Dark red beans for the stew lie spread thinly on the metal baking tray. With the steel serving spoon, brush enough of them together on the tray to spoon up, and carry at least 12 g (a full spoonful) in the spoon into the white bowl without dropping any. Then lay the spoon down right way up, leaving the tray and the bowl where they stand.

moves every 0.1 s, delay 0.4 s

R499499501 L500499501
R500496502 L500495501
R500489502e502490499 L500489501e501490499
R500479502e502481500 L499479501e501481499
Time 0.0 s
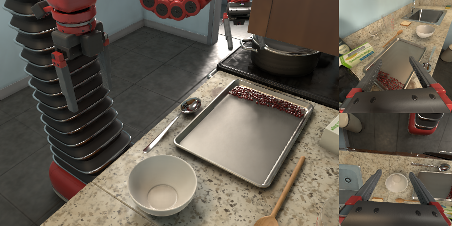C539 R462589373500600500559500581080e425527406 L555601449505551414400501495080e523597534

R499471501e502473499 L499471502e501474499
R499470501e502473499 L499470502e502473499
R500471501e503474499 L500471502e502474499
R500476501e502477499 L500476501e501477499
R500483501e502480500 L499483501e498481500
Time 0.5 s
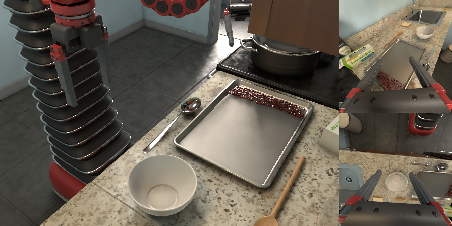C539 R462583373500600500559500581080e425521406 L555595449505551414400501495080e523591534

L499492501
hold
hold
R499498502
hold
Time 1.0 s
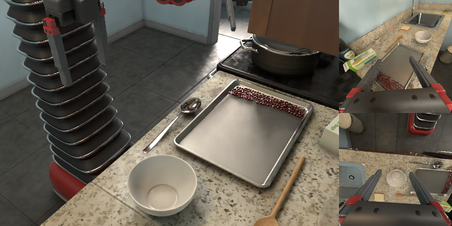C539 R462574373500600500559500581080e426511405 L555586449505551414400501495080e523581534

hold
R502502505501503500496 L502498505500499500500
R505507508502506500492 L505498509500498500500
R510514514504511501500 L511499515500497500500
R513520519505516501495 L516499520500495500500
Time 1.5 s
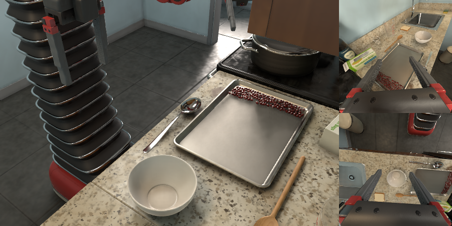C539 R462574373500600500559500581080e425512406 L555586449505551414400501495080e523582534

R516525523506519501500 L519499525500494500500
R517527525507521501496 L520498527499494500500
R518527525507521501500 L520499528499494500500
R518526524507522501495 L520499527500494500500
R519526524506521501500 L520499527500493500500
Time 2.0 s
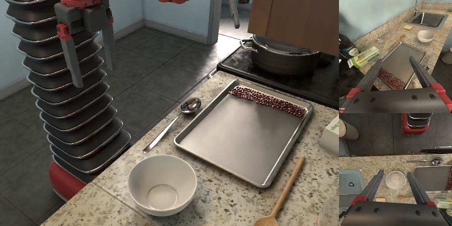C539 R467581379500600506572496569068e429515406 L561586455510551415401501489080e523582538

R519527524507521501496 L521499527500493500500
R518527524507521501500 L521499527500493500500
R519527524507522501496 L521499527500494500500e507497519
R519526523506522501500 L520499527500494500500
R519526524506522501496 L518498525500494500500
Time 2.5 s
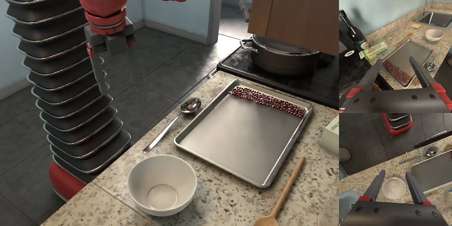C539 R475594389501598517591492541055e435523407 L570586467518551416402501480080e525582546

R518527524506521500500 L514498520500495500500
R519527523507521500496 L509498514
R519527523507521500500e510514503 L504499508
R520526523507522501495e510512504 L501499503500499499500
R518527523507522501500e509515504
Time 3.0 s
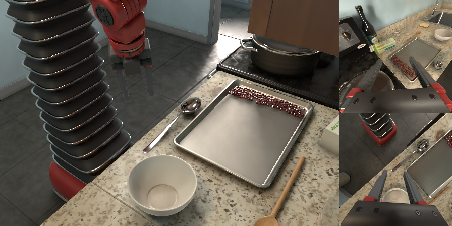C539 R484607399507596527599491507047e439530408 L579586478526551418404500471080e527581554

R520526523506522500496 L499499501
R519527523506521500500
R519526522506521501500
R519526521506520501500
R518526521506519501500
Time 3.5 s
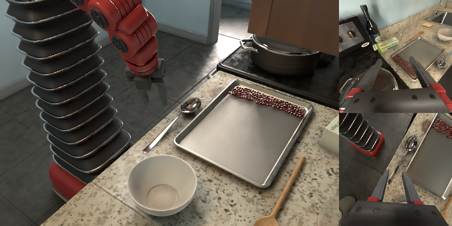C539 R494620409515593534596494473034e443537410 L581586480527551418405501469080e527581555

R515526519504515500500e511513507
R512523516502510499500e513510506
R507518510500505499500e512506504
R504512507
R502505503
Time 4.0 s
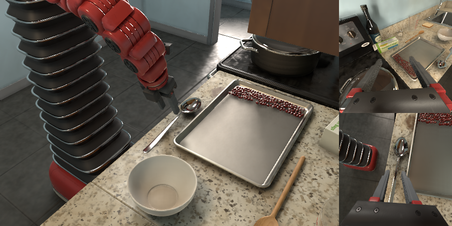C539 R502633419524589538584500446034e447545413 L581586480527551418405501469080e527581555

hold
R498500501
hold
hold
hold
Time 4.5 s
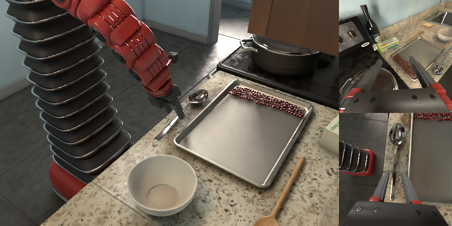C539 R505638421527589537581500442034e450547414 L581586480527551418405501469080e527581555

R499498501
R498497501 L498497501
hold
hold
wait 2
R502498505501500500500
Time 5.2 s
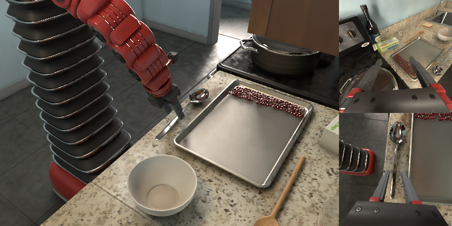C539 R504638421527589537582500442034e450546414 L580586480527551418405501469080e527581555

R504496509e507497503
R508495516502500499500e510495506
R511495521503499498500
R513498524503499497500
R513500523503499497500e511504507
R509502518e511503506
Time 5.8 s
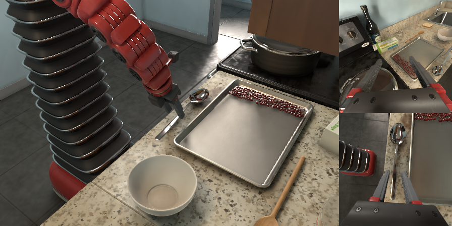C539 R506638424527589538582500442034e452546415 L580586480527551418405501469080e527581555

R506501512502500499500e510500503
R503500507
hold
hold
hold
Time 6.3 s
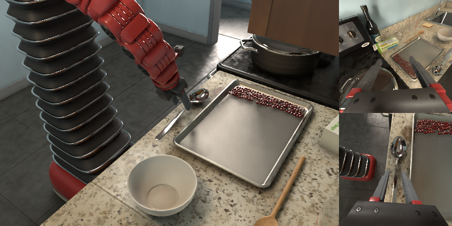C539 R511638433529586542582500443034e456546419 L580586480527551418405501469080e527581555

R500501502500500500497
R501503503500500500493
R503507505
R504509506499500499496
R505511507
R504511506499501500497
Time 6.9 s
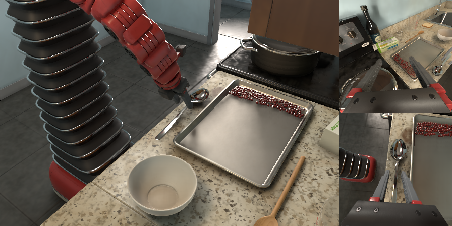C539 R512639434529586543582500443033e457547419 L580586480527551418405501469080e527581555

R503510505500501500500
R502507504
R501503503
hold
hold
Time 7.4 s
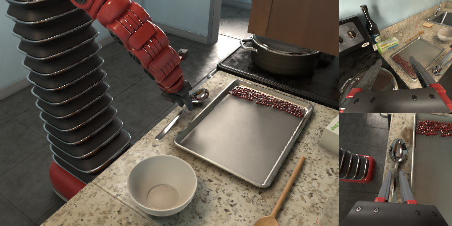C539 R514643436530586542582500443020e459550420 L580586480527551418405501469080e527581555

R499499501500500500480
hold
hold
hold
hold
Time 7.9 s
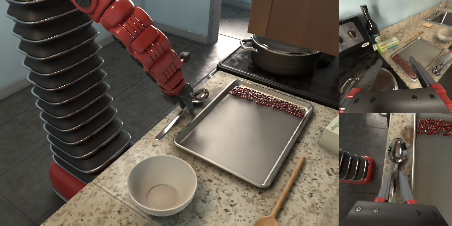C539 R514645437530586542582500442018e460551420 L580586480527551418405501469080e527581555

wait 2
Re497507499
Re491511500
Re489513500
Re491514500
R499499500e492512500
Re491515501 Le501500499
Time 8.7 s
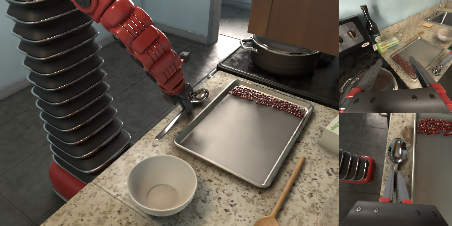C539 R514645437529586542582500443008e458553420 L580586480527551418405501469080e527581555

Re491514503
Re493516503
Re494514505
Re495516506
Re495517508
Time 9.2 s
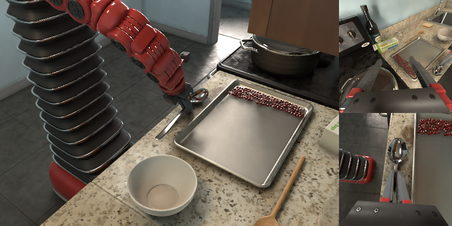C539 R514645437530586542582500443008e454558421 L580586480527551418405501469080e527581555

Re496518509
Re498518510
Re499517511
Re501517513
R500499502e503516515
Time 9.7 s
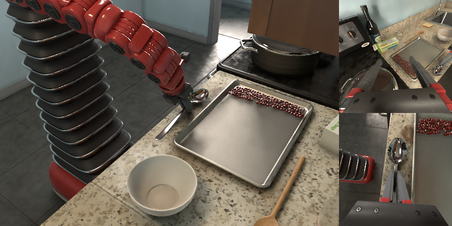C539 R514645437529586542582500443008e451565424 L580586480527551418405501469080e527581555

Re505515516
Re507514517
Re508513518
Re510513518
Re511512518
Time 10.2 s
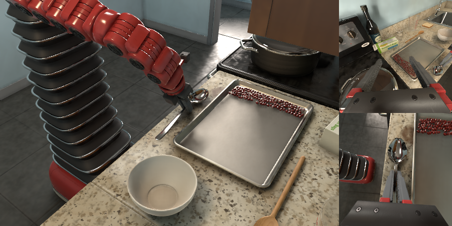C539 R515645437530586542582500442008e451571430 L580586480527551418405501469080e527581555

Re512512517
R499499502e510510515
R501495499499500499500e509507511
R503489499498500498500e508502511
R508483496495500496500e509497514
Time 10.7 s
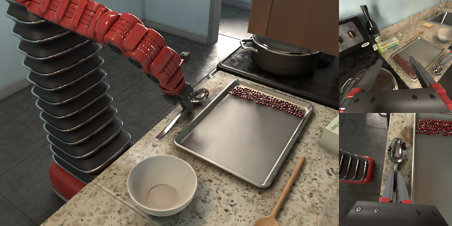C539 R515645437530585542582500442008e455577438 L580586480527551418405501469080e527581555

R514478493493501494500e512497515
R522478489489502493500e515499519 Le500500499
R530482486486505493500e516503520 Le500500498
R537486484483506492500
R539489483481508492500
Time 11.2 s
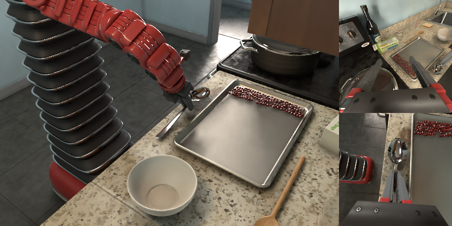C539 R517640435534586538581494442008e460578445 L580586480527551418405501469080e527581555

R539491484481508492500
R539491484481508491500
R539491484481508491500 L499499501
R539491485481508491500
R539492485481508492500
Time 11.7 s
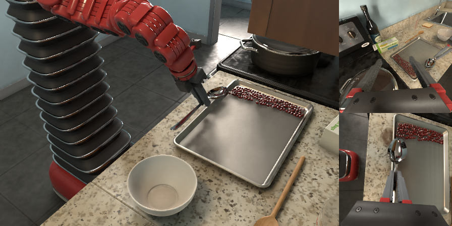C539 R532635428545588514574472439008e467578455 L580586480527551418405501469080e527581555

R539492486481508491500
R539492486481508491500
R538492487481508491500
R538492488481507491500
R536495490481506491500
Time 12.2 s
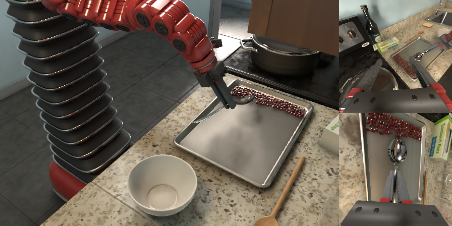C539 R548633421553584486564450441008e472579462 L580586480527551418405501469080e527581555

R533500494483504492500
R528502497485502494500
R519504500488500496500
R512502501492499497500
R506500501
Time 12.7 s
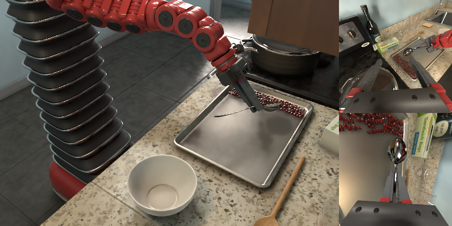C539 R566631415559567455550426454008e479583465 L580586480527551418405501469080e527581555

R502499499498500499500
hold
hold
hold
R498498501
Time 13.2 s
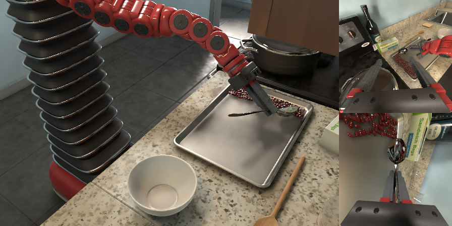C539 R572633415561560448547420463008e483585467 L580586480527551418405501469080e527581555

hold
R498499501
R499500501
R500502501
R500503502
R500504502
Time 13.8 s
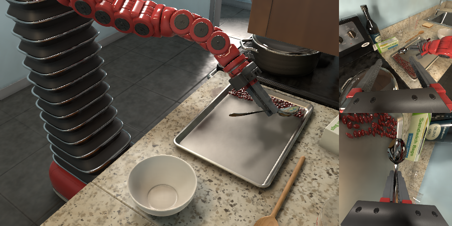C539 R572633415561559447547420464008e483585467 L580586480527551418405501469080e527581555

R499504502
R499502501
hold
hold
hold
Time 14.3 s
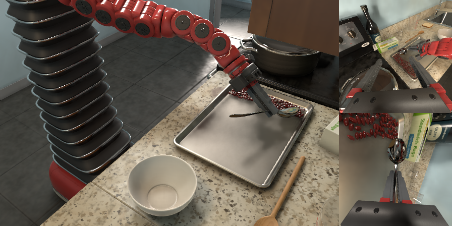C539 R573635416561559447547420464008e483586467 L580586480527551418405501469080e527581555

hold
R499499501
R500499503
R500499506
R501498511
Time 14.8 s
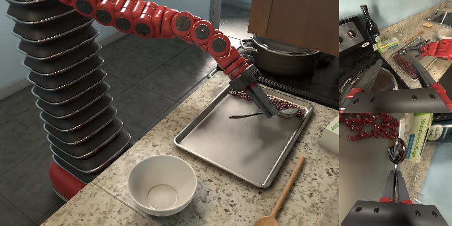C539 R573635416561559447547419464008e483586467 L580586480527551418405501469080e527581555

R502498516
R504498520
R504498522
R503498522
R501499521
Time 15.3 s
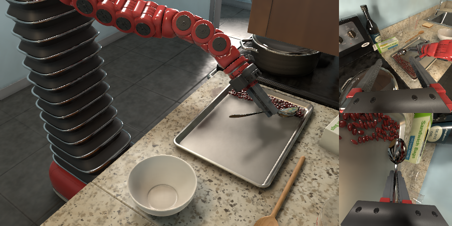C539 R573635418561559448547420463008e484586469 L580586480527551418405501469080e527581555

R498499519
R493498517
R487498516
R483498514
R481499513
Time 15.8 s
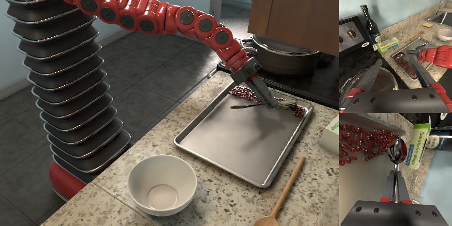C539 R575635428561559448547420463008e485587476 L580586480527551418405501469080e527581555

R480499513
R480499513
R481499513
R481499512
R481499511500499500500
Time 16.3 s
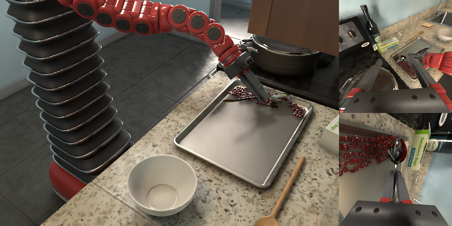C539 R570635435561560448547420463008e478592484 L580586480527551418405501469080e527581555

R481500510501498499500e483505515
R482500508501496499500e482504513
R483502506502495499500e484503509
R484502504502493497500e483504506
R485502502503493498500e485503503
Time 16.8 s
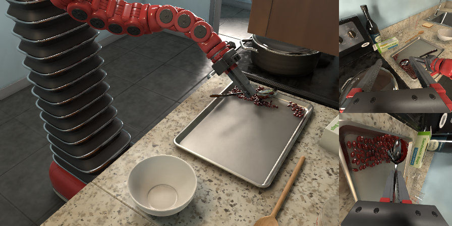C539 R560636441562559449547419463008e470597492 L580586480527551418405501469080e527581555

R486502502503493498500
R487501502503493499500
R488501502504493500500
R489501502504493500500
R490501502505494501500
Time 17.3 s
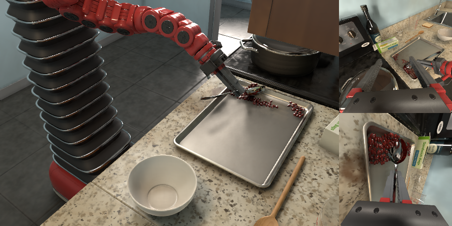C539 R554637444568559457547419465008e462598496 L580586480527551418405501469080e527581555

R491501502506495501500
R492501503506496502500
R494501503505497502500
R495501503504498501500
hold
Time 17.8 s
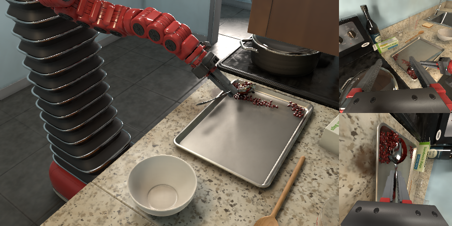C539 R549638445573561469551422464008e459599495 L580586480527551418405501469080e527581554

hold
hold
hold
hold
R498498499
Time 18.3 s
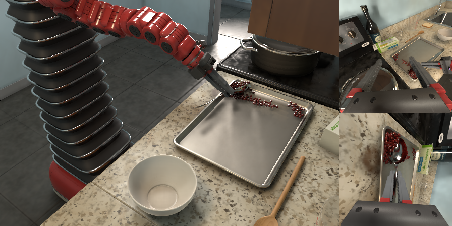C539 R548639446573564475553425461008e458598493 L580586480527551418405501469080e527581555

hold
R498499499
hold
hold
hold
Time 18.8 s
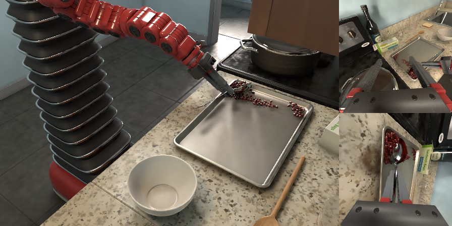C539 R548638446572564475553425461008e458598493 L580586480527551418405501469080e527581555

hold
hold
hold
hold
hold
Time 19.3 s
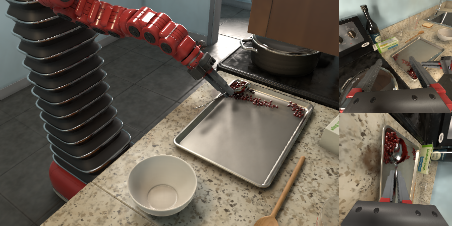C539 R548639446573564475553425461008e458599493 L580586480527551418405501469080e527581555

hold
hold
hold
hold
hold
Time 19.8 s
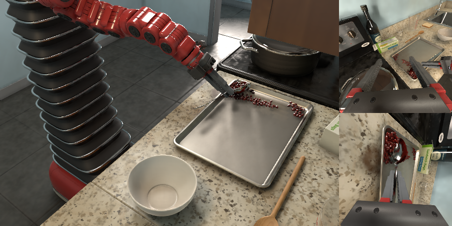C539 R548639446573564475553425461008e458599493 L580586480527551418405501469080e527581554

hold
hold
R498499500501500501500
R497500500503500502500
R496501501506500503500
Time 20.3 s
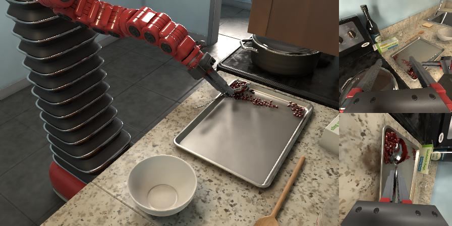C539 R548639446573564475553425461008e458599493 L580586480527551418405501469080e527581555

R495502502509500505500
R494502502512501506500
R495502501513502508500
R496502500514502509500
R497501500514502510500
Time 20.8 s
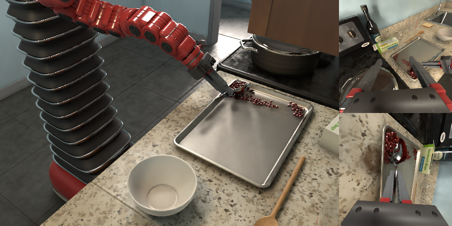C539 R547639446571567478555428458008e460597491 L580586480527551418405501469080e527581554

R497501500516503511500
R497500500517504512500
R498498497517504513500
R498498498518504513500
R498496497518504511500
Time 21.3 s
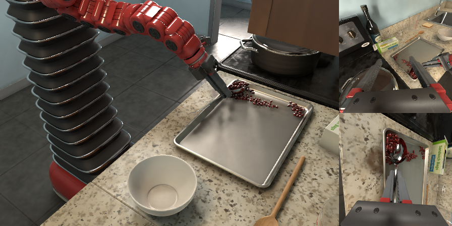C539 R546641447559580493562449441008e466591483 L580586480527551418405501469080e527581555

R496496498519505510500
R496493497520506506500
R496491498520508504500
R496490499520509501500
R497488500520509499500
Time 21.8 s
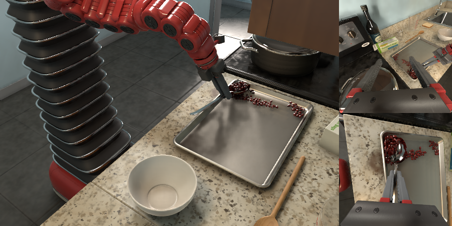C539 R546641446545589510565475428008e473582464 L581586480527551418405501469080e527581555

R498485499519509497500
R499484499519510496500
R501483499518510495500
R502483499517510493500
R503482499516509492500
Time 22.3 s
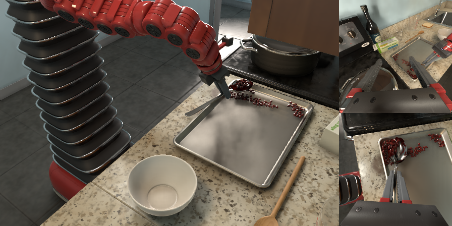C539 R545638445543585531556501417008e471578447 L580586480527551418405501469080e527581555

R503482500515509492500
R503485500512507494500
R502489500508505495500
R501493500504502497500
hold
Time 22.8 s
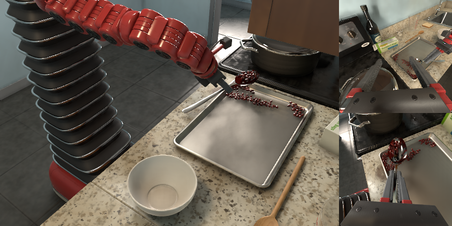C539 R546631444556570544544520412008e464581441 L580586480527551418405501469080e527581555

hold
hold
hold
hold
R496498496
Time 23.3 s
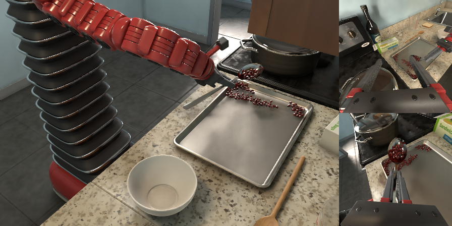C539 R547627444562563547540526412008e463582440 L580586480527551418405501469080e527581555

R492498491499501500500
R485498482498501500500
R480498476497501501500
R474497466496502501500
R470496460495502502500
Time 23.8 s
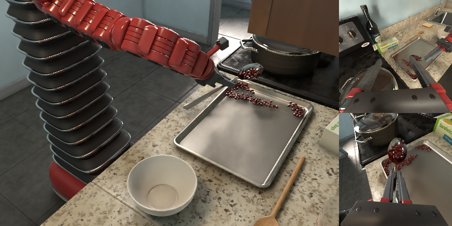C539 R546627444562563547540526412008e462582440 L580586480527551418405501469080e527581555

R466497457495502502500
R465497454495502502500
R465497455495502502500
R465497455495502502500
R465497454494503502500
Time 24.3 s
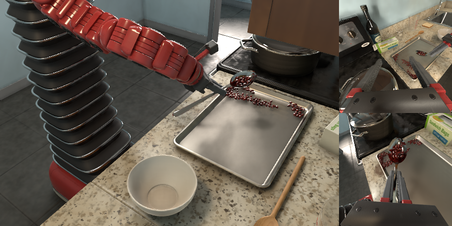C539 R536627430562567541537521409008e456583436 L580586480527551418405501469080e527581555

R465497454494503502500
R465497454494503502500
R465496454495502502500
R465496455495502502500
R464497455494503502500
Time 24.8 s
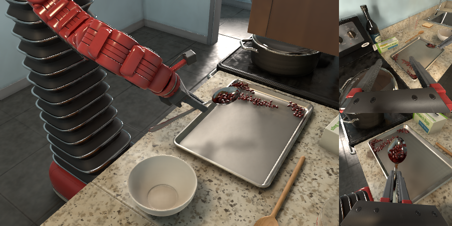C539 R520626410562572533532514407008e447582425 L580586480527551418405501469080e527581555

R465497456494503502500
R465496455494503502500
R465496455494503503500
R466496455494503502500
R466496455494503502500
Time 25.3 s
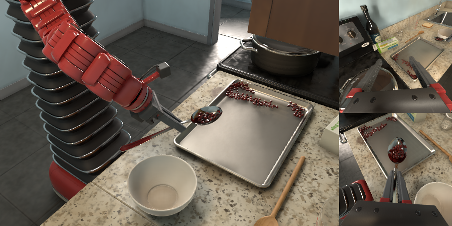C539 R505625389561576524528507404008e437578414 L580586480527551418405501469080e527581555

R466496456494503502500
R465495456493503502500
R467496458493502502500
R472497462491501502500
R479496468488500502500
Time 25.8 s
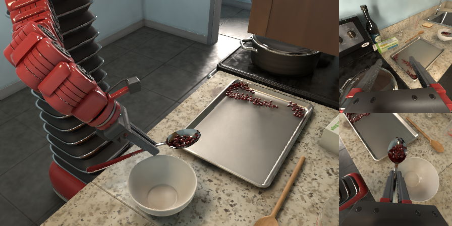C539 R490624369559580515524500403008e426570402 L580586480527551418405501469080e527581555

R489497477485498502500
R496498483482497502500
R501501489481495502500
R503500492480495502500
R505499493479494501500
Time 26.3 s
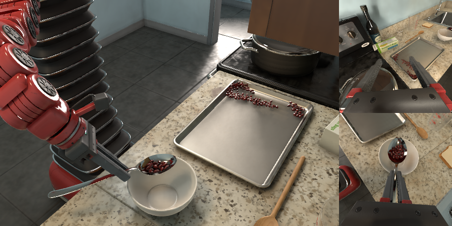C539 R477624351556583503523488403008e420564396 L580586480527551418405501469080e527581555

R505500494479494501500
R505500494479494501500
R505499494480494501500
R505499496480493500500
R505498497480492499500
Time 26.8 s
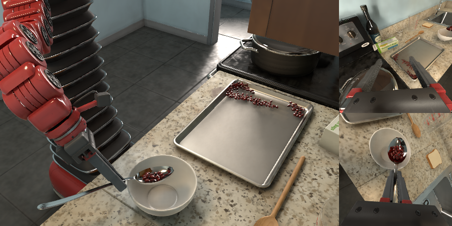C539 R478624346554582482531461413008e424575406 L580586480527551418405501469080e527581555

R504498496480492497500
R504498496481491497500
R503498496481491496500
R503496497481490496500
R503498498481490496500
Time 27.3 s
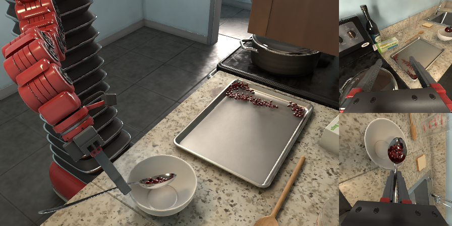C539 R480624343556574463540437433008e426585415 L580586480527551418405501469080e527581555

R504497498481490496500
R504497498481490496500
R504495498481490496500
R503495499481490495500
R503495499482490495500
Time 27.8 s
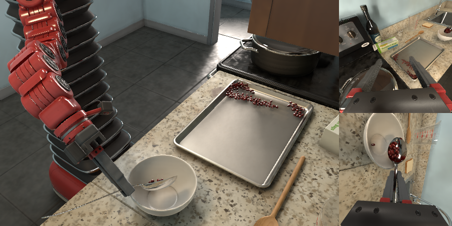C539 R482623341566559453544419461008e422593421 L580586480527551418405501469080e527581555

R503496501483490494500
R502496500483489494500
R502494500482489493500
R502495501483488493500
R503493501483489493500
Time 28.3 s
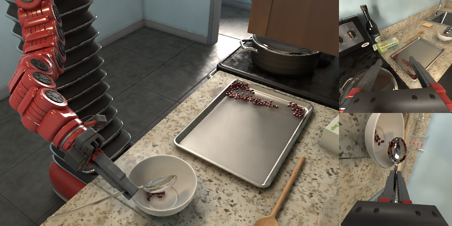C539 R484622340577540450543410493008e418599423 L580586480527551418405501469080e527581555

R502493501483489494500
R502494503485489494500
R501494503487490495500
R500495502491493497500
R500495500494496499500
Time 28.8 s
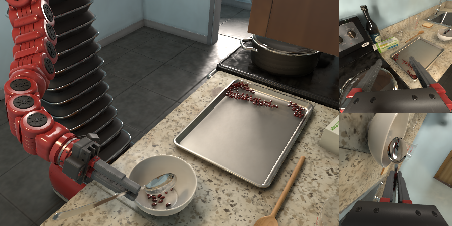C539 R485621340588519456531408524008e412598417 L580586480527551418405501469080e527581555

R500495501497498500500
hold
R500497503
hold
hold
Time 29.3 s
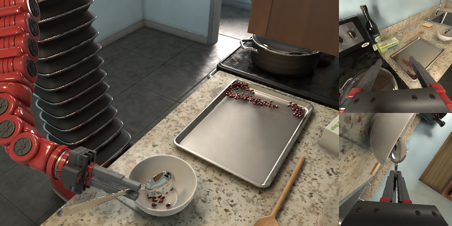C539 R486620340593507464523412541008e408592407 L580586480527551418405501469080e527581554

R501498505502500500500e499498500
R502495506504501501500e498500507
R502490508508502502500e499501516
R502483507510504504500e507501523
R506478510511506504500e521502532
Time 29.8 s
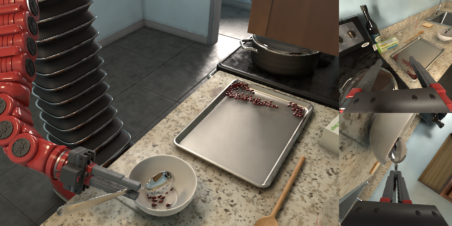C539 R486619340593507464523412542008e408592407 L580586480527551418405501469080e527581555

R511478514512508504500e537503538
R517484521512509503500
R525490530511509503500 L500499501
R533497538510509503500
R538500544509509503500
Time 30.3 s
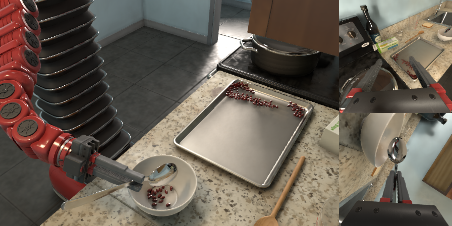C539 R488614343591517461529409528008e413592418 L580586480527551418405501469080e527581555

R540503546508509503500
R542504548508508503500e547496555
R542504548508508503500e539499552
R542506549508508503500e533502551
R542509549507508503500e530500549
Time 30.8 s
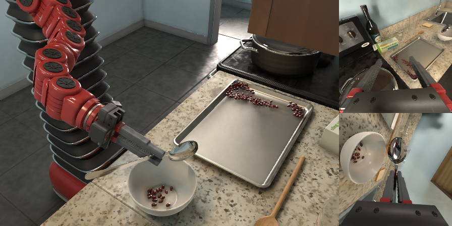C539 R500611356583529452536407508008e439592441 L580586480527551418405501469080e527581554

R543511548507508504500e526501545
R543513549507507504500e523500541
R542512548507508504500e522499537
R541513549507508503500e521496535
R541513548507508503500e520497530
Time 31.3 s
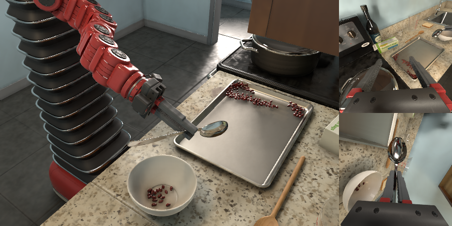C539 R519615378573540445541410488008e454591463 L580586480527551418405501469080e527581555

R540514549507507503500e519497525
R539513547508507503500
R539512546508507502500
R537513543507507502500
R534514538506506502500
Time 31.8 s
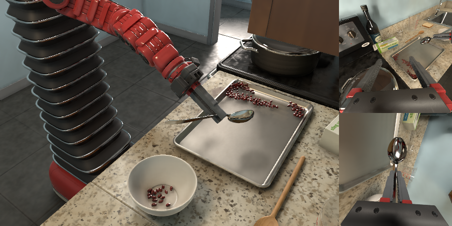C539 R536621397564550442543414474008e464590478 L580586480527551418405501469080e527581555

R529515531
R524515523503502501500
R519516517
R514512510
R509510507
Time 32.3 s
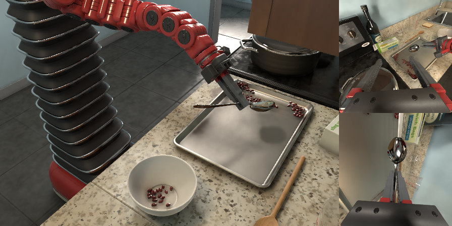C539 R554627415556558440543418461008e473589481 L581586480527551418405501469080e527581555

R505504504
R501501501
hold
hold
hold
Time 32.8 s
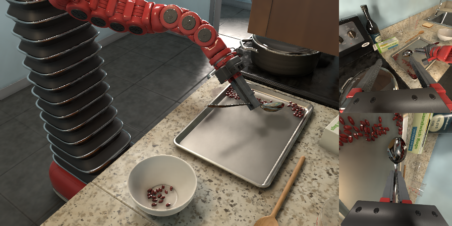C539 R562633421555559441543419459008e477589479 L581586480527551418405501469080e527581555

hold
R499499501
R500500501500501500500
R500502502
R501503503499501500500
R500503504499501500500
R500502503
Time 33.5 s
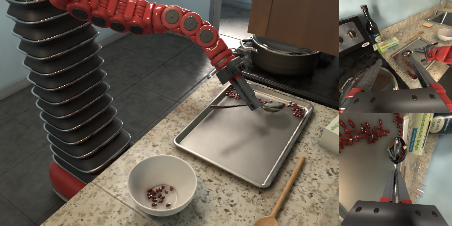C539 R562633422555559441543420459008e477589479 L581586480527551418405501469080e527581555

hold
hold
hold
R498498502500500501500
R498499505
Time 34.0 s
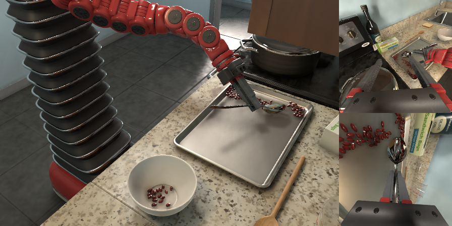C539 R563635423553559439542419459008e478590479 L581586480527551418405501469080e527581555

R497499512
R497499517
R496499522
R496499524
R495499524
R495499524
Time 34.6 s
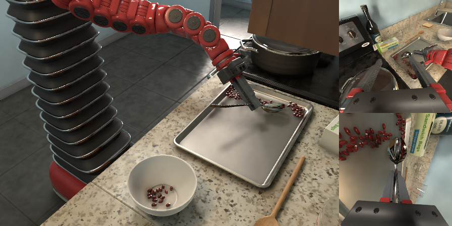C539 R562635425553559440543420459008e478590482 L581586480527551418405501469080e527581555

R496498523
R496499522500499500500
R494499520500495500500
R490500515500492500500
R486500509500490499500
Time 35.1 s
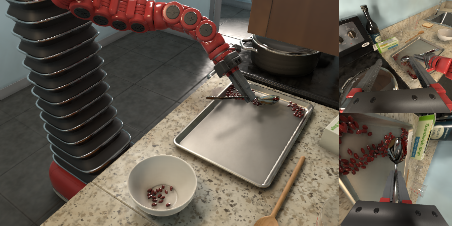C539 R561635436553559440543420459008e476592491 L580586480527551418405501469080e527581555

R485501503501489499500
R485503503502488499500e482496506
R487501501503489498500e485493505
R487501501503491499500
R488501500503492499500
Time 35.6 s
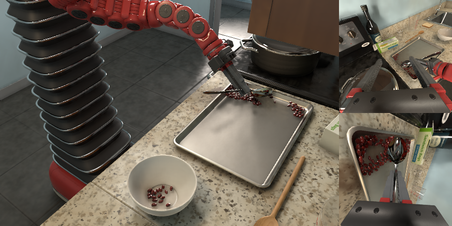C539 R558636443559560446546420462008e469594497 L580586480527551418405501469080e527581555

R488501501503493499500
R488501501504494499500e493500499
R489501501505495500500e495503496
R492501502505495500500e496505494
R493502501504496501500e498504493
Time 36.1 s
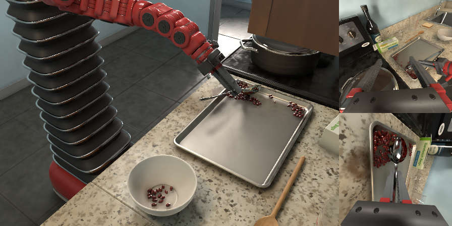C539 R553637444568560458550420466008e463591499 L581586480527551418405501469080e527581555

R495500501503497500500e498504494
Re499503496
hold
hold
hold
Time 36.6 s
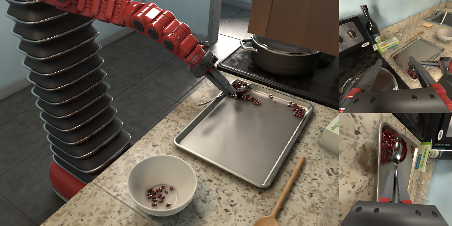C539 R549638445571562468552422464008e461592498 L581586480527551418405501469080e527581555

hold
hold
hold
hold
hold
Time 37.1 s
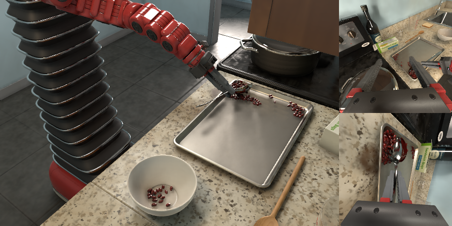C539 R549638445572563469552423464008e460593498 L581586480527551418405501469080e527581555

hold
hold
hold
hold
hold
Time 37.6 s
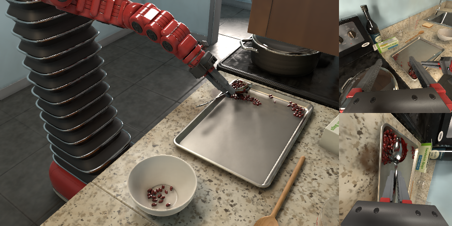C539 R549638445572563469552423464008e460593498 L581586480527551418405501469080e527581555

hold
hold
hold
hold
R498499501501500501500
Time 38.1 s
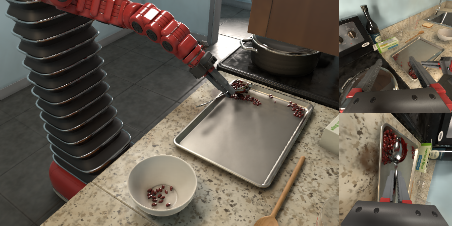C539 R549638445572563469552423464008e460593498 L581586480527551418405501469080e527581555

R497500501502500501500
R495501501504500502500
R494501501506500502500
R494502501508500504500e504499490
R495502501510500505500e506500485
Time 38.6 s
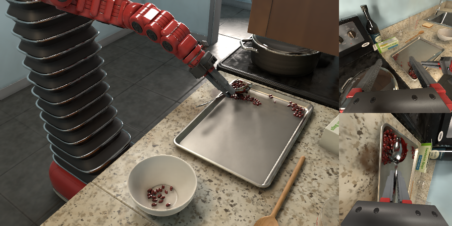C539 R548638445571563470553423464008e461592498 L581586480527551418405501469080e527581555

R495502501512501507500e508498482
R495502502513502508500e512492481
R496503502514502509500
R496502501514502510500
R497500498515503511500
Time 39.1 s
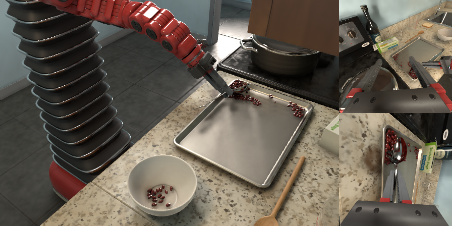C539 R547639446568570477556430455008e462592493 L580586480527551418405501469080e527581555

R497500498517503513500
R498499498518504513500
R498498497518504513500
R497497498519504511500
R496496498519505510500
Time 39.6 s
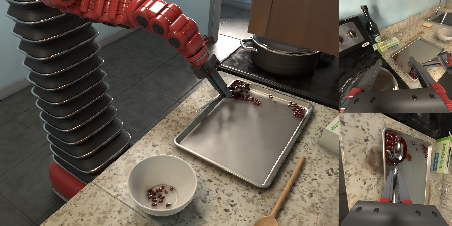C539 R546641446556582491563451440008e469586482 L580586480527551418405501469080e527581555

R495493498520507506500
R496491498520508503500
R496490500520509501500
R497488499520509500500
R498486501519509498500
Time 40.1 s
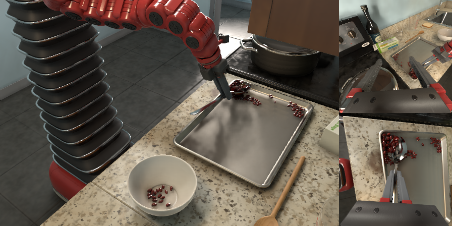C539 R545640445539591514563484424008e474578459 L581586480527551418405501469080e527581555

R500484499519510496500
R501483499518510494500
R502482499517510493500
R503481500516509492500
R504482500514509492500
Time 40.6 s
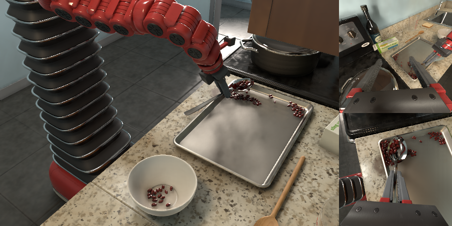C539 R544637445542585532553506416008e470576445 L580586480527551418405501469080e527581555

R503485500512507493500
R502489500508505495500
R501494500505502497500
hold
hold
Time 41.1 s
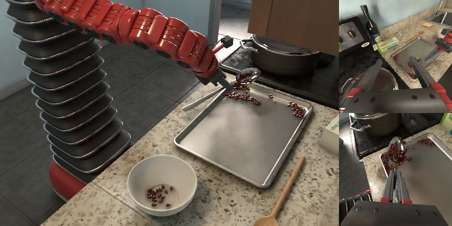C539 R546629444556570544542522412008e465580440 L580586480527551418405501469080e527581555

hold
hold
hold
R498498501
R499498502
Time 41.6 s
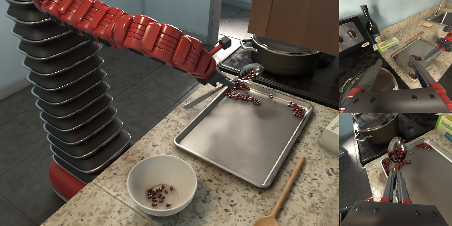C539 R547628444560565547540526412008e464580439 L580586480527551418405501469080e527581555

hold
hold
hold
R499500499497500500500
R501502498494500502500
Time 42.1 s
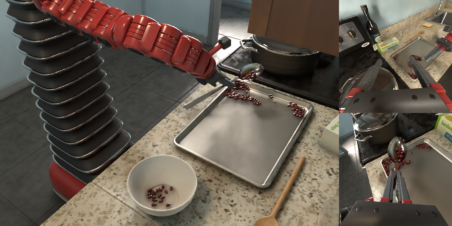C539 R547627445560565547540526412008e464580440 L580586480527551418405501469080e527581555

R503505496489500504500
R506506496484500505500
R507507494481499505500
R508507495479499505500
R509506494479498505500
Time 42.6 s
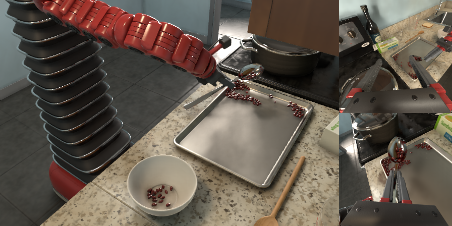C539 R547628444559568544540523411008e465580441 L580586480527551418405501469080e527581555

R510506495478498505500
R510505496478497504500
R509504498478497503500
R506504500479497502500
R503504502479498501500
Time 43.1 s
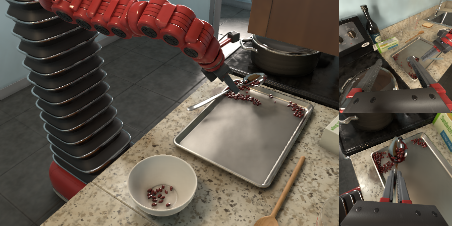C539 R551632441551583523541500409008e473577452 L580586480527551418405501469080e527581555

R501503503479498500500
R501502503479499499500
R501502503479498498500
R500502504479498498500e496512537 Le501499499
R499501505480497498500e495512535 Le501499500
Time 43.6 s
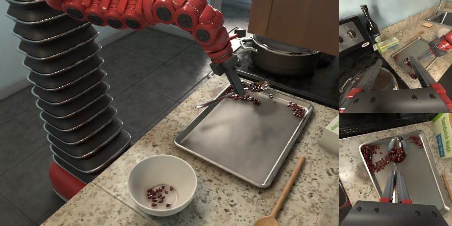C539 R555635441547588494545470416008e478579467 L581586480527551418405501469080e527581555

R501500505480496499500
R499501505480496499500
R499502505481496498500 L498498499
R497502506483495497500
R494501505486493496500
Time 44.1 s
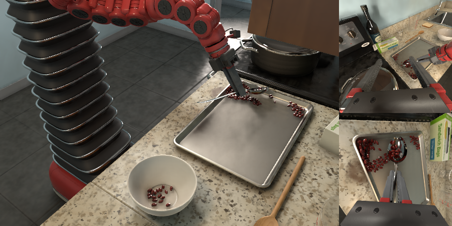C539 R555635442549582472547448429008e476584484 L581586480527551418405501469080e527581555

R491500505490491497500
R487500505495491498500
R486499505498490498500
R486500504499490499500
R486501503500490499500
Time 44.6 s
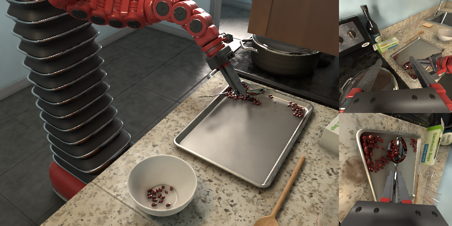C539 R555637444555571457550430449008e470592494 L581586480527551418405501469080e527581555

R489500503500491499500
R491500502500493499500
R493500501
R496499500500498500500
hold
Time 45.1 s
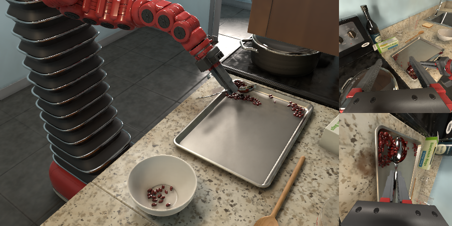C539 R549637447564569465556427460008e463594497 L580586480527551418405501469080e527581555

hold
hold
hold
hold
hold
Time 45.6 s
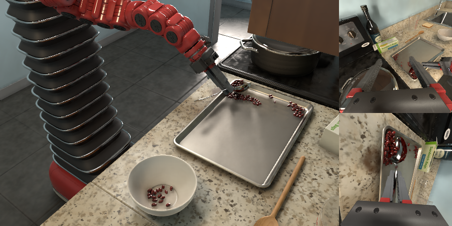C539 R548637447565568467557427462008e461594497 L581586480527551418405501469080e527581555

R499499500
hold
hold
hold
hold
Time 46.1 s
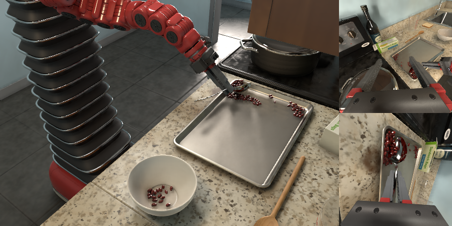C539 R548637447565568467557427462008e461594497 L580586480527551418405501469080e527581555

hold
hold
hold
hold
hold
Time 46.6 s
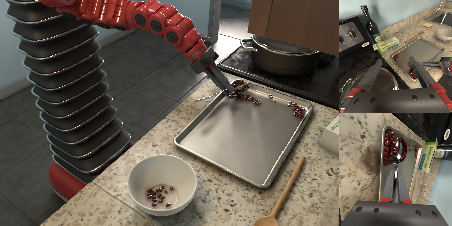C539 R548637447565568467557427462008e462594497 L580586480527551418405501469080e527581555

hold
hold
hold
hold
hold
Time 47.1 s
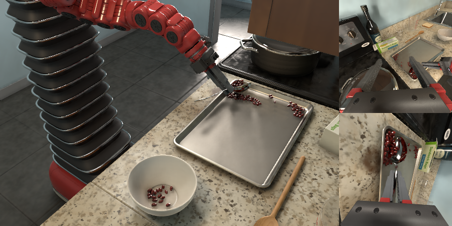C539 R548637447565568467557427462008e462594497 L580586480527551418405501469080e527581555

hold
hold
hold
hold
hold
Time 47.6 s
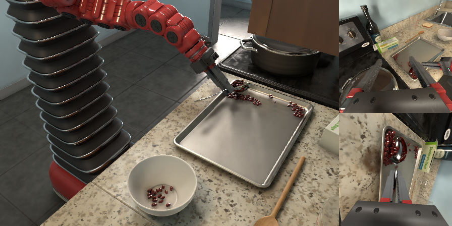C539 R548637447565568467557427462008e462594497 L580586480527551418405501469080e527581555

hold
hold
hold
hold
hold
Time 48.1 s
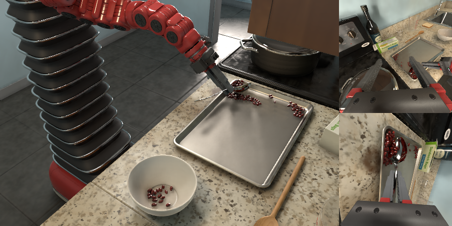C539 R548637447565568467557427462008e462594497 L580586480527551418405501469080e527581555

hold
hold
hold
hold
hold
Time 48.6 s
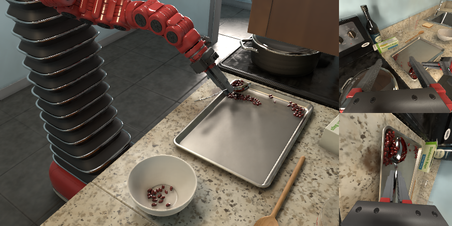C539 R548637447565568467557427462008e462594497 L580586480527551418405501469080e527581555

hold
hold
hold
hold
hold
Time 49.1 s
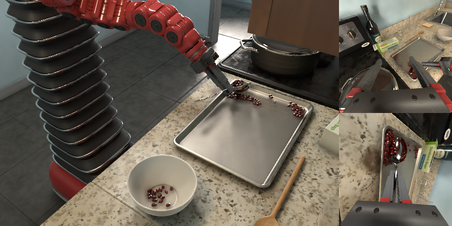C539 R548637447565568467557427462008e462594497 L580586480527551418405501469080e527581555

hold
hold
hold
hold
hold
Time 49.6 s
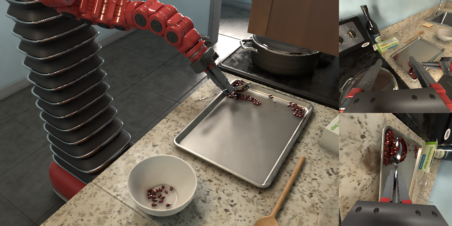C539 R548637447565568467557427462008e462594497 L580586480527551418405501469080e527581555

hold
hold
hold
hold
hold
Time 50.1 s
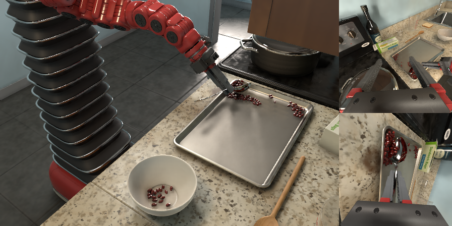C539 R548637447565568467557427462008e462594497 L580586480527551418405501469080e527581555

hold
hold
hold
hold
hold
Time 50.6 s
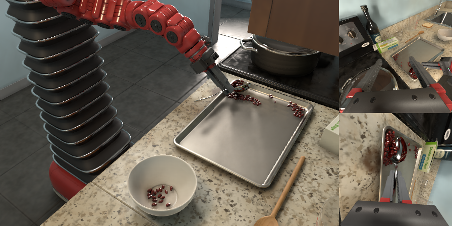C539 R548637447565568467557427462008e462594497 L580586480527551418405501469080e527581555

hold
hold
hold
hold
hold
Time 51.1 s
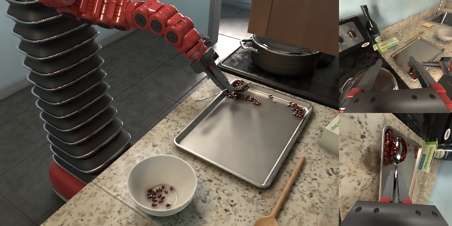C539 R548637447565568467557427462008e462594497 L580586480527551418405501469080e527581555

hold
hold
hold
hold
hold
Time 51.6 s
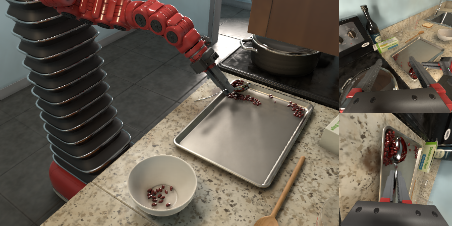C539 R548637447565568467557427462008e462594497 L580586480527551418405501469080e527581555

R498499500500499499500
R498500500500498499500
R498501499500497498500
R497501499501497499500
R497501499502498499500
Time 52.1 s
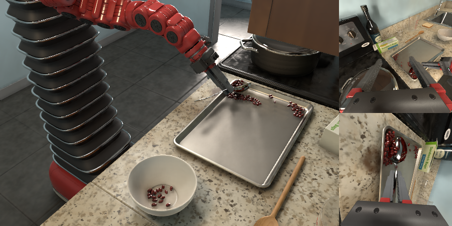C539 R548637447565568467557427462008e461594497 L580586480527551418405501469080e527581555

R497500500502498500500
R497500500502498501500
hold
hold
hold
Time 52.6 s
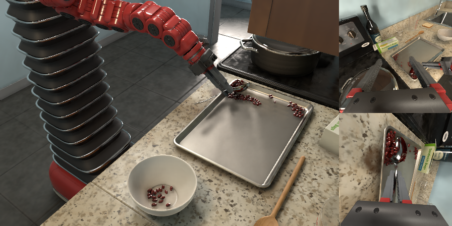C539 R547638447568567471557427463008e460595496 L580586480527551418405501469080e527581555

hold
hold
hold
hold
hold
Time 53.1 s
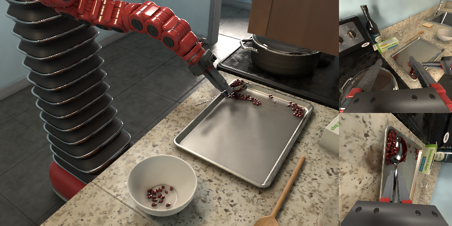C539 R547638447568568473558428463008e460595495 L580586480527551418405501469080e527581555

hold
hold
hold
hold
hold
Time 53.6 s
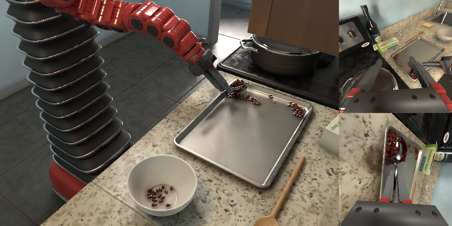C539 R547638447568568473558428463008e460595495 L580586480527551418405501469080e527581555

hold
hold
hold
hold
hold
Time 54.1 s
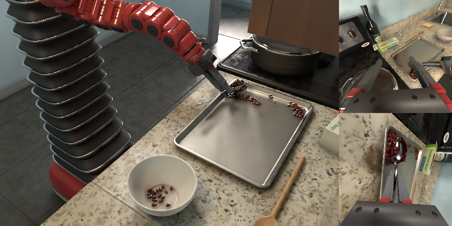C539 R547638447568568473558428463008e460595495 L580586480527551418405501469080e527581555

R498499500501500500500
R498500500
R498500500502499501500
R498500500503499502500
R498500500504499503500
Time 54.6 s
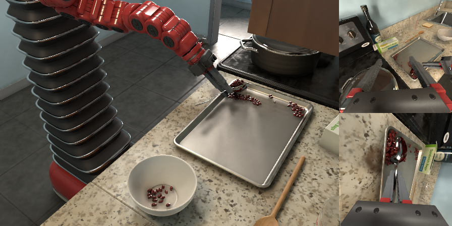C539 R547638447568568473558428463008e460595495 L580586480527551418405501469080e527581555

R498500500504499503500
R498500500503499503500
R498499500502499502500
hold
R499499500
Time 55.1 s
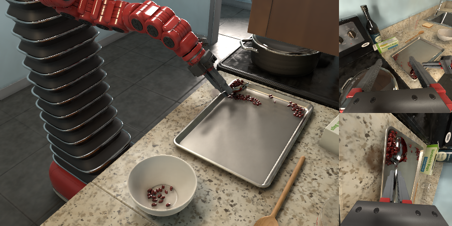C539 R546639447566571476560431460008e462594493 L580586480527551418405501469080e527581555

hold
hold
hold
hold
hold
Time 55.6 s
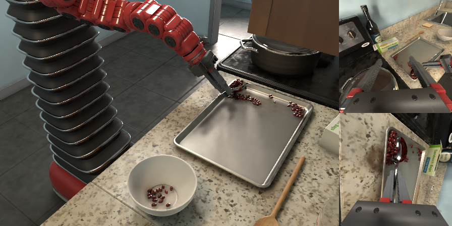C539 R546639447565573479562433459008e462593492 L580586480527551418405501469080e527581555

hold
hold
hold
hold
hold
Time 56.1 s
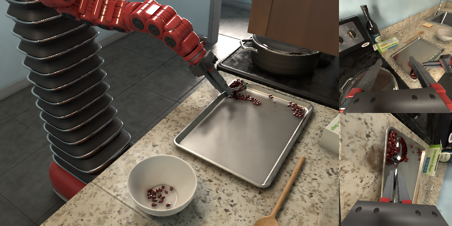C539 R546639447565573479562433459008e462593492 L580586480527551418405501469080e527581555

hold
hold
hold
hold
hold
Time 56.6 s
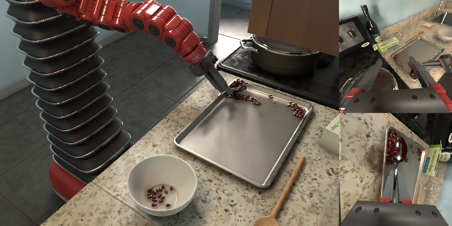C539 R546639447565573479562433459008e462593492 L580586480527551418405501469080e527581555

hold
hold
hold
hold
hold
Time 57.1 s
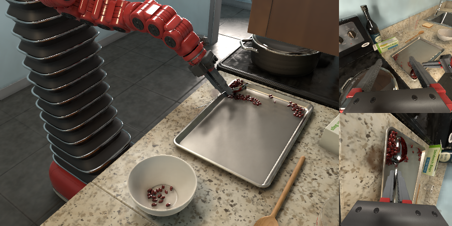C539 R546639447565573479562433459008e462593492 L580586480527551418405501469080e527581555

R499500499502500501500
R499500499503501502500
R499501499506501504500
R498501500508502506500
R497502499511502507500
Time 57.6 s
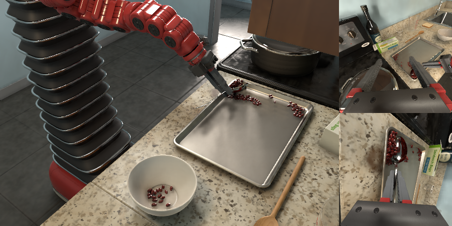C539 R546639447565573479562433459008e463593492 L580586480527551418405501469080e527581555

R498502499512503508500
R498501498513503508500
R498500498513504509500
R498500499514504509500
R498499498515504509500
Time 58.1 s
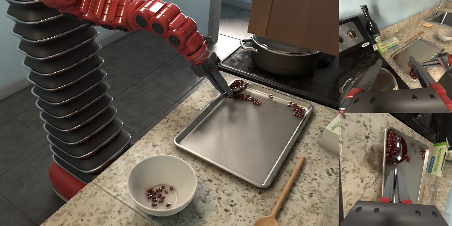C539 R546640446559580486565443450008e467590485 L580586480527551418405501469080e527581555

R498499498515504509500
R496499498516504509500
R496497498516505508500
R496495498517507506500
R495492500518509504500
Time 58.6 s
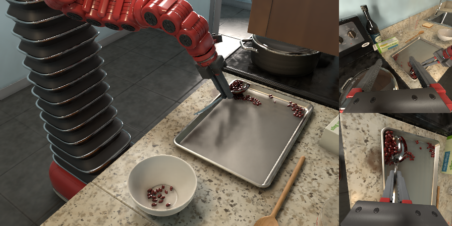C539 R546641446546589500568465436008e473583471 L580586480527551418405501469080e527581555

R495490500519510502500
R496488501519510500500
R497488501519510499500
R499487501518510498500
R500485499517511496500
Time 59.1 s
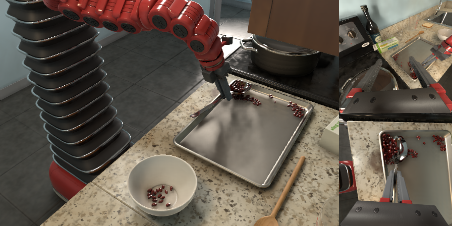C539 R545640445538591519563490423008e474577454 L580586480527551418405501469080e527581555

R502483499517510494500
R502482499516510493500
R503482499515509493500
R503482500514508492500
R503486501511506493500
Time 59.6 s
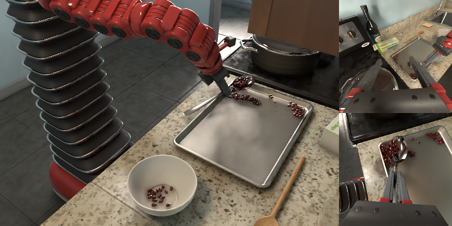C539 R545635445545582536550511414008e469578444 L580586480527551418405501469080e527581555

R502490501508504495500
hold
R499497501502501499500
hold
hold
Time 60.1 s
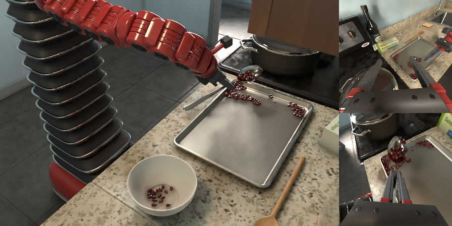C539 R546628444558568545541524412008e464581440 L580586480527551418405501469080e527581555

hold
hold
hold
R496498496
R492498491499500500500
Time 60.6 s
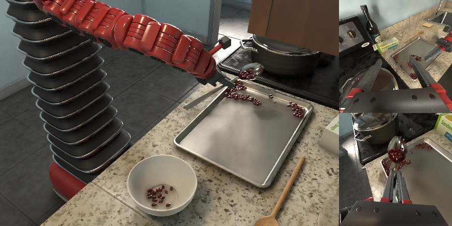C539 R547628444559566546540526412008e464581440 L580586480527551418405501469080e527581555

R486498482498501501500
R480498475497501501500
R474497465495502502500
R469497458494502502500
R466497455494502502500
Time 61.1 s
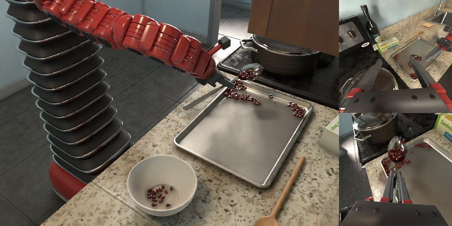C539 R545628442559566546540525412008e463581439 L580586480527551418405501469080e527581555

R466497453494502502500
R465497453495502502500
R464498453495503503500
R465496453494503503500
R465496454494503503500
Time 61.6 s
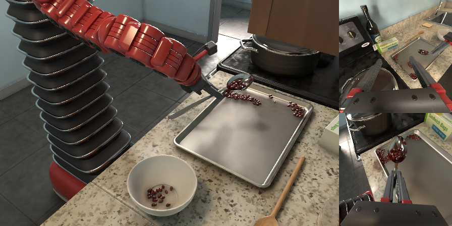C539 R533627426559571539536520409008e456582434 L580586480527551418405501469080e527581555

R465496454494502502500
R465497454494503502500
R465497454494503502500
R465496455494503502500
R465496454494503502500
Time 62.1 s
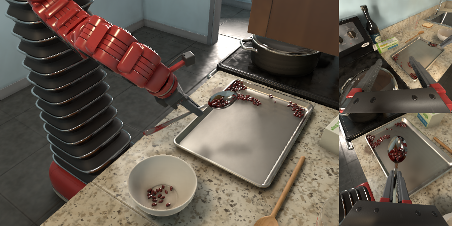C539 R517626406557576530532513406008e447580423 L580586480527551418405501469080e527581555

R465497455494503502500
R465497456494503503500
R465496455494503503500
R465495455494502502500 L499499501
R465497456494502502500
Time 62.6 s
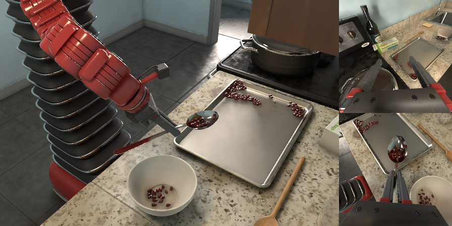C539 R502625385556580521527506404008e437575411 L580586480527551418405501469080e527581555

R466494455493503502500
R468496459493503503500
R473496463491502502500
R480497469488500502500
R488498477485498502500
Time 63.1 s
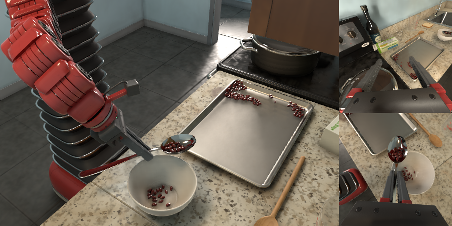C539 R485625363553584511524498403008e426567400 L580586480527551418405501469080e527581555

R495499483483496502500
R501500489481495502500
R503500491480494502500
R505499494479494502500
R505499494479494501500
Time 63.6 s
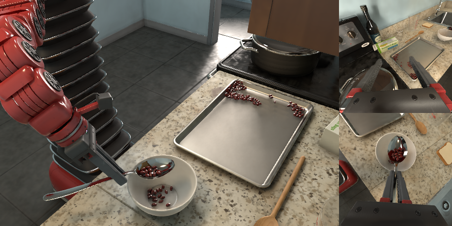C539 R476624349550587497524483404008e423566398 L580586480527551418405501469080e527581555

R506499494479494501500
R505499494479494501500
R505498495480493500500
R504499496480492499500
R504498495480492497500
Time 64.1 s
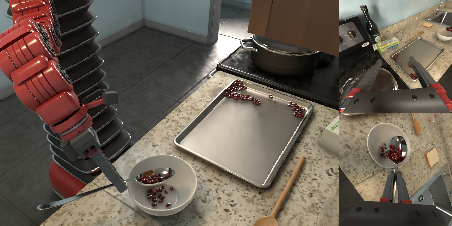C539 R478624345548584475533456416008e428578409 L580586480527551418405501469080e527581555

R504499496481491496500
R504497497481491496500
R504497497481490496500
R504496497481490496500
R504495497481490496500
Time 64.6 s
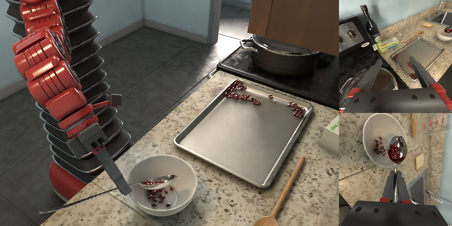C539 R480624342554571455542431441008e427588419 L580586480527551418405501469080e527581555

R503495497481490496500
R504497499481490496500
R503496499481490495500
R503496500482490495500
R502495500482490494500
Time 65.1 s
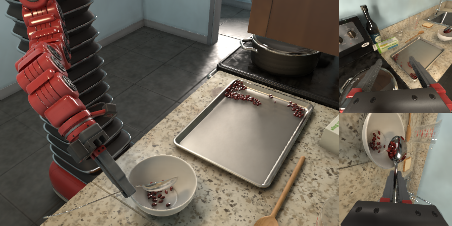C539 R482623341564556447545417467008e423596424 L580586480527551418405501469080e527581555

R502494499482489493500
R502495500483489493500
R502494500483489493500
R502495502484489494500
R502494502484488494500
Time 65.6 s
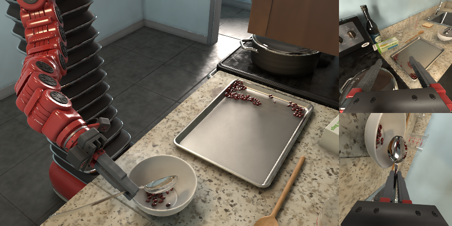C539 R484622340576535445541409499008e418601425 L580586480527551418405501469080e527581555

R503494503485489494500
R501494502487491495500
R500496502491493497500
R500495501494495498500
R500496501496497499500
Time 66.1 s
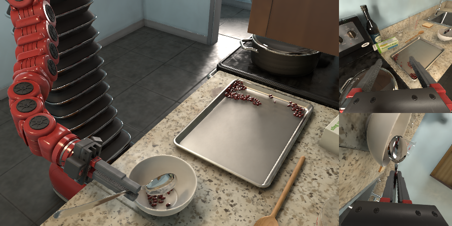C539 R486620340588510454527409532008e412600418 L580586480527551418405501469080e527581555

hold
hold
hold
hold
R499498502
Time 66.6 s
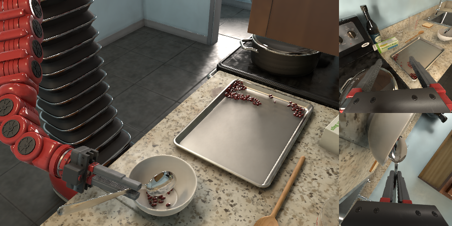C539 R486619339591503459522412543008e409596411 L580586480527551418405501469080e527581555

R499497503
hold
hold
R500498503
hold
hold
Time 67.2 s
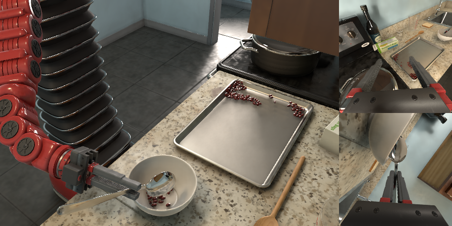C539 R486619340591503459522412543008e409596411 L580586480527551418405501469080e527581555

hold
R500496503502500501500
R500494504505500502500
R501491505509500504500e504499510
R501487505512500505500e507496509
R501483505515500506500
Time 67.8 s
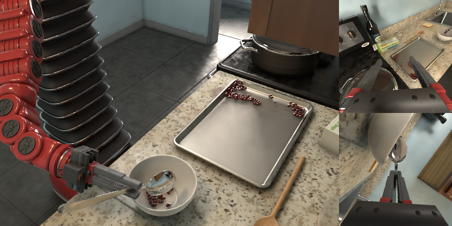C539 R486619340591503459522412543008e409596412 L580586480527551418405501469080e527581555

R502485508517501507500
R504488512518501509500
R507493520519501510500
R509501530519502511500
R512506538518502512500
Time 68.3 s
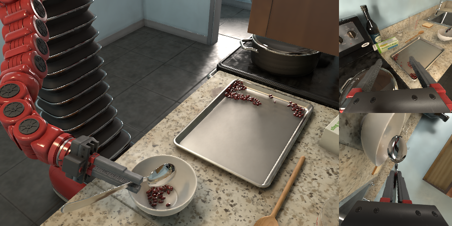C539 R487615342590518461529408527008e412595417 L580586480527551418405501469080e527581555

R515510544517502513500
R516513548518501514500
R516514550518501514500
R516514550518500514500
R515514550518501514500
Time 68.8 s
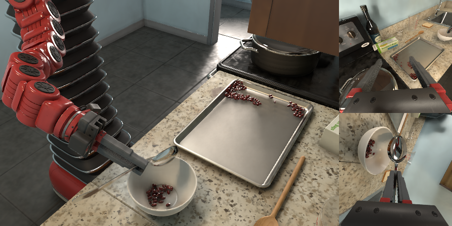C539 R490614353584543466545411499008e423594425 L580586480527551418405501469080e527581555

R515515551518501515500
R515515552518501515500
R515514552518500515500
R515513551517500514500
R514513552518500514500
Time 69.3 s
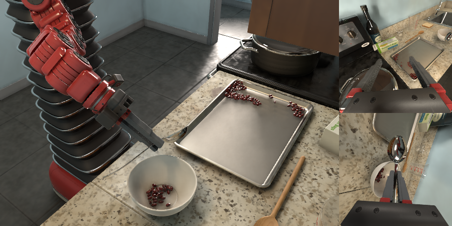C539 R496620374571567478562426475008e436591434 L580586480527551418405501469080e527581555

R514514552518501514500e531487512
R513514552518501514500e536480516
R513514552517500514500e536475518
R511512552517500515500e531474514
R510512552517500515500e523480507
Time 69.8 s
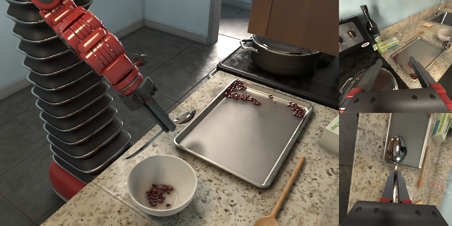C539 R502627395554584497575450456008e448587440 L580586480527551418405501469080e527581555

R510511549516501514500e516486501 Le501500500
R509512543515501511500e509492496 Le501500500
R507513536513501508500e503497492 Le501500498
R503515525510501505500
R501515515507501501500
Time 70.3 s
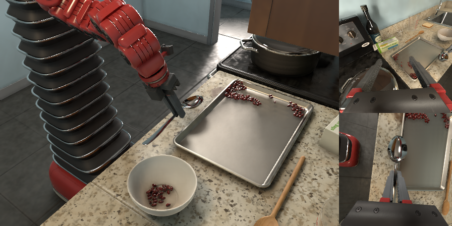C539 R509635420532592522582485444008e461578446 L580586480527551418405501469080e527581555

R499515507505501499500
R499514503504500498500
R499510502
R499506500
hold
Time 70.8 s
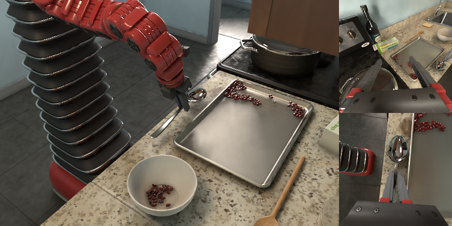C539 R511642431526590535582499442008e461578443 L580586480527551418405501469080e527581555

R499500500500500499500
hold
hold
hold
hold
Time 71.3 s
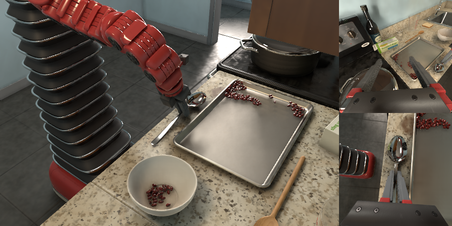C539 R512645431526589537582500442008e459580441 L580586480527551418405501469080e527581555

R499499500
R499499499
hold
hold
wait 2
R499499500500500500520
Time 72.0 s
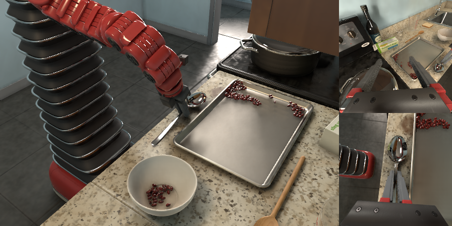C539 R512645431527589537582499443008e459580441 L580586480527551418405501469080e527581555

hold
hold
hold
hold
R498499501
R498498501
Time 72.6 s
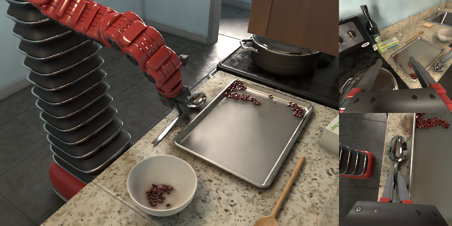C539 R512645430527589537582499443024e459580440 L580586480527551418405501469080e527581555

R498496500
R497491497e497491493
R495484494e496486491
R492475490500500500512
R489467487
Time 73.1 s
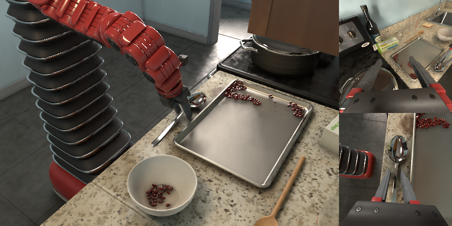C539 R511645430527589537582499442028e459580441 L580586480527551418405501469080e527581555

R488463486500500500524
R488460485
R489464486501500500512
R491472488
R493482493
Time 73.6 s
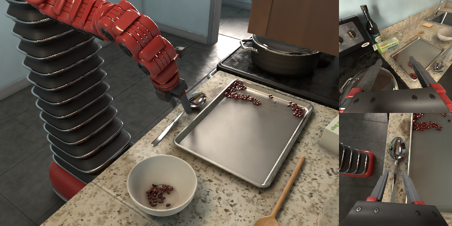C539 R508634426527589537582499442052e458574438 L580586480527551418405501469080e527581555

hold
R498496500
hold
hold
hold
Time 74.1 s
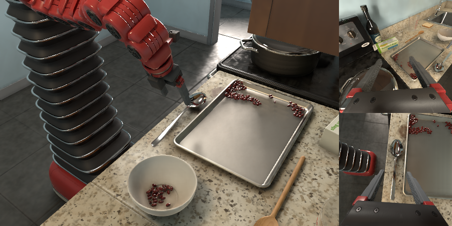C539 R505623421527589537582500442064e454565432 L580586480527551418405501469080e527581555

hold
hold
hold
hold
hold
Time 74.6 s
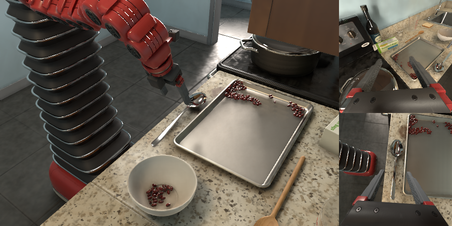C539 R505623421527589538582500442064e454565432 L580586480527551418405501469080e527581555

hold
hold
hold
hold
hold
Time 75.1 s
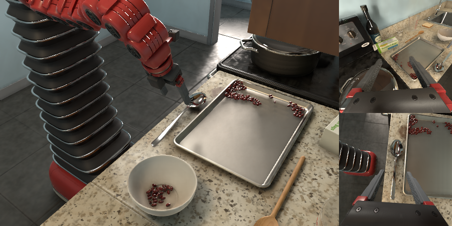C539 R505623421527589538582500442064e454565432 L580586480527551418405501469080e527581555

done
